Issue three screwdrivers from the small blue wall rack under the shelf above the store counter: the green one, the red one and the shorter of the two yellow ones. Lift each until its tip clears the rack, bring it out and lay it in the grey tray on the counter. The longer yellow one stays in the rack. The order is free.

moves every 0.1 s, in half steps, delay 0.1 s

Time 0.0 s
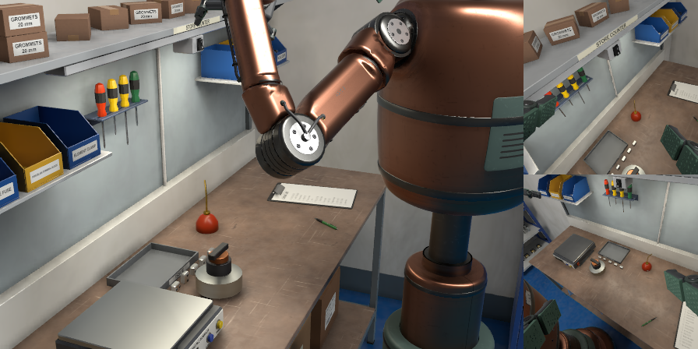C521 R590553733429565473461495592138e698572756 L478560635463552577590541516138e513596535

hold
R500504500 L500504500
R500516500e508508500 L500516500e494522507
R500534500e515522499 L500534500e489544512
R500554500e517536498 L502554500e488566516
R500568500e519550496 L500568500e492580517
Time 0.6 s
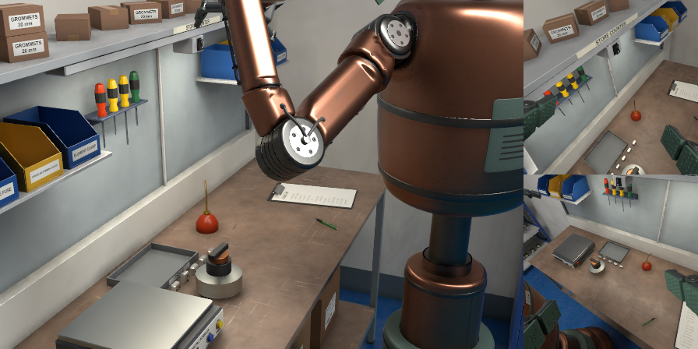C521 R590555733429565473461495592138e698573756 L478562635463552577590541516138e512599536

R500572500e517556496 L500572500e497582516
R502566500e513556497 L500566500e497574514
R502560500e509550498 L500558500e496564509
R502556500e508548500 L500554500e494560509
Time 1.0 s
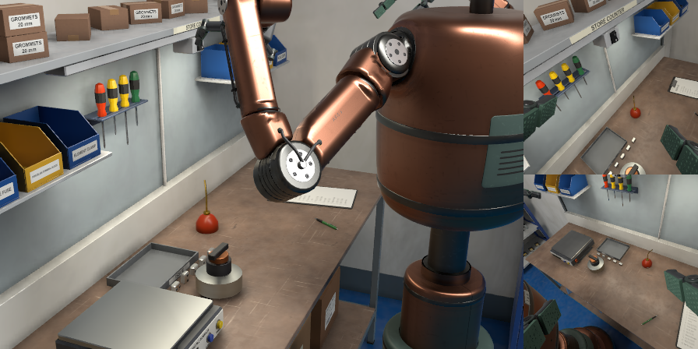C521 R590567733429565473461495592138e701583755 L478574635463552577590541516138e511614539

R500554500e506546499 L500554500e492558508
R500552500e506546501 L500552500e490558510
R500544500e503540503 L500544500e486552509
L502530500e484536509
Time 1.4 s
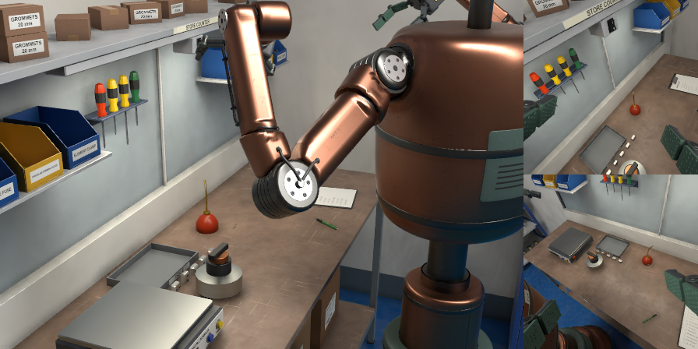C521 R590574733429565473461495592138e702589755 L478581635463552577590541516138e511621540

hold
R500504498
L500502498
hold
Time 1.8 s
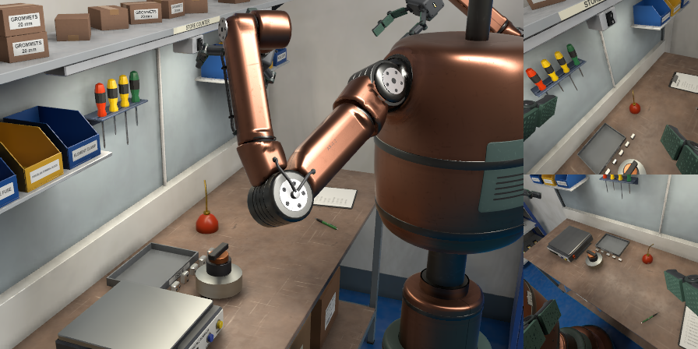C521 R590577733429565473461496592138e702592756 L478585636463552577590541516138e509625541

hold
hold
L499502506504500493460
L495504511508502483460
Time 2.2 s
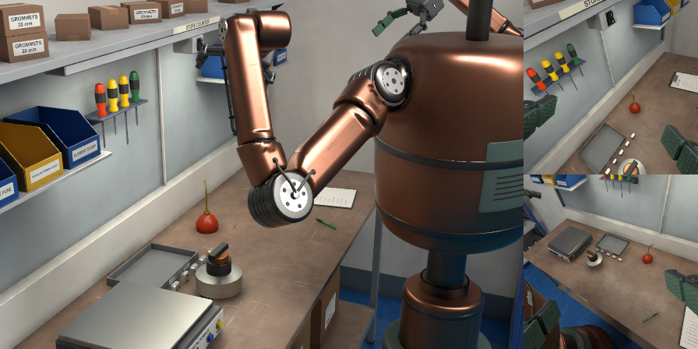C521 R590578733429565473461496592138e702592756 L478585635463552577590540516138e509625541

L492506519512504472460
L486508526516504463460
L485510530520504455460
L482510533521502451460
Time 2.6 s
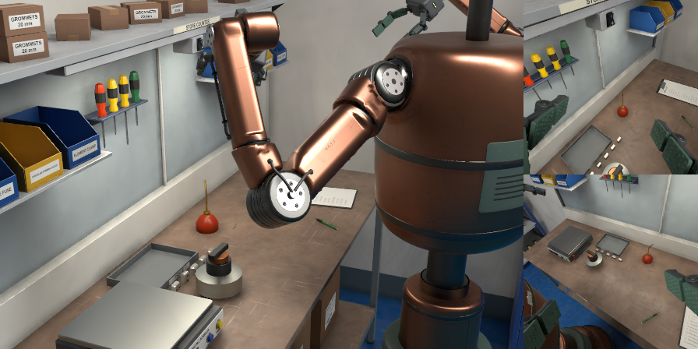C521 R590578733429565473461495592138e702592756 L477586639474552581596523517107e507626543

R502500500 L484512533519502449460
L482512533519502449460
L482512533519502451460
L482512533519502451463
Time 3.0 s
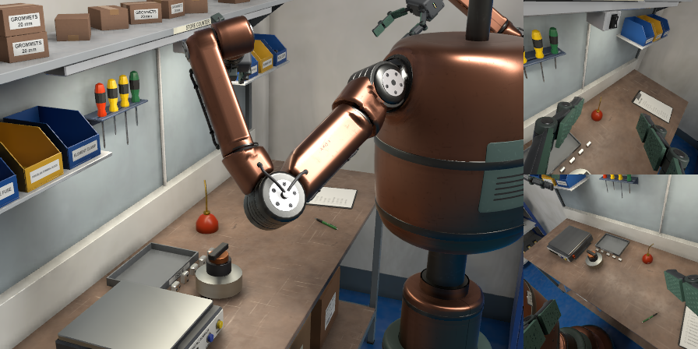C521 R590578733429565473461495592138e702592756 L474588644489549587599494516071e506628546

R500500500 L482512535518500449500
L482514535518500449500
L480514535516498448500
L480514535516498448500
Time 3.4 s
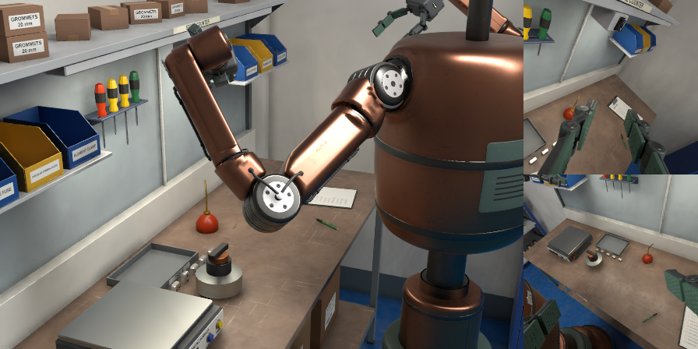C521 R590578733429565473461495592138e702592756 L472590649500543590594469514043e504631549

L480516535516498448500
L480516535516498448500
L480516535516496448500
L480516536514496448500
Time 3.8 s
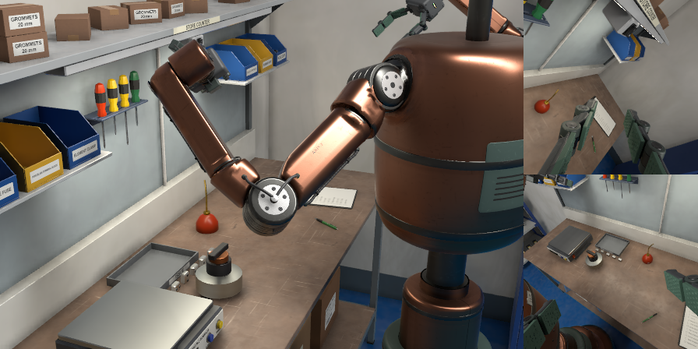C521 R590578733429565473461495592138e702592756 L469592654511534593581443512043e504634552

L480516536514496448500
L478516536514496448500
L478518536514496448500
L478518536512494447500
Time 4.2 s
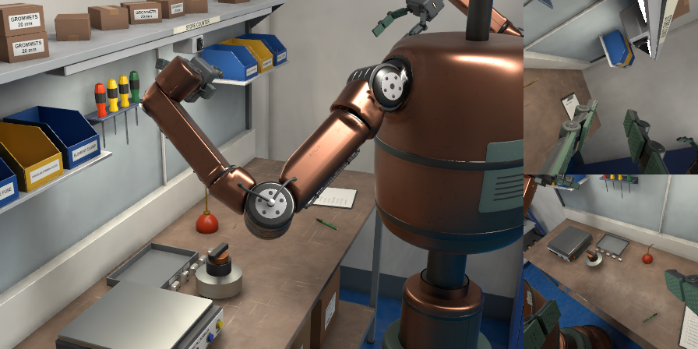C521 R590578733429565473461495592138e702592756 L465594660517524596562422508043e503638556

L477520538512494447500
L477520538512492447500
L475520538512492447500
L473520537510492447500e510534531
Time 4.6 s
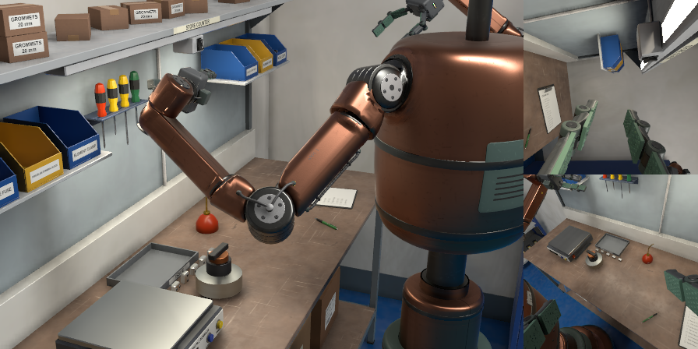C521 R590578733429565473461495592138e702592756 L462598666519513597537407505043e504642561

L473520537509492449500
L475520538509492451500
L482516527508492465500
L490510516505496479500
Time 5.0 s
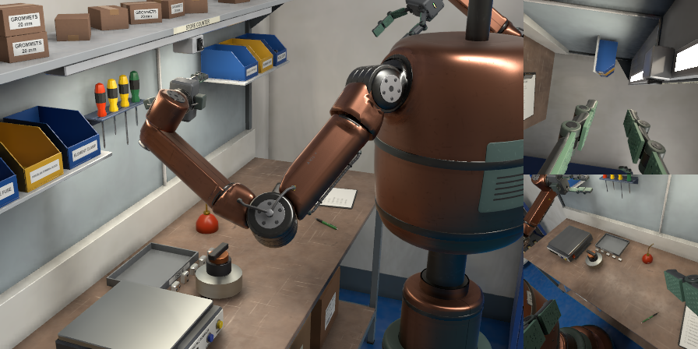C521 R590578733429565473461495592138e702592756 L458601672518503598510401501043e505647565

hold
hold
hold
hold
L492506510503496484500
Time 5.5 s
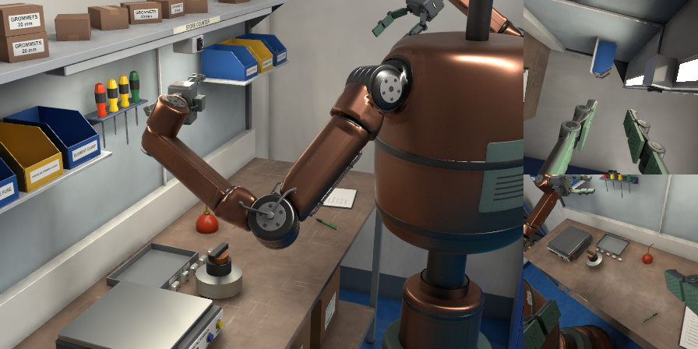C521 R590578733429565473461496592138e702592756 L457602673516500599504400500043e506649567

L485512523505492468500
L476518534508488457500
L473520537509488451500
L471522539511486449500
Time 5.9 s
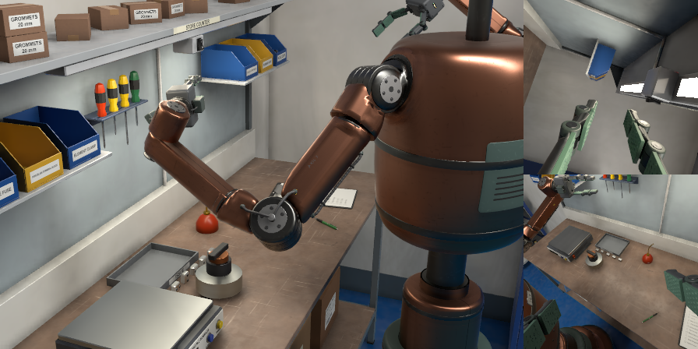C521 R590578733429565473461496592138e702592756 L454604677511495599485401497043e508652569

L471524539511484449500
L469524538511482449500
L471524539511482449500
L469524536513480452500
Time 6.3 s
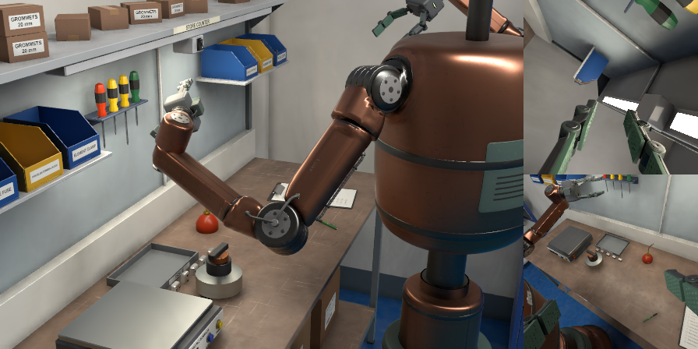C521 R590578733429565473461496592138e702592756 L449608683500488599459409489043e511656572

L469524536513478452500e528530523
L470522534514476454500
L470520534514474454500
L470520532516474454500
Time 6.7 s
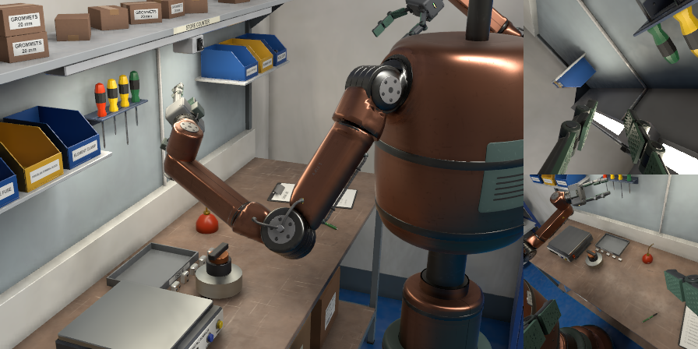C521 R590578733429565473461496592138e702592756 L445611688487483598442422479043e514659574

L471518530518472457500
L471518528519470459500
L472514526521468462500
L472514525523466462500
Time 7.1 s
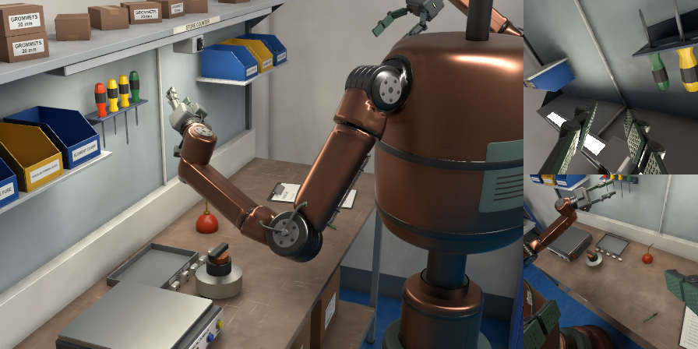C521 R590578733429565473461495592138e702592756 L440614693468480593430439463043e518662576

L475512521524466464500
L477508520526466467500
L478506516527464469500
L479504512529464472500
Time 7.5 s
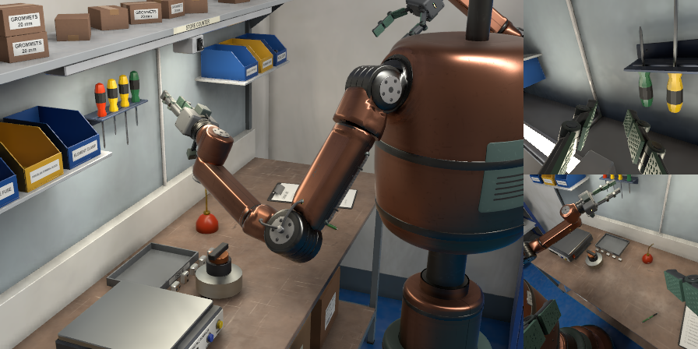C521 R590578733429565473461496592138e702592756 L436615697448477582428459443043e517661575

L480508508528462474500
L480508508528460475500
L482506508529460478500
L482502506529460480500
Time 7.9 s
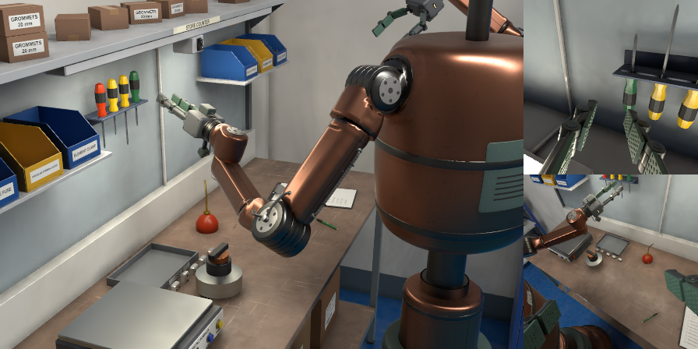C521 R590578733429565473461495592138e702592756 L433616699430474566437479425043e510657576

L485500505528462484500
L489498502523466487500
L493500503518474492500
L498500502511482494500
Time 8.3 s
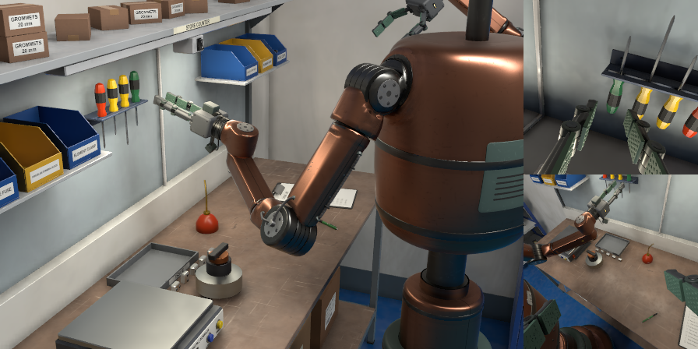C521 R590578733429565473461496592138e702592756 L431616700416473547452496412043e515666591

L498500500
hold
hold
hold
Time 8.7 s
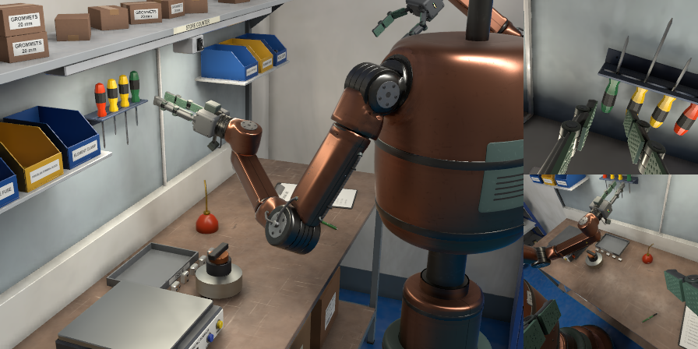C521 R590578733429565473461496592138e702592756 L431616700413473541457500410043e518668598

hold
L484492509
L466486517
L443478526e455476529
L428476531e447470535
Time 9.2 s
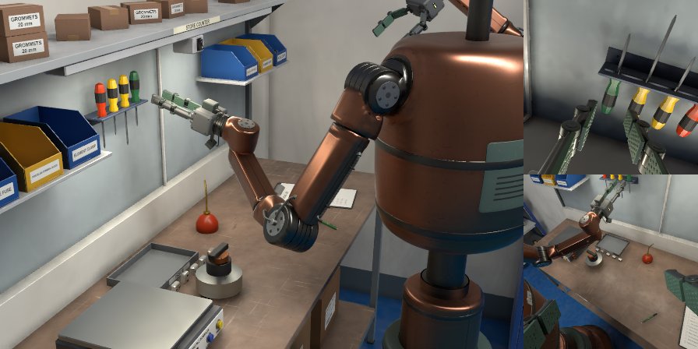C521 R590578733429565473461495592138e702592756 L428615701413473541457500410043e516668600

L425474533
L430476532
L441480528
L448482523
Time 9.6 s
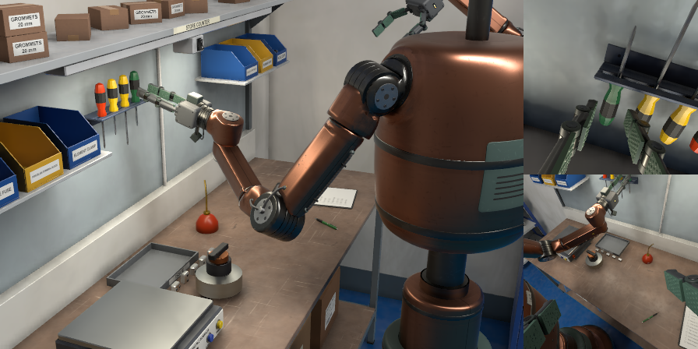C521 R590578733429565473461495592138e702592756 L417612707413472541457500410043e509663606

L459486518
L468488513500500500460
L480490508500500500460
L489492504500500500460
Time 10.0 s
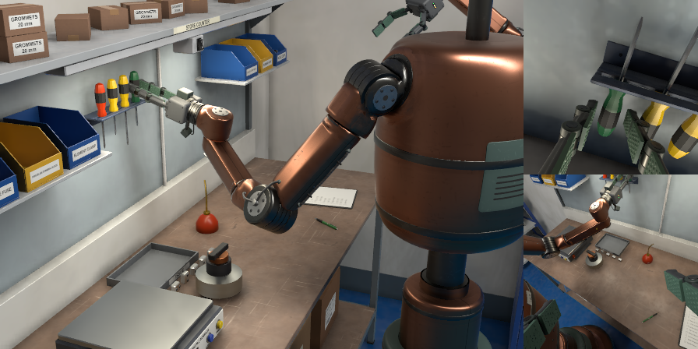C521 R590578733429565473461496592138e702592756 L410609710413472541457500410040e505661610

L496492501500502500464
L500496500
hold
hold
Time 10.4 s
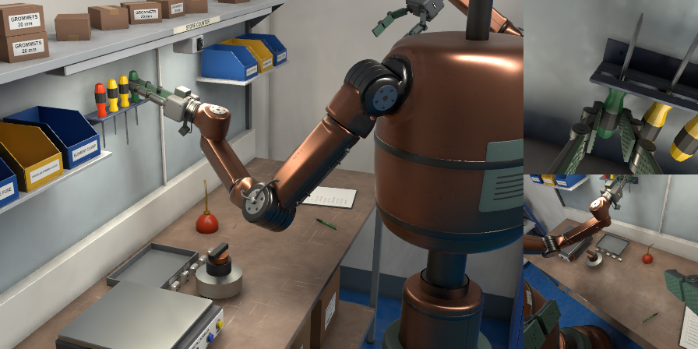C521 R590578733429565473461496592138e702592756 L409608710413472541457500410026e503660611

hold
hold
L500498500
hold
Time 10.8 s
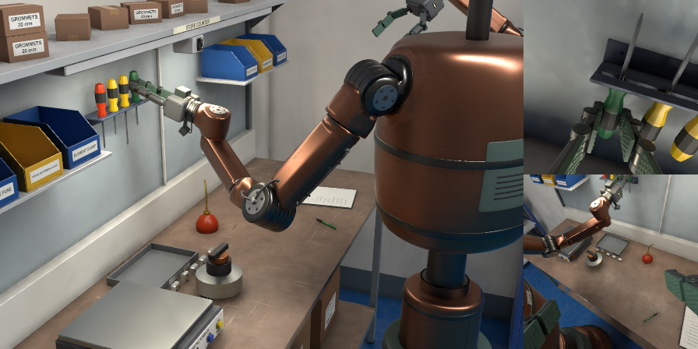C521 R590578733429565473461496592138e702592756 L409608710413472542457500410026e503660611

hold
L500498500
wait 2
L500476500
L500450500
L500416498e465472511
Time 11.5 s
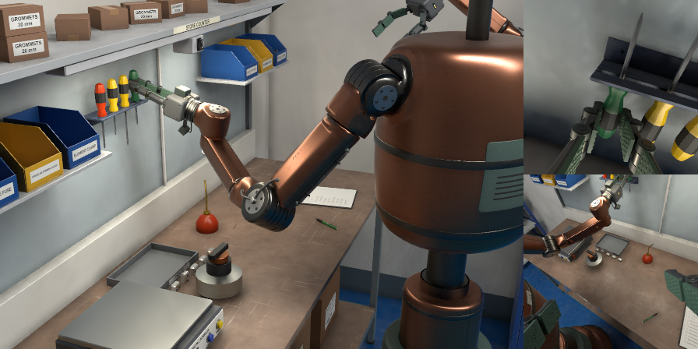C521 R590578733429565473461496592138e702592756 L409607710413472542457500410025e503660611

L502400498e456462513
L502400498e454460512
L502416500
L500446500
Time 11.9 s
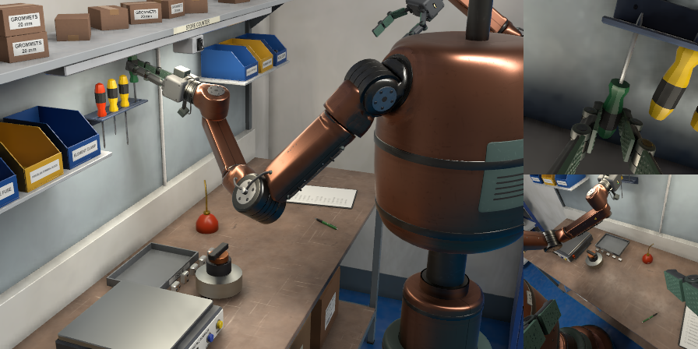C521 R590578733429565473461496592138e702592756 L409593710413472542457500410025e498655613

L502470500
hold
hold
hold
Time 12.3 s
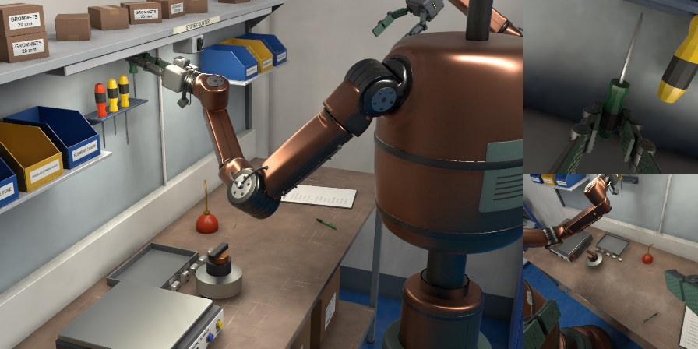C521 R590578733429565473461496592138e702592756 L409588710413473542457500410025e495652614

hold
L523498489
L548502478
L581514459e533530454
L598530446e549542437
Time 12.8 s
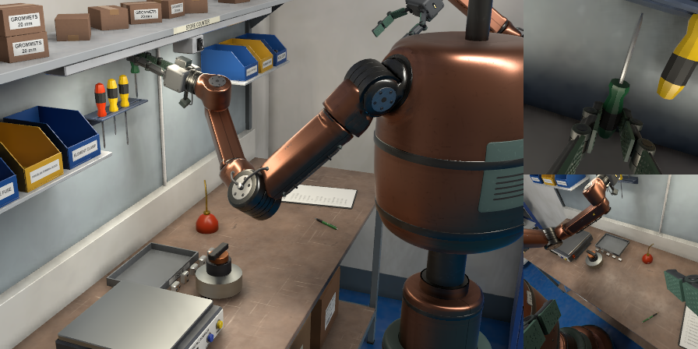C521 R590578733429565473461496592138e702592756 L413588708413473542456500410025e497654611

L594562437e568552425
L573594436498498500500e582554418
L544624440489500495500e576542408
L520638447477500491500e558522402
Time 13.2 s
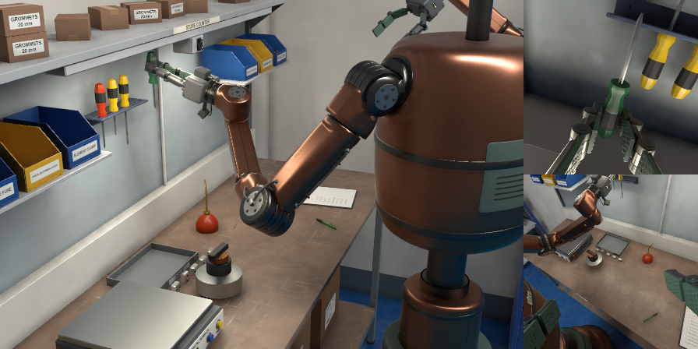C521 R590578733429565473461496592138e702592756 L427598699413473542457500410025e507662599

L502638455467504484500e530496400
L492634463458504478500e505476403
L487622468454506477500e483456408
L488614473452508477500e468444415
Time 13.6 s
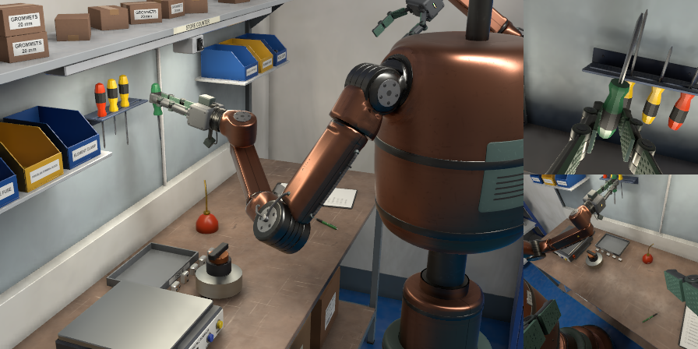C521 R590578733429565473461496592138e702592756 L427616693413485546455490411025e511662587

L487606475450510477500
L487600477450512477500
L489596477450516477500
L488592479452516477500
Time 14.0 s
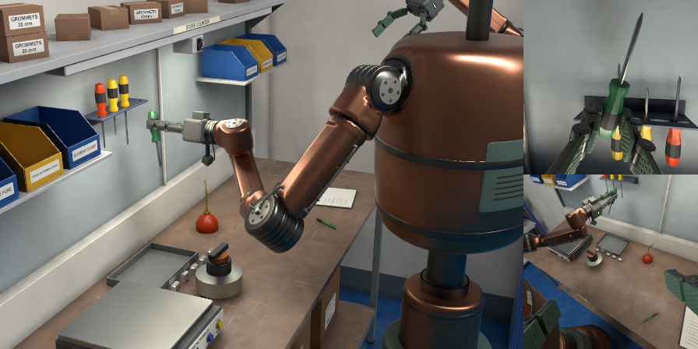C521 R590578733429565473461496592138e702592756 L425633689414507551449473418025e505653574

L489590477454518477500e443398444
L490588479454520477500e441392452
L491586477454522477500
L490584479454524477500
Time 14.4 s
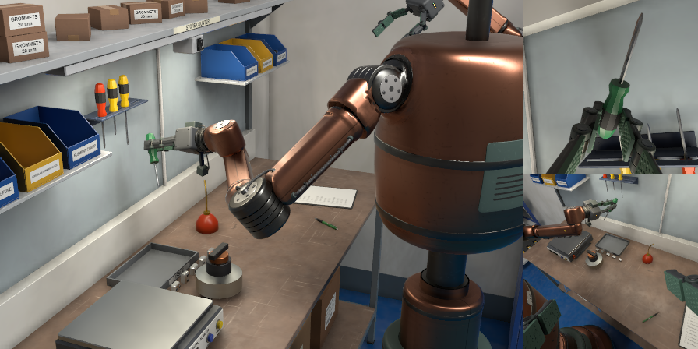C521 R590578733429565473461496592138e702592756 L423648686421530554438460432025e497639565

L490584479456524478500
L490584479456526478500
L490584479458528478500
L490582479458530476500
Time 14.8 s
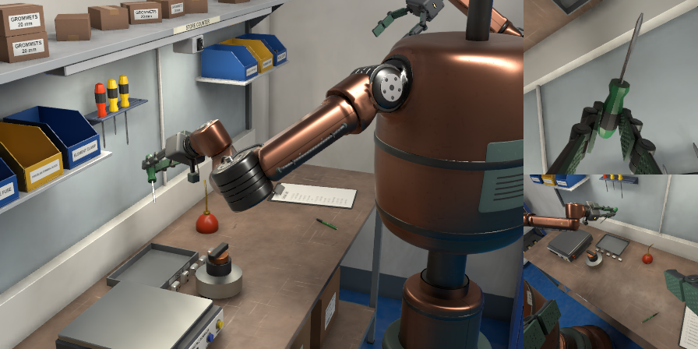C521 R590578733429565473461495592138e702592756 L422661683433551554426453452025e489622562

L490584481460530477500
L490584481462532477500
L487588483464532476500
L485588482464534476500
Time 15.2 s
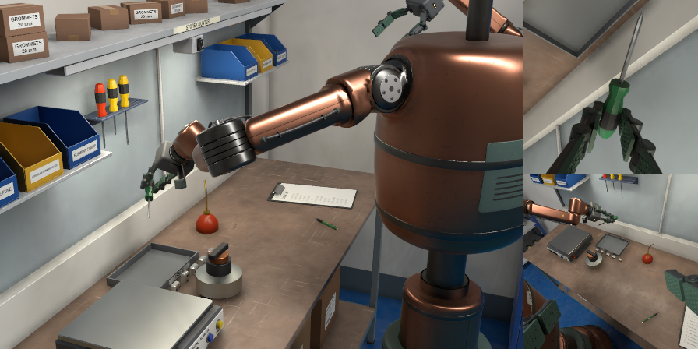C521 R590578733429565473461495592138e702592756 L420676680451572550413455479025e479602568

L481592484466534476500
L479594485466536476500
L477602491469538475500
L479610495471538475500
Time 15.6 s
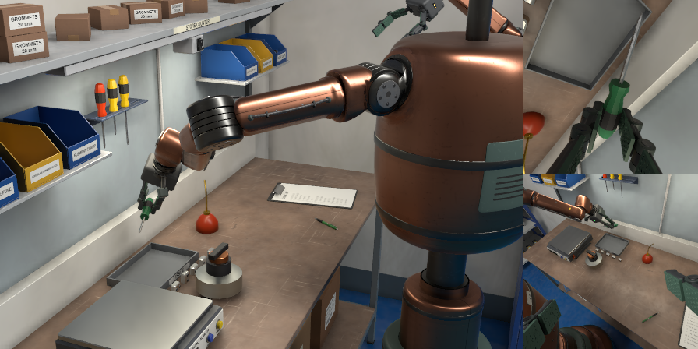C521 R590578733429565473461495592138e702592756 L417689678467584544407463500025e474597576

L477620503473538476500
L480624508477536476500
L483608511
L488586510492516490500
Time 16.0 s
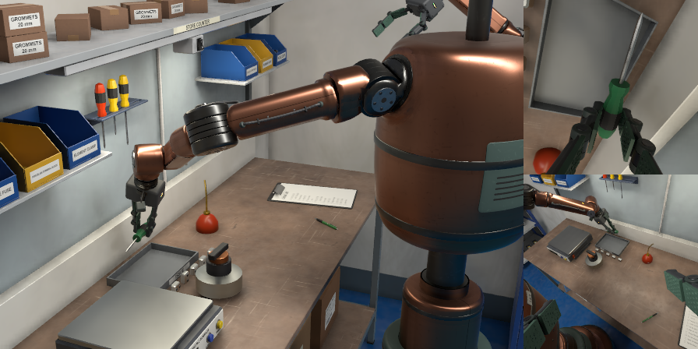C521 R590578733429565473461495592138e702592756 L412710678489593534406479525025e472610595

L492552507
L496526501
hold
hold
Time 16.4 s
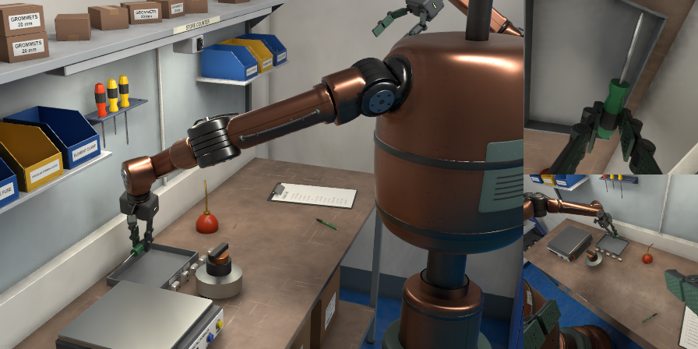C521 R590578733429565473461495592138e702592756 L411718679493594532406482530025e472615601

hold
hold
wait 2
L502516500498500500500
L502532500498500498500
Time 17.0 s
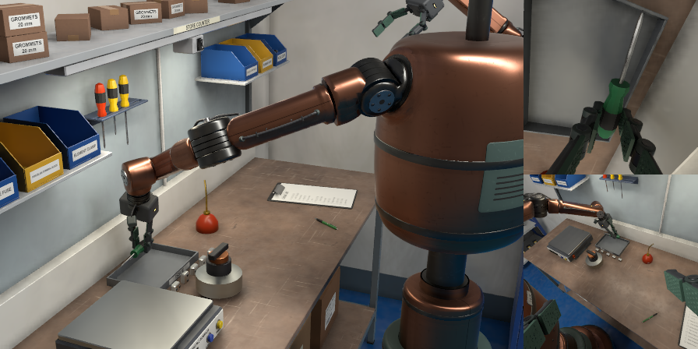C521 R590578733429565473461496592138e702592756 L411718679493594532406482530025e472616601

L502544500
L502546502
L502542502498500500500
L502538500
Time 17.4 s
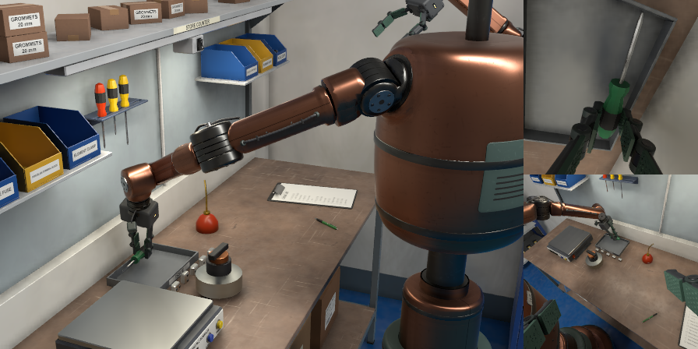C521 R590578733429565473461496592138e702592756 L411724679494595532406484531025e474620604

L502530500
L502526500500500500510
L502516500500500500509
hold
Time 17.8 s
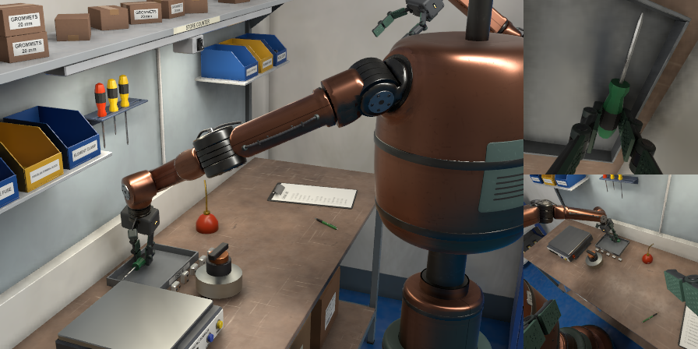C521 R590578733429565473461496592138e702592756 L411730679494595531406484531027e475623607

hold
hold
hold
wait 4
L500478498
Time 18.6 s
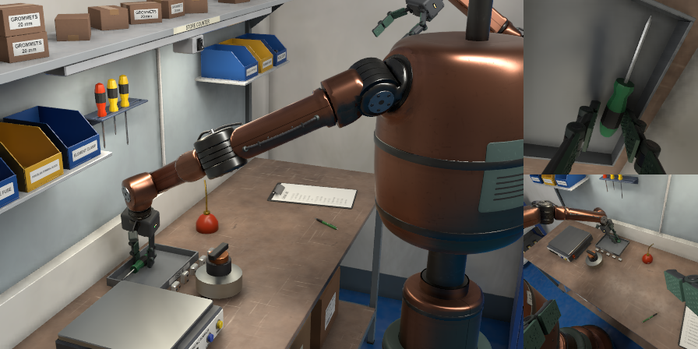C521 R590578733429565473461496592138e702592756 L411731679494595531406484531035e475624608

L500454498
L500418498502496502500
L503392497505492505500
L506376493510482512500
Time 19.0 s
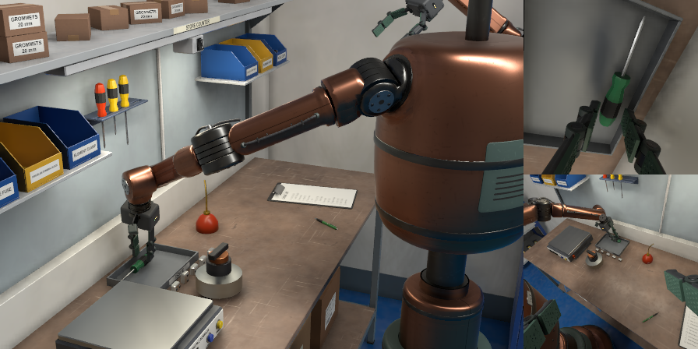C521 R590578733429565473461496592138e702592756 L411721679492595532406483529035e473618601

L511374488517474518500
L518380483522468521500
L525392481526464522500
L531402480530464521500
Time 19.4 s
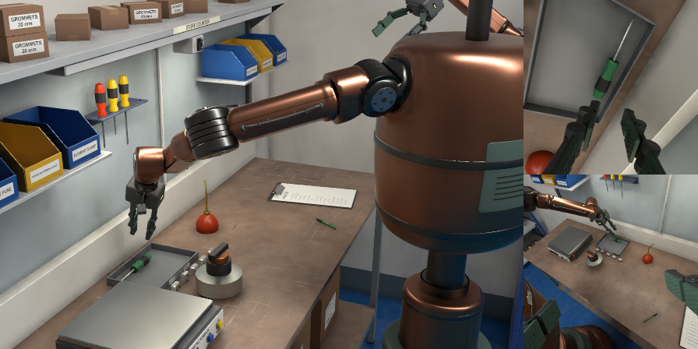C521 R590578733429565473461496592138e702592756 L412704677479591536405472515035e472606589

L535412481532464521508
L535418481532466521500
L533422481535468520500
L527422479536468522500
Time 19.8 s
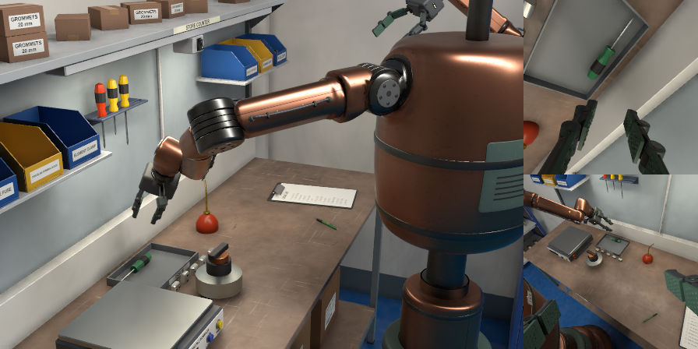C521 R590578733429565473461496592138e702592756 L417691673461581544408461492043e476598573

L522424476536468522500
L516424475538466523500
L512422472538466523500
L508424471540468521500
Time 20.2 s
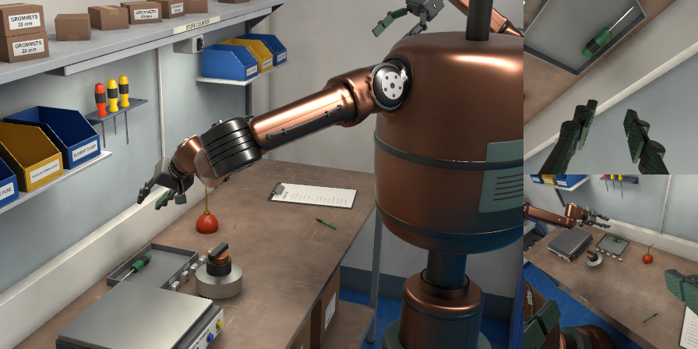C521 R590578733429565473461496592138e702592756 L421679671446567550416455469043e484605560

L506424471540470521500
L506424471542470522500e597618460
L506424473542472522500e600622475
L506426475542472522500e603624488
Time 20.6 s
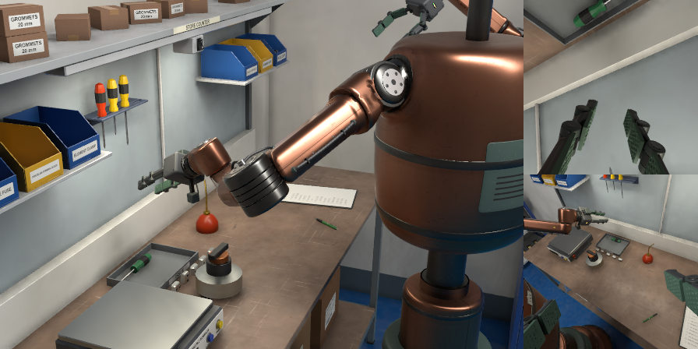C521 R590578733429565473461496592138e702592756 L423667667432550554427457447043e497621550

L503426476542474522500e604624503
L503424476544476522500e605622515
L503424476544478522500
L501420478546480523500
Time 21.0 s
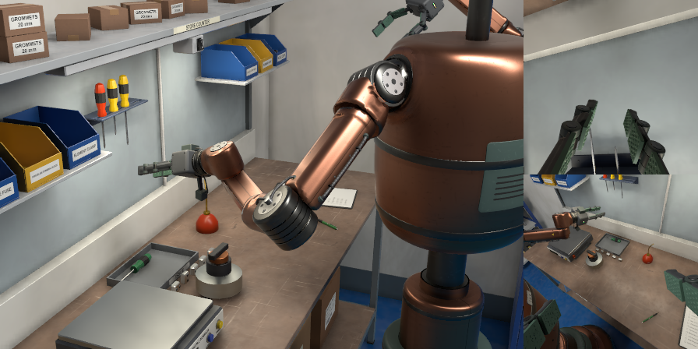C521 R590578733429565473461496592138e702592756 L424655664421530553439464429043e511638549

L499418477546482523500
L498416479546484523500
L497412479546486523500
L494406480546488523500e578588591
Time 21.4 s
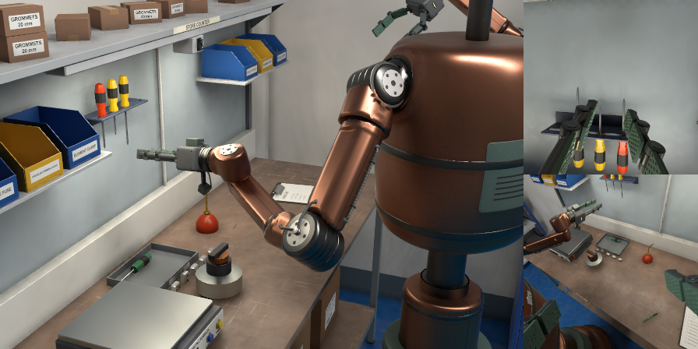C521 R590578733429565473461496592138e702592756 L425642661414507551449477417043e526655555

L487400483546488523500e561580604
L475396492544490522500
L463396500539492519500
L459410507528496514500
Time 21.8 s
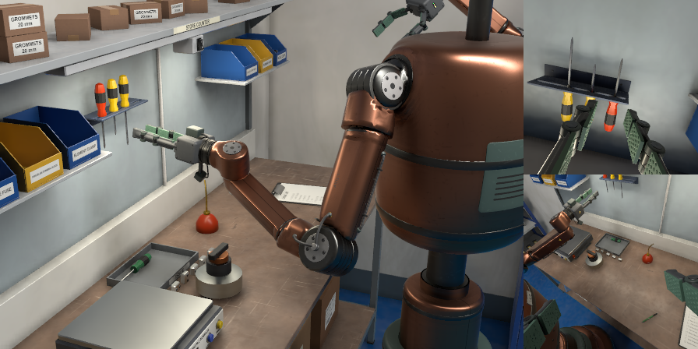C521 R590578733429565473461495592138e702592756 L422626659412486545456493411043e536667569

L463430510517498508500
L474456507
hold
hold
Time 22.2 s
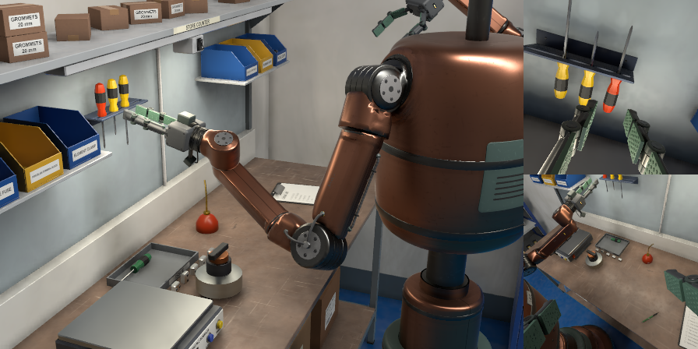C521 R590578733429565473461495592138e702592756 L417615661412478542457500410043e532670579

hold
hold
hold
L482496508
L464492517
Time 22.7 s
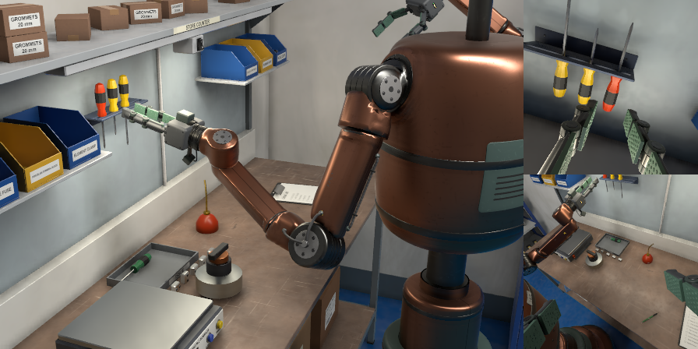C521 R590578733429565473461496592138e702592756 L417614661412478542457500410043e531670579

L441486528
L425484535e431480536
L420482536e428478539
L425482533e434476539
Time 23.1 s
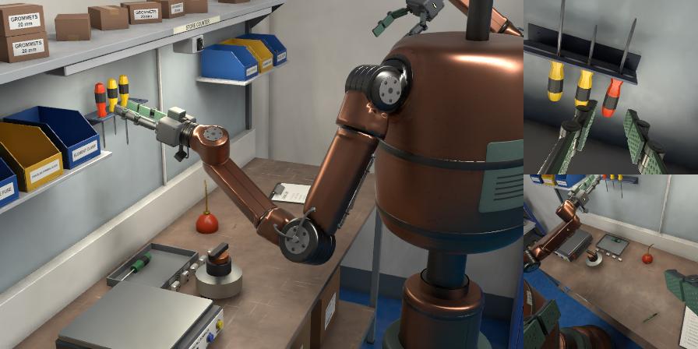C521 R590578733429565473461495592138e702592756 L409613665412477542457500410043e524668584

L437484527e445480535
L448486523e455482529
L459488518e464484523
L468490515500500500460e471486518
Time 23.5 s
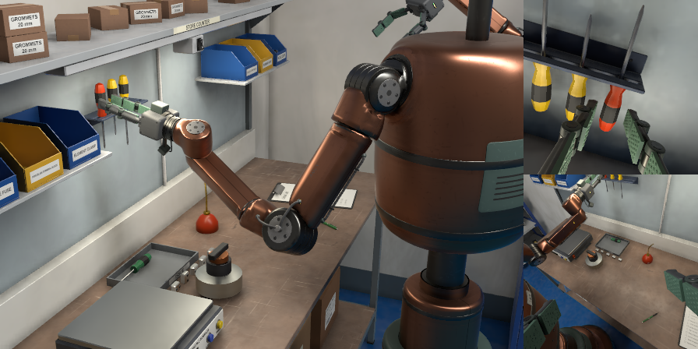C521 R590578733429565473461495592138e702592756 L399610669412477542457500410043e515665590

L479492510500500500460
L490492506500500500460
L498494502
hold
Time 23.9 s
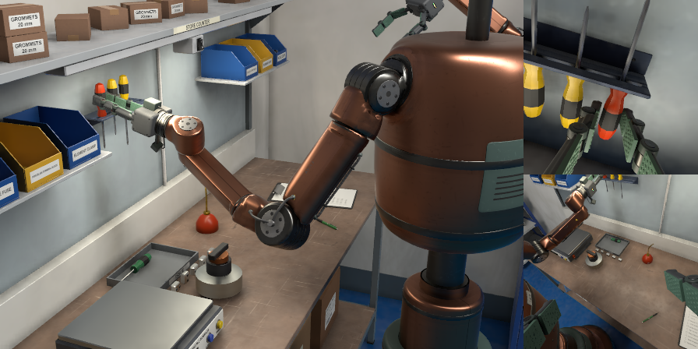C521 R590578733429565473461495592138e702592756 L394609671412477542457500410027e511663592

hold
hold
hold
hold
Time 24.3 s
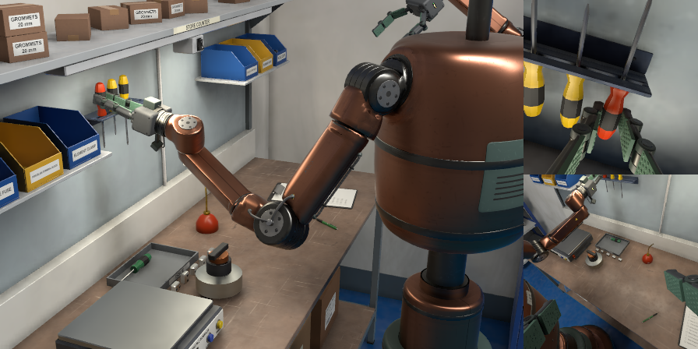C521 R590578733429565473461496592138e702592756 L394609672412477542457500410025e511663592

L500482500
L500462500
L500432500
L500412498
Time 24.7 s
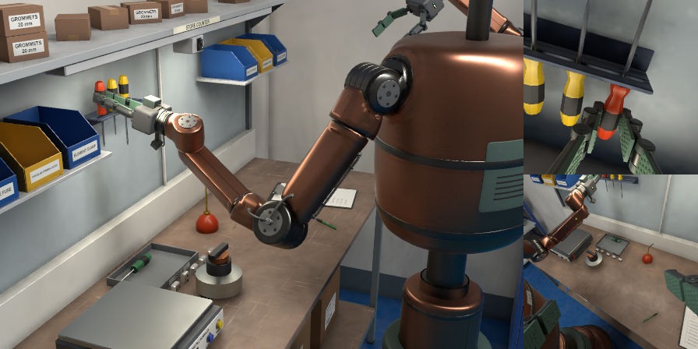C521 R590578733429565473461496592138e702592756 L394607672412477542457500410025e510662591

L502400500
L502398500e434430465
L502410500e442436473
L502428500
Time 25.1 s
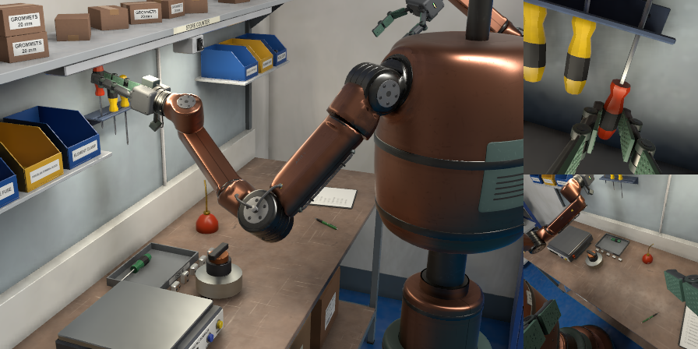C521 R590578733429565473461496592138e702592756 L394593671412477542457500410025e500653586

L502456500
hold
L500490500
hold
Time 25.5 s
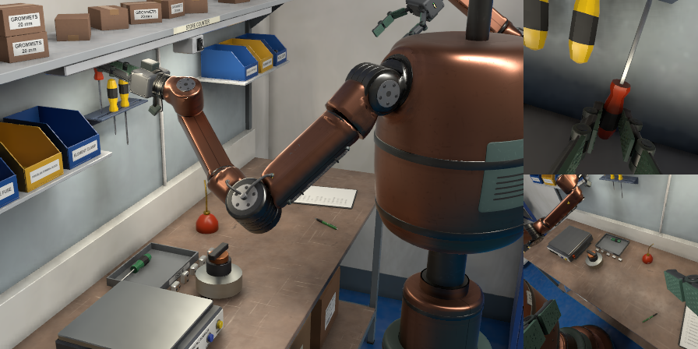C521 R590578733429565473461496592138e702592756 L394584671412478542457500410025e495647584

hold
hold
L523498489
L548500478
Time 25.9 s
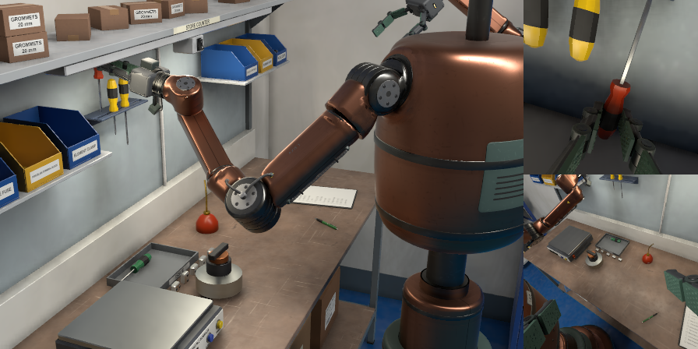C521 R590578733429565473461496592138e702592756 L394583672412477542457500410025e495647584

L581512467
L603526461e563536446
L605558468e587556458
L595588480e602570473
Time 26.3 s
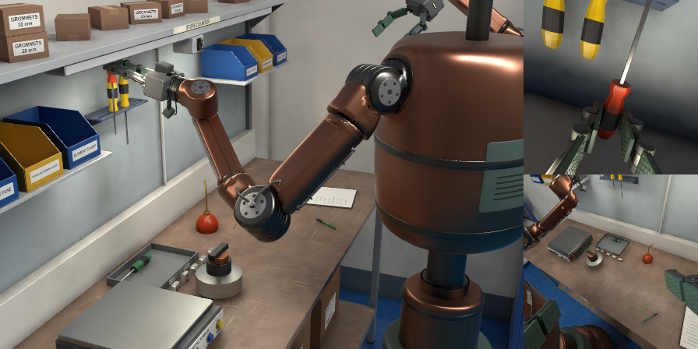C521 R590578733429565473461496592138e702592756 L406586667412478542457500410025e500649578

L572618500491500496500e597564480
L552634514479502491500e577542476
L534638524468502487500e541508462
L521634527459504483500
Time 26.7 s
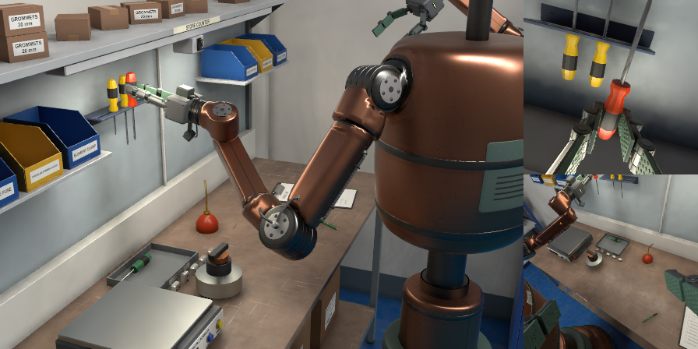C521 R590578733429565473461496592138e702592756 L417603666412482543457495410025e514659573

L513624525455506482500
L509616525451510481500
L507608524451512481500e451424442
L507600522451512481500
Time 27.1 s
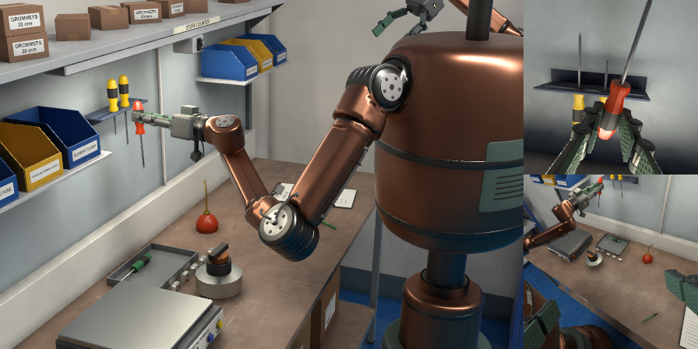C521 R590578733429565473461496592138e702592756 L420622670412500548453478415025e514655566

L507596522451514481500
L508592520451514481500
L508588520451518481500
L508586520453520481500e431398481
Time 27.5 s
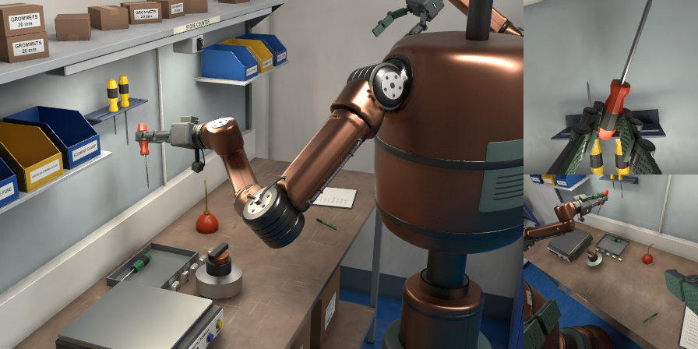C521 R590578733429565473461495592138e702592756 L421637674417521552444462426025e506643559

L506584518453520481500e431396489
L506584518455522482500
L506582518455524480500
L508582518457526480500
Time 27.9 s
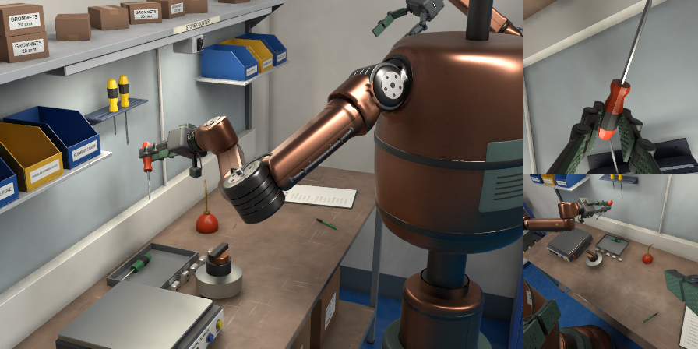C521 R590578733429565473461495592138e702592756 L422651677426541552433451444025e495628557

L508580518457528480500
L508580518459528481500
L506580518459530481500
L507582516461532481500
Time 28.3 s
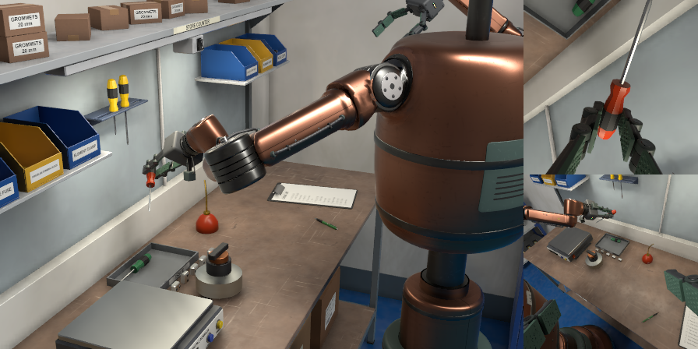C521 R590578733429565473461495592138e702592756 L423663680438560551422448466025e486614561

L505582513461534481500
L505584513463534482500
L506584511465536480500
L506588511467536481500
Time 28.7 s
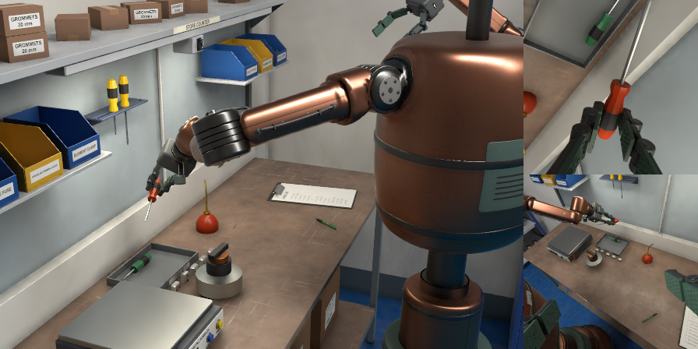C521 R590578733429565473461495592138e702592756 L424677683453575547413451491025e479602569

L506592510468536479500
L506598510470538479500
L506606510472540479500
L508614508474540478500
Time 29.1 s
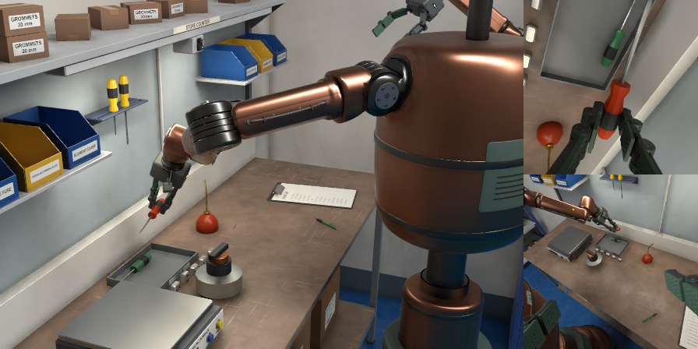C521 R590578733429565473461495592138e702592756 L424692684471587540409462516025e474600579

L508620508476538478500
L507622506480536481500
L507608504485526486500
L505586503
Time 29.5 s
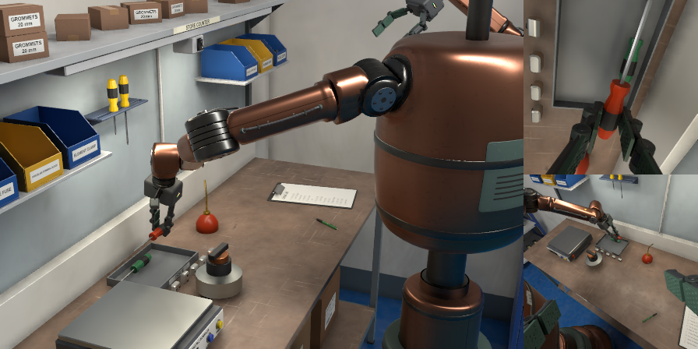C521 R590578733429565473461495592138e702592756 L425710685488594533411475539025e472609591

L504552501
hold
hold
L500502500
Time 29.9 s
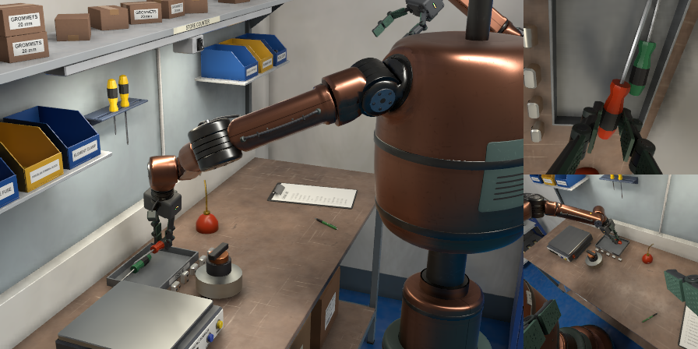C521 R590578733429565473461495592138e702592756 L426719686492595531412478543025e473616597

hold
L500500500
L500502500
L500514500498502498500
L500528500499502496500
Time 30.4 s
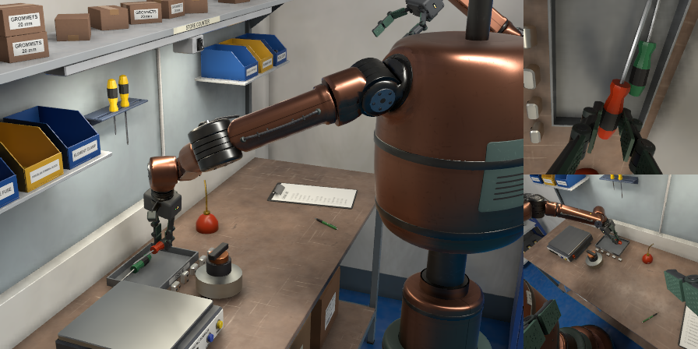C521 R590578733429565473461496592138e702592756 L425719686492595531412478543025e473616597

L502540500497502495500
L502544500
L500540500
L502536500
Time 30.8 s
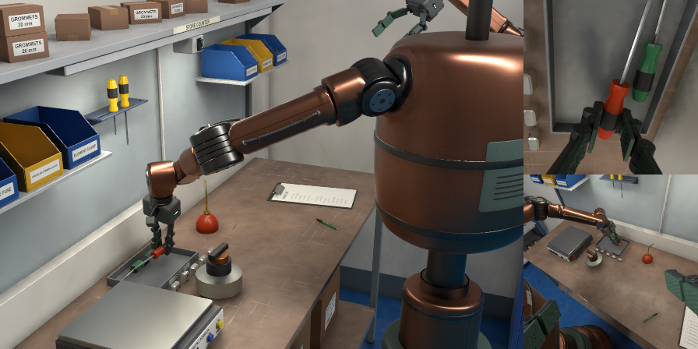C521 R590578733429565473461496592138e702592756 L425724686494595530412481544025e474619600

L500528500
L500524500500500500510
L500516500500500500509
hold
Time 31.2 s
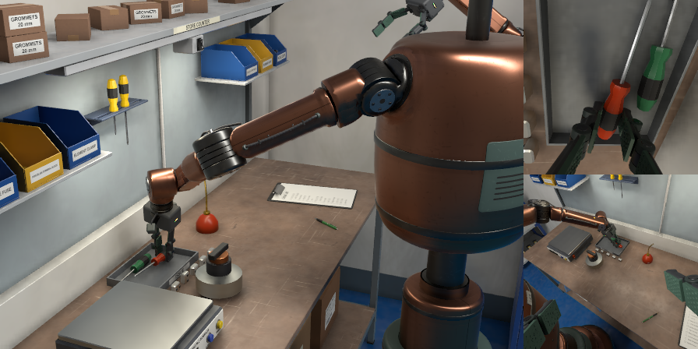C521 R590578733429565473461496592138e702592756 L426730686494595530412481544026e475623602

hold
hold
L500498500
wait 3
L502478500
L502452498
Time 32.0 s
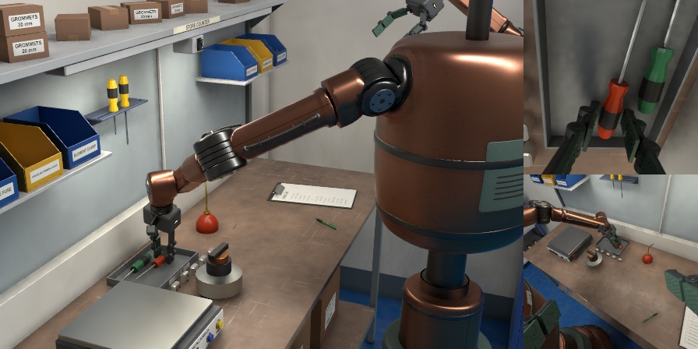C521 R590578733429565473461496592138e702592756 L425730686494595530412481544034e475624603

L500418498502498502500
L500394498503492505500
L501380496506480510500
L503376495511470515500
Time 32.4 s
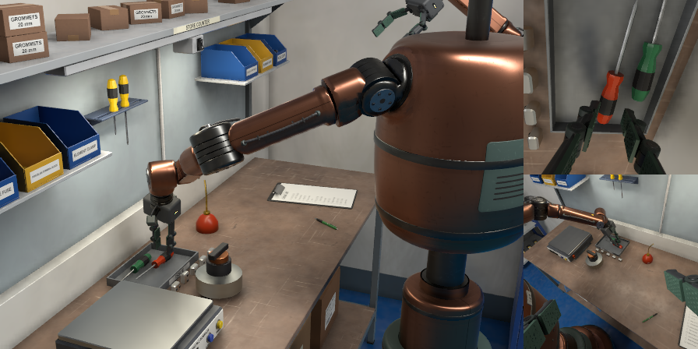C521 R590578733429565473461496592138e702592756 L425721686493595530412480543034e473617598

L506382491515462518500
L508392492518460518500
L510402490520458519500
L512408490522458519508
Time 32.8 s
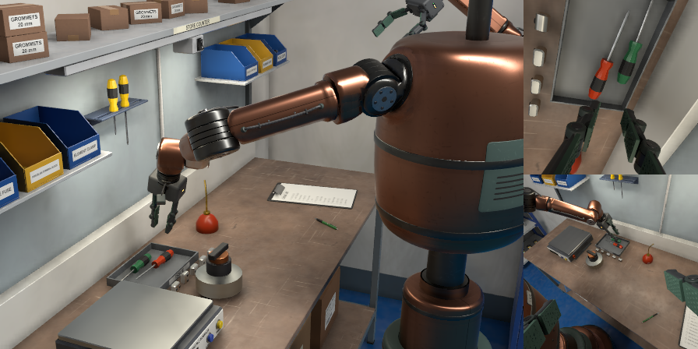C521 R590578733429565473461496592138e702592756 L426702684479592533408470526034e472606587

L512414490524458520500
L510416490526458520500
L508420490528460521500
L508422490528460521500
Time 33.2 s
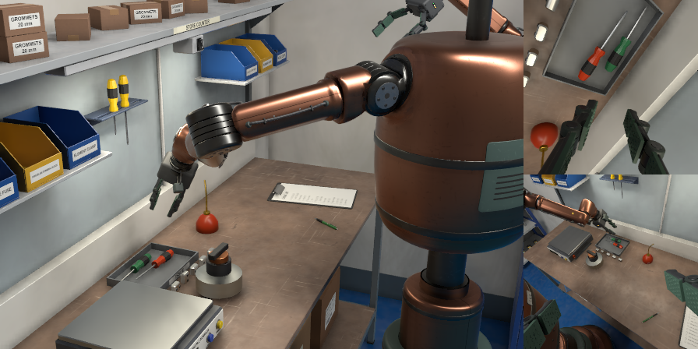C521 R590578733429565473461496592138e702592756 L428689683462585537409459501042e475602577

L508424490530462521500e522514458
L506426489533462519500e523524462
L505426489535464520500e526536465
L505426489535464520500
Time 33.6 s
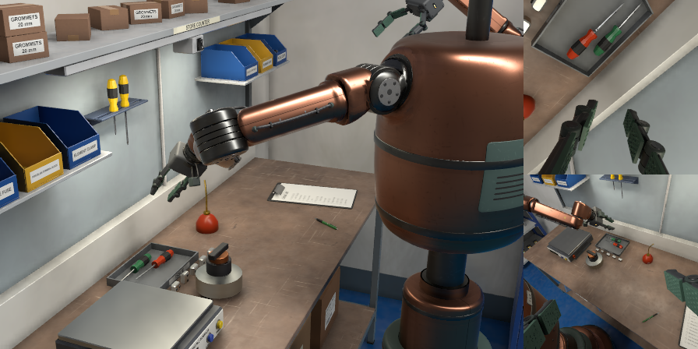C521 R590578733429565473461496592138e702592756 L429675681444572540417451472042e479604569

L505426489535466520500
L503428488536466520500
L502428490538468521500
L503428488538468521500
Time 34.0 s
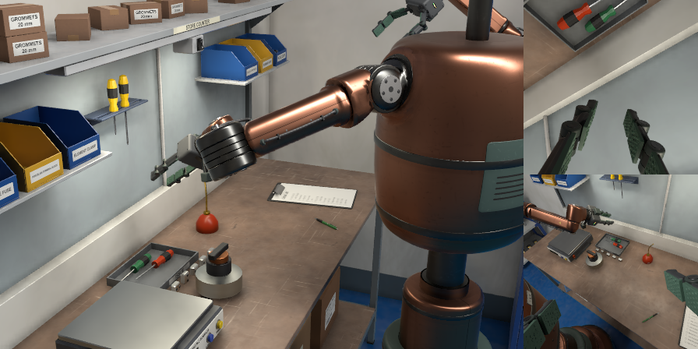C521 R590578733429565473461496592138e702592756 L430665680432560541428450452042e482610566

L503426488540470521500
L503426488540472521500e533568497
L503424488543474520500
L502422490543476520500
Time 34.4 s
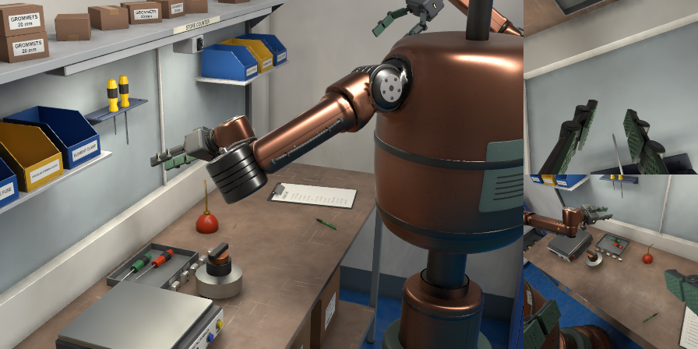C521 R590578733429565473461496592138e702592756 L430654679420544540442456432042e487621564

L502422490543476520500
L504418491542478522500e530562513
L504414491544480522500e528556514
L504410491544482522500e523548515
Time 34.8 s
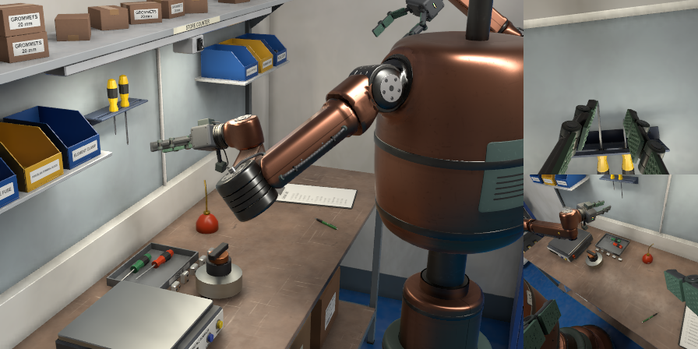C521 R590578733429565473461496592138e702592756 L431642677411527538455469416042e492631565

L500404492546484523500e520544519
L493398492544486522500e513538523
L480394498544488522500e503530531
L467392503538492521500e494520536
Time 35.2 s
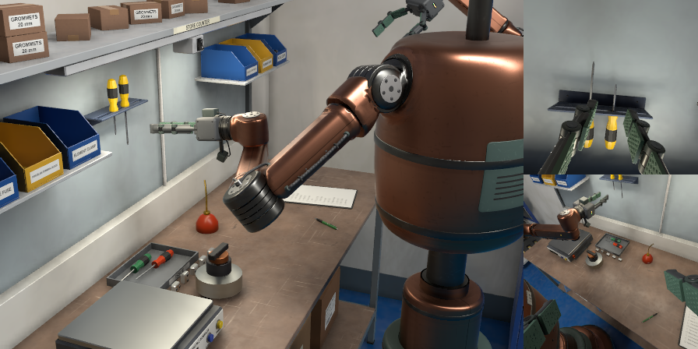C521 R590578733429565473461496592138e702592756 L431627676406508534466486407042e495638568

L459408507527494516500e484504533
L461430510e478492526
L472458506
hold
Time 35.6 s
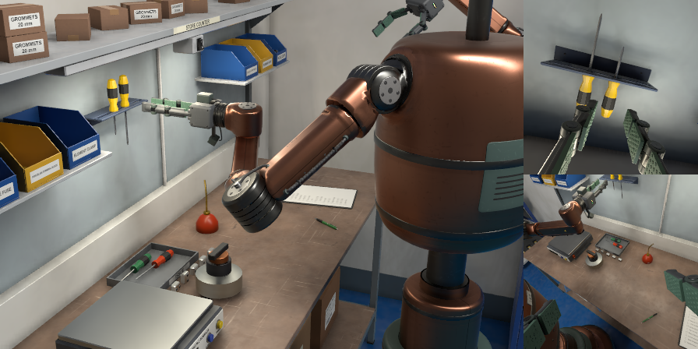C521 R590578733429565473461496592138e702592756 L425612677405494530470499405042e493639573

L494492501502500500500
hold
L500498500
hold
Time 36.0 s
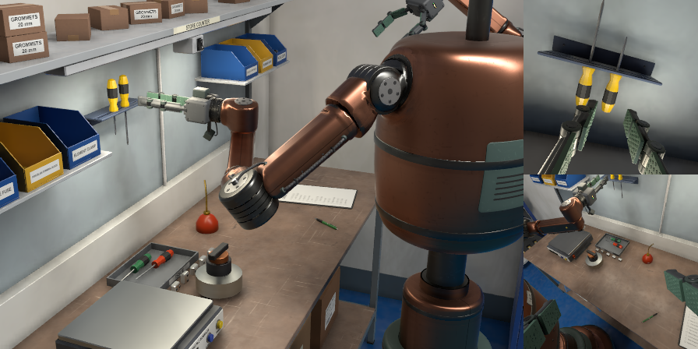C521 R590578733429565473461496592138e702592756 L423610677405493530470500404042e492639574

L498500502
L482500506
L462498512
L438496519
L421496523e476484525
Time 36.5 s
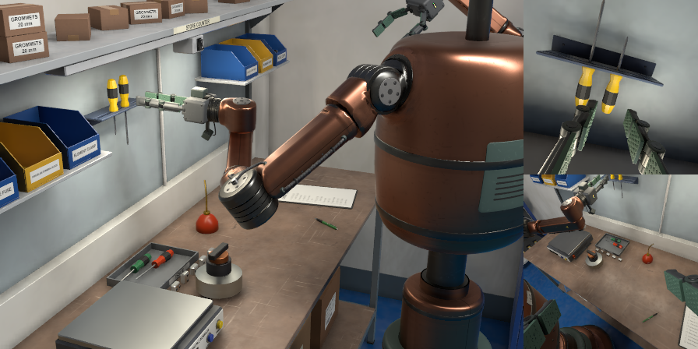C521 R590578733429565473461495592138e702592756 L421610678405493530470500405042e492639575

L417496523e474480527
L421494522
L433496518
L443496516
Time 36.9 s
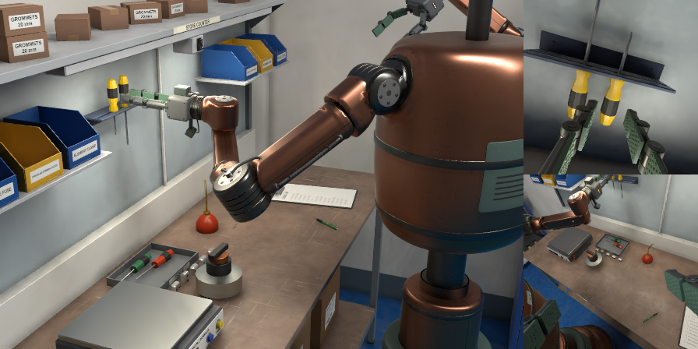C521 R590578733429565473461495592138e702592756 L409609682405493529471500404042e488636579

L454496512
L465496511500500500460
L478494507500500500460
L489494504500500500460
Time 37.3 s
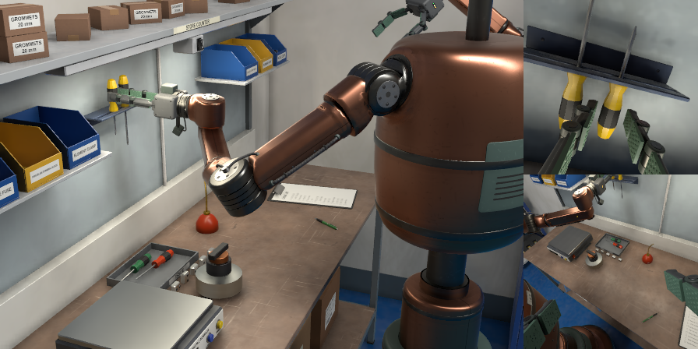C521 R590578733429565473461495592138e702592756 L401609684405493530470500404042e486635583

L496494501500502500463
hold
hold
L502498498500500500500
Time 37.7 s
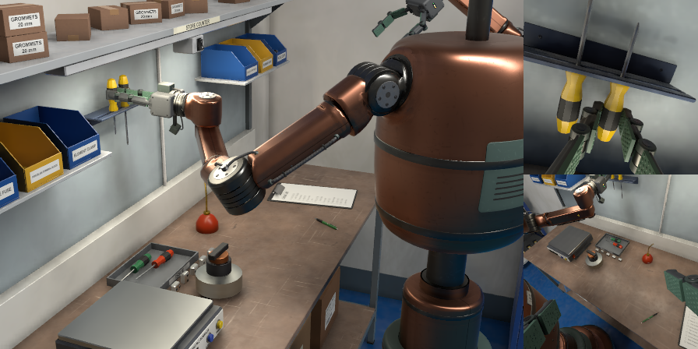C521 R590578733429565473461496592138e702592756 L400608685405493530470500405026e486635583

hold
hold
L500500500
L500500500
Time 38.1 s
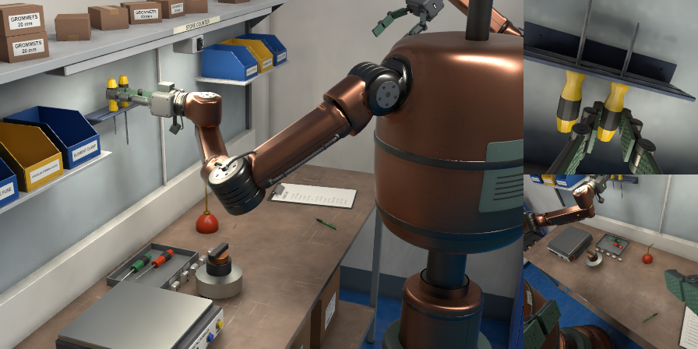C521 R590578733429565473461496592138e702592756 L400608685405493530470500405026e486635583

hold
hold
L502478500e490484500
L500454500
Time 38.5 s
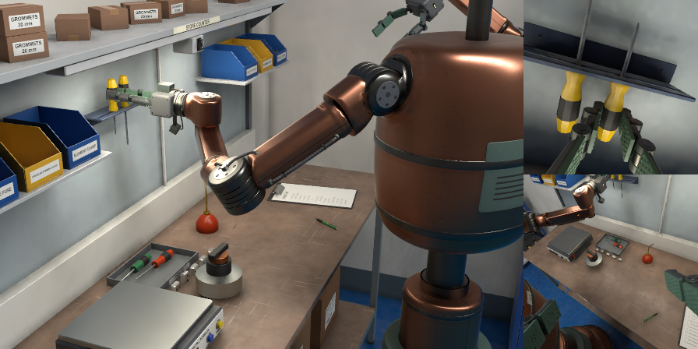C521 R590578733429565473461496592138e702592756 L400608685405493530470500405025e486635583

L500422500
L500404500e470450508
L502402498
L502418500
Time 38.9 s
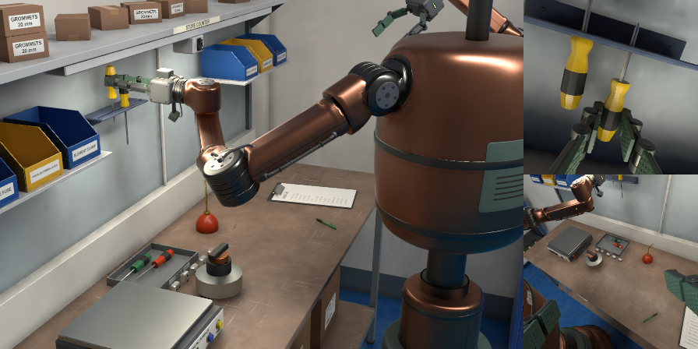C521 R590578733429565473461496592138e702592756 L399597685405493530470500405025e483630584

L502448498
hold
hold
hold
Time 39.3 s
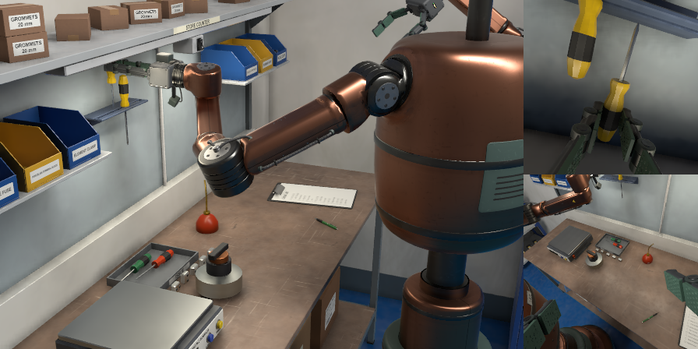C521 R590578733429565473461496592138e702592756 L400589685405493530470500405025e480625585

L500498500
hold
L504500499
L522500493
L546502486
L579510475e519514471
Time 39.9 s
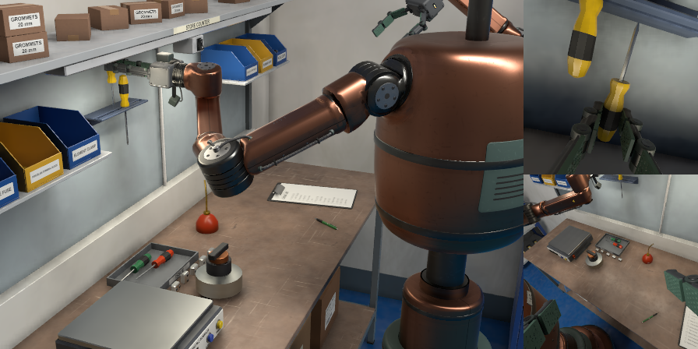C521 R590578733429565473461496592138e702592756 L400589685405493530470500405025e480625584

L603522470e527524461
L608552467e539538455
L599582469498500500500e548550457
L578612472491500496500e549546455
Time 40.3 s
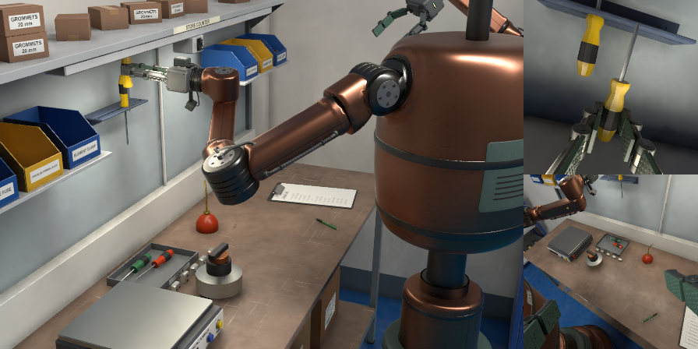C521 R590578733429565473461496592138e702592756 L414592680405493530470500405025e483628579

L558628478482500490500e542534458
L538630484470502485500e529512463
L525624489461502481500e513494468
L516614493456504478500e500478473
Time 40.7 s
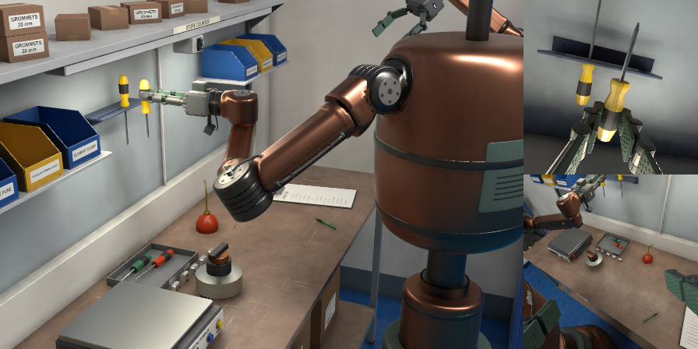C521 R590578733429565473461496592138e702592756 L424610677405499531469494405025e490634572

L511606494454506476500e493470478
L507598495454508476500e488464481
L507592495454510476500e483458482
L507586495454512476500
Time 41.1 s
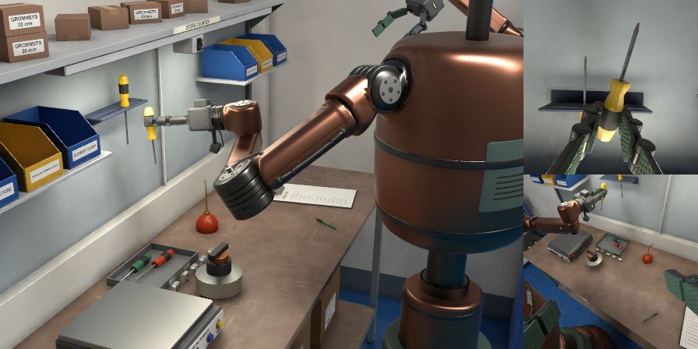C521 R590578733429565473461496592138e702592756 L426627676407517531465475410025e490630568

L507584495454514476500
L507582495454516476500
L507580495456518476500e477444491
L507578495458520476500
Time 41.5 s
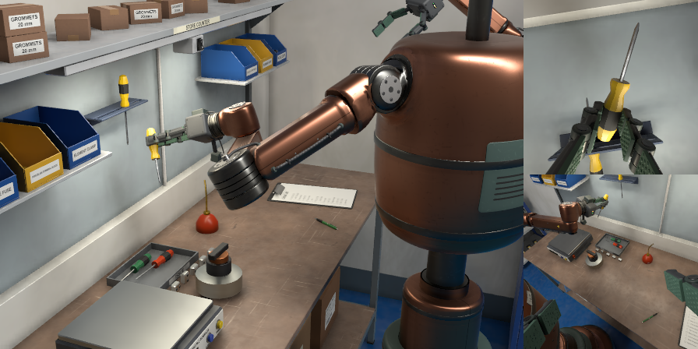C521 R590578733429565473461496592138e702592756 L427640675412536531455459421025e487624566

L507574495458522476500
L507574495458522476500
L507574495460524475500
L507574495460526475500
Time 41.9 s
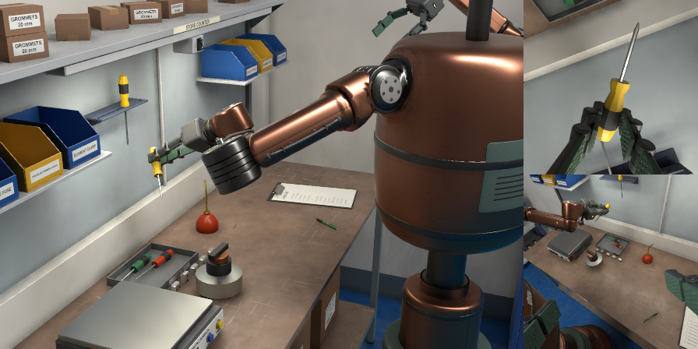C521 R590578733429565473461495592138e702592756 L428652674421553530442449437025e483615566

L507572495462528475500
L509572496464528476500
L507572495464530476500
L507574495467530474500
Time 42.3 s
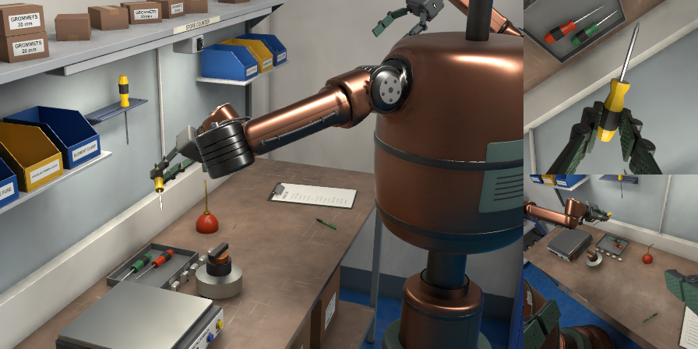C521 R590578733429565473461495592138e702592756 L429664674432568528428446457025e480608567

L507574495467532474500
L507576495469532473500
L507576495471534473500
L507578497473536474500
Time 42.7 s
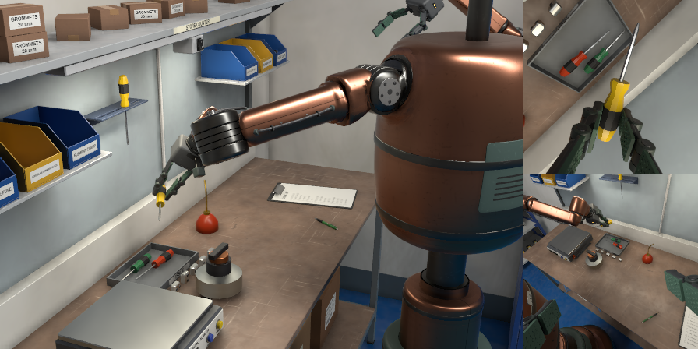C521 R590578733429565473461495592138e702592756 L430677673449583524414452483025e477602572

L507580497473536474500
L507584497475538474500
L507588497477538472500
L507596497479538473500
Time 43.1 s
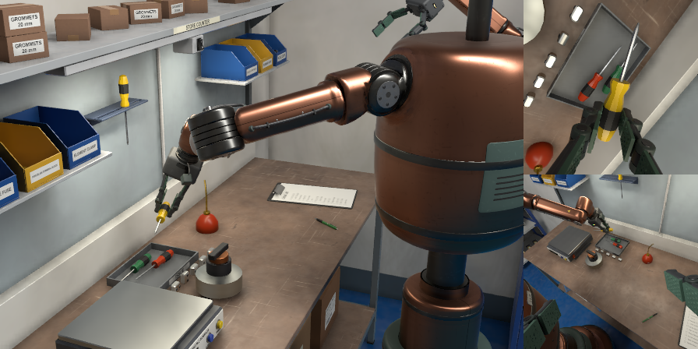C521 R590578733429565473461495592138e702592756 L431689673463591520408462504025e475603576

L505602497482538471500
L504610499483538474500
L504614499485536476500
L504602501489526483500
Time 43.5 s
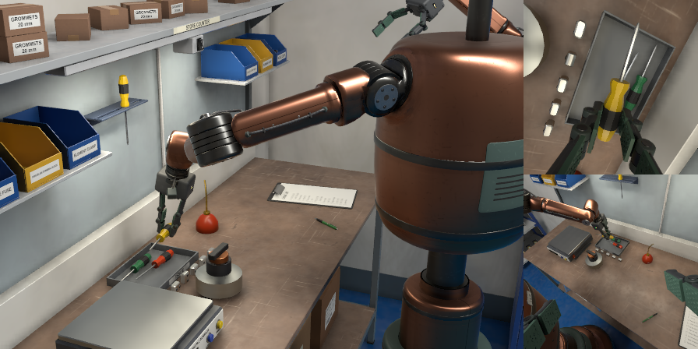C521 R590578733429565473461495592138e702592756 L431704672481597515406478526025e474609584

L504582499
L502550500
hold
hold
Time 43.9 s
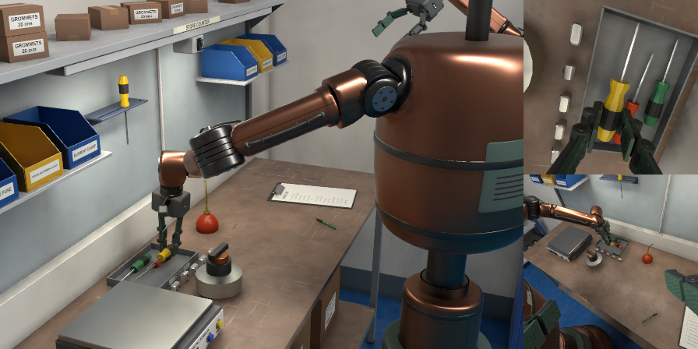C521 R590578733429565473461495592138e702592756 L432719672490599512408486538025e475618590

L500502498
hold
hold
L502514500
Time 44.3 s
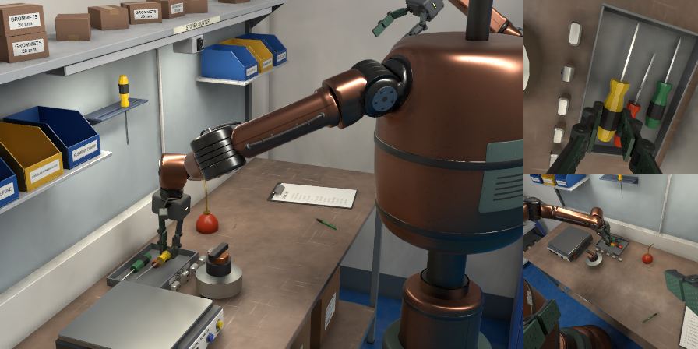C521 R590578733429565473461496592138e702592756 L432720672490599512409486538025e475618590

L502528500
L502540500
L500544500
L500540500
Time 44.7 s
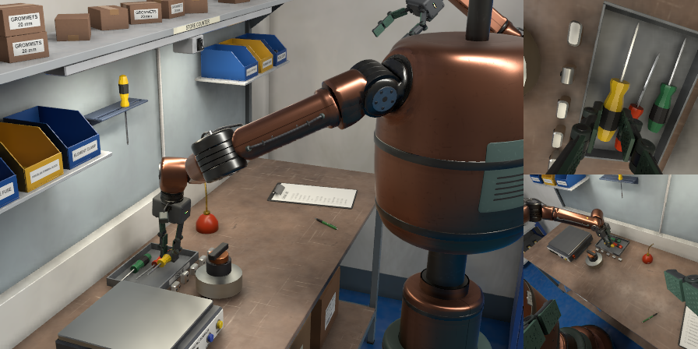C521 R590578733429565473461496592138e702592756 L432723672490599512408486538025e476621591

L500534498
L502528498
L500522498500500500510
L502516500500500500509
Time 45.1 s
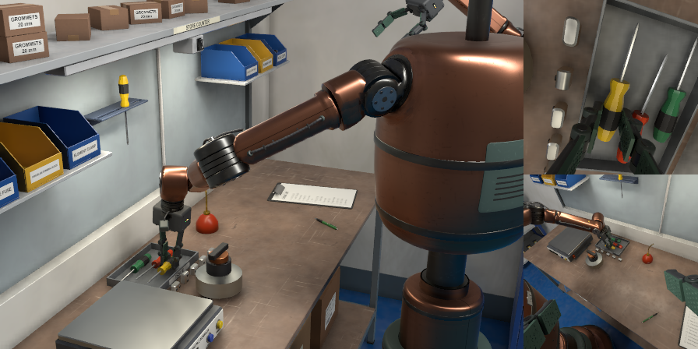C521 R590578733429565473461496592138e702592756 L432729672490599512408486538025e477624593

hold
L500502500
hold
hold
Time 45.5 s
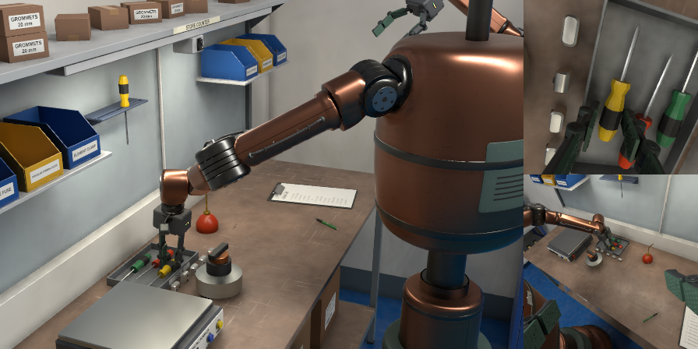C521 R590578733429565473461496592138e702592756 L432731672490599512408486538034e478625594

hold
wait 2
L500478500
L500454500
L500422500502500502500
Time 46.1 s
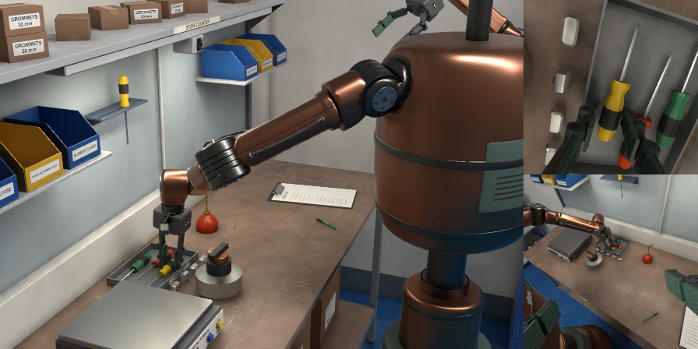C521 R590578733429565473461496592138e702592756 L432730672490599512408486538034e477625594

L502400498503500505540
L500384498504498517540
L502378498508498528540
L507382495510496539540
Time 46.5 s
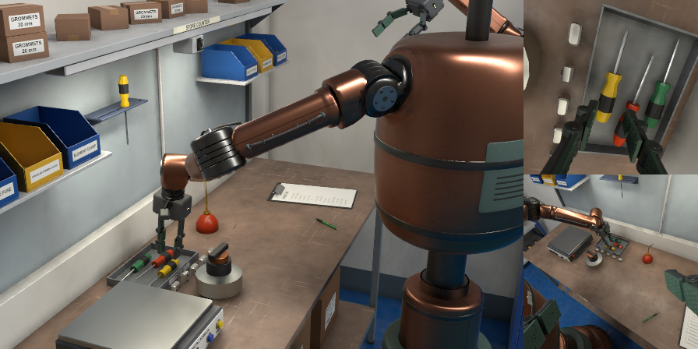C521 R590578733429565473461496592138e702592756 L432717672487598514409483537042e475617588

L511386496513496544540
L517392496513496544540
L519396496513496542532
L519408496511498535500
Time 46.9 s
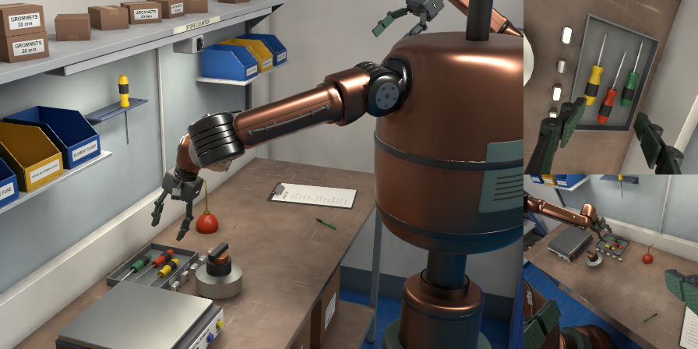C521 R590578733429565473461496592138e702592756 L433699671466592518414461534077e475606578

L515426495507498526500
L511452498
hold
L500490500502500502500
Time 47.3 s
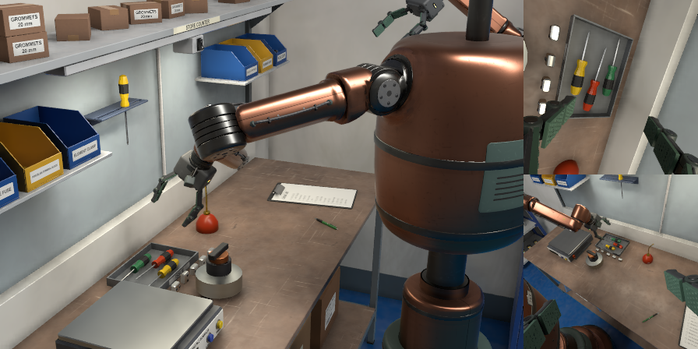C521 R590578733429565473461496592138e702592756 L436686670451584522421446531100e476600572

hold
hold
hold
hold
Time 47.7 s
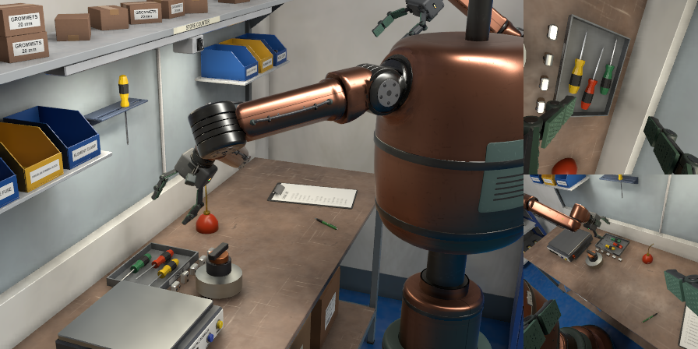C521 R590578733429565473461496592138e702592756 L436685670451584522422446530100e476599572

hold
hold
hold
hold
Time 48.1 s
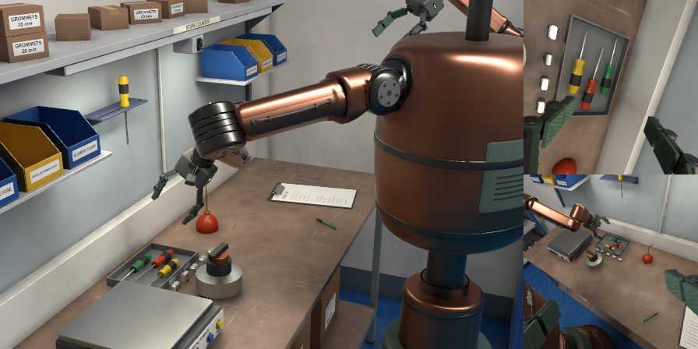C521 R590578733429565473461496592138e702592756 L436685670451584522422446530100e476599572

hold
hold
hold
hold
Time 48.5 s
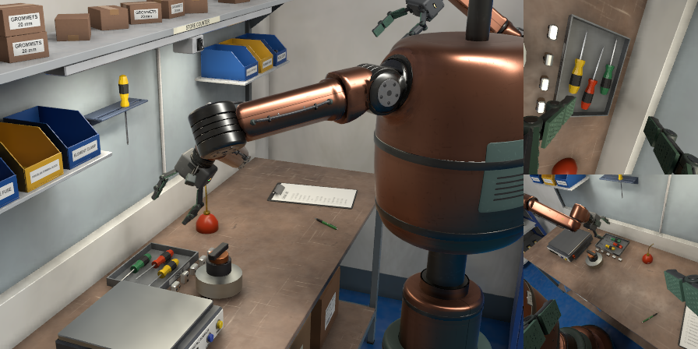C521 R590578733429565473461496592138e702592756 L436685670451584522422446530100e476599572

done
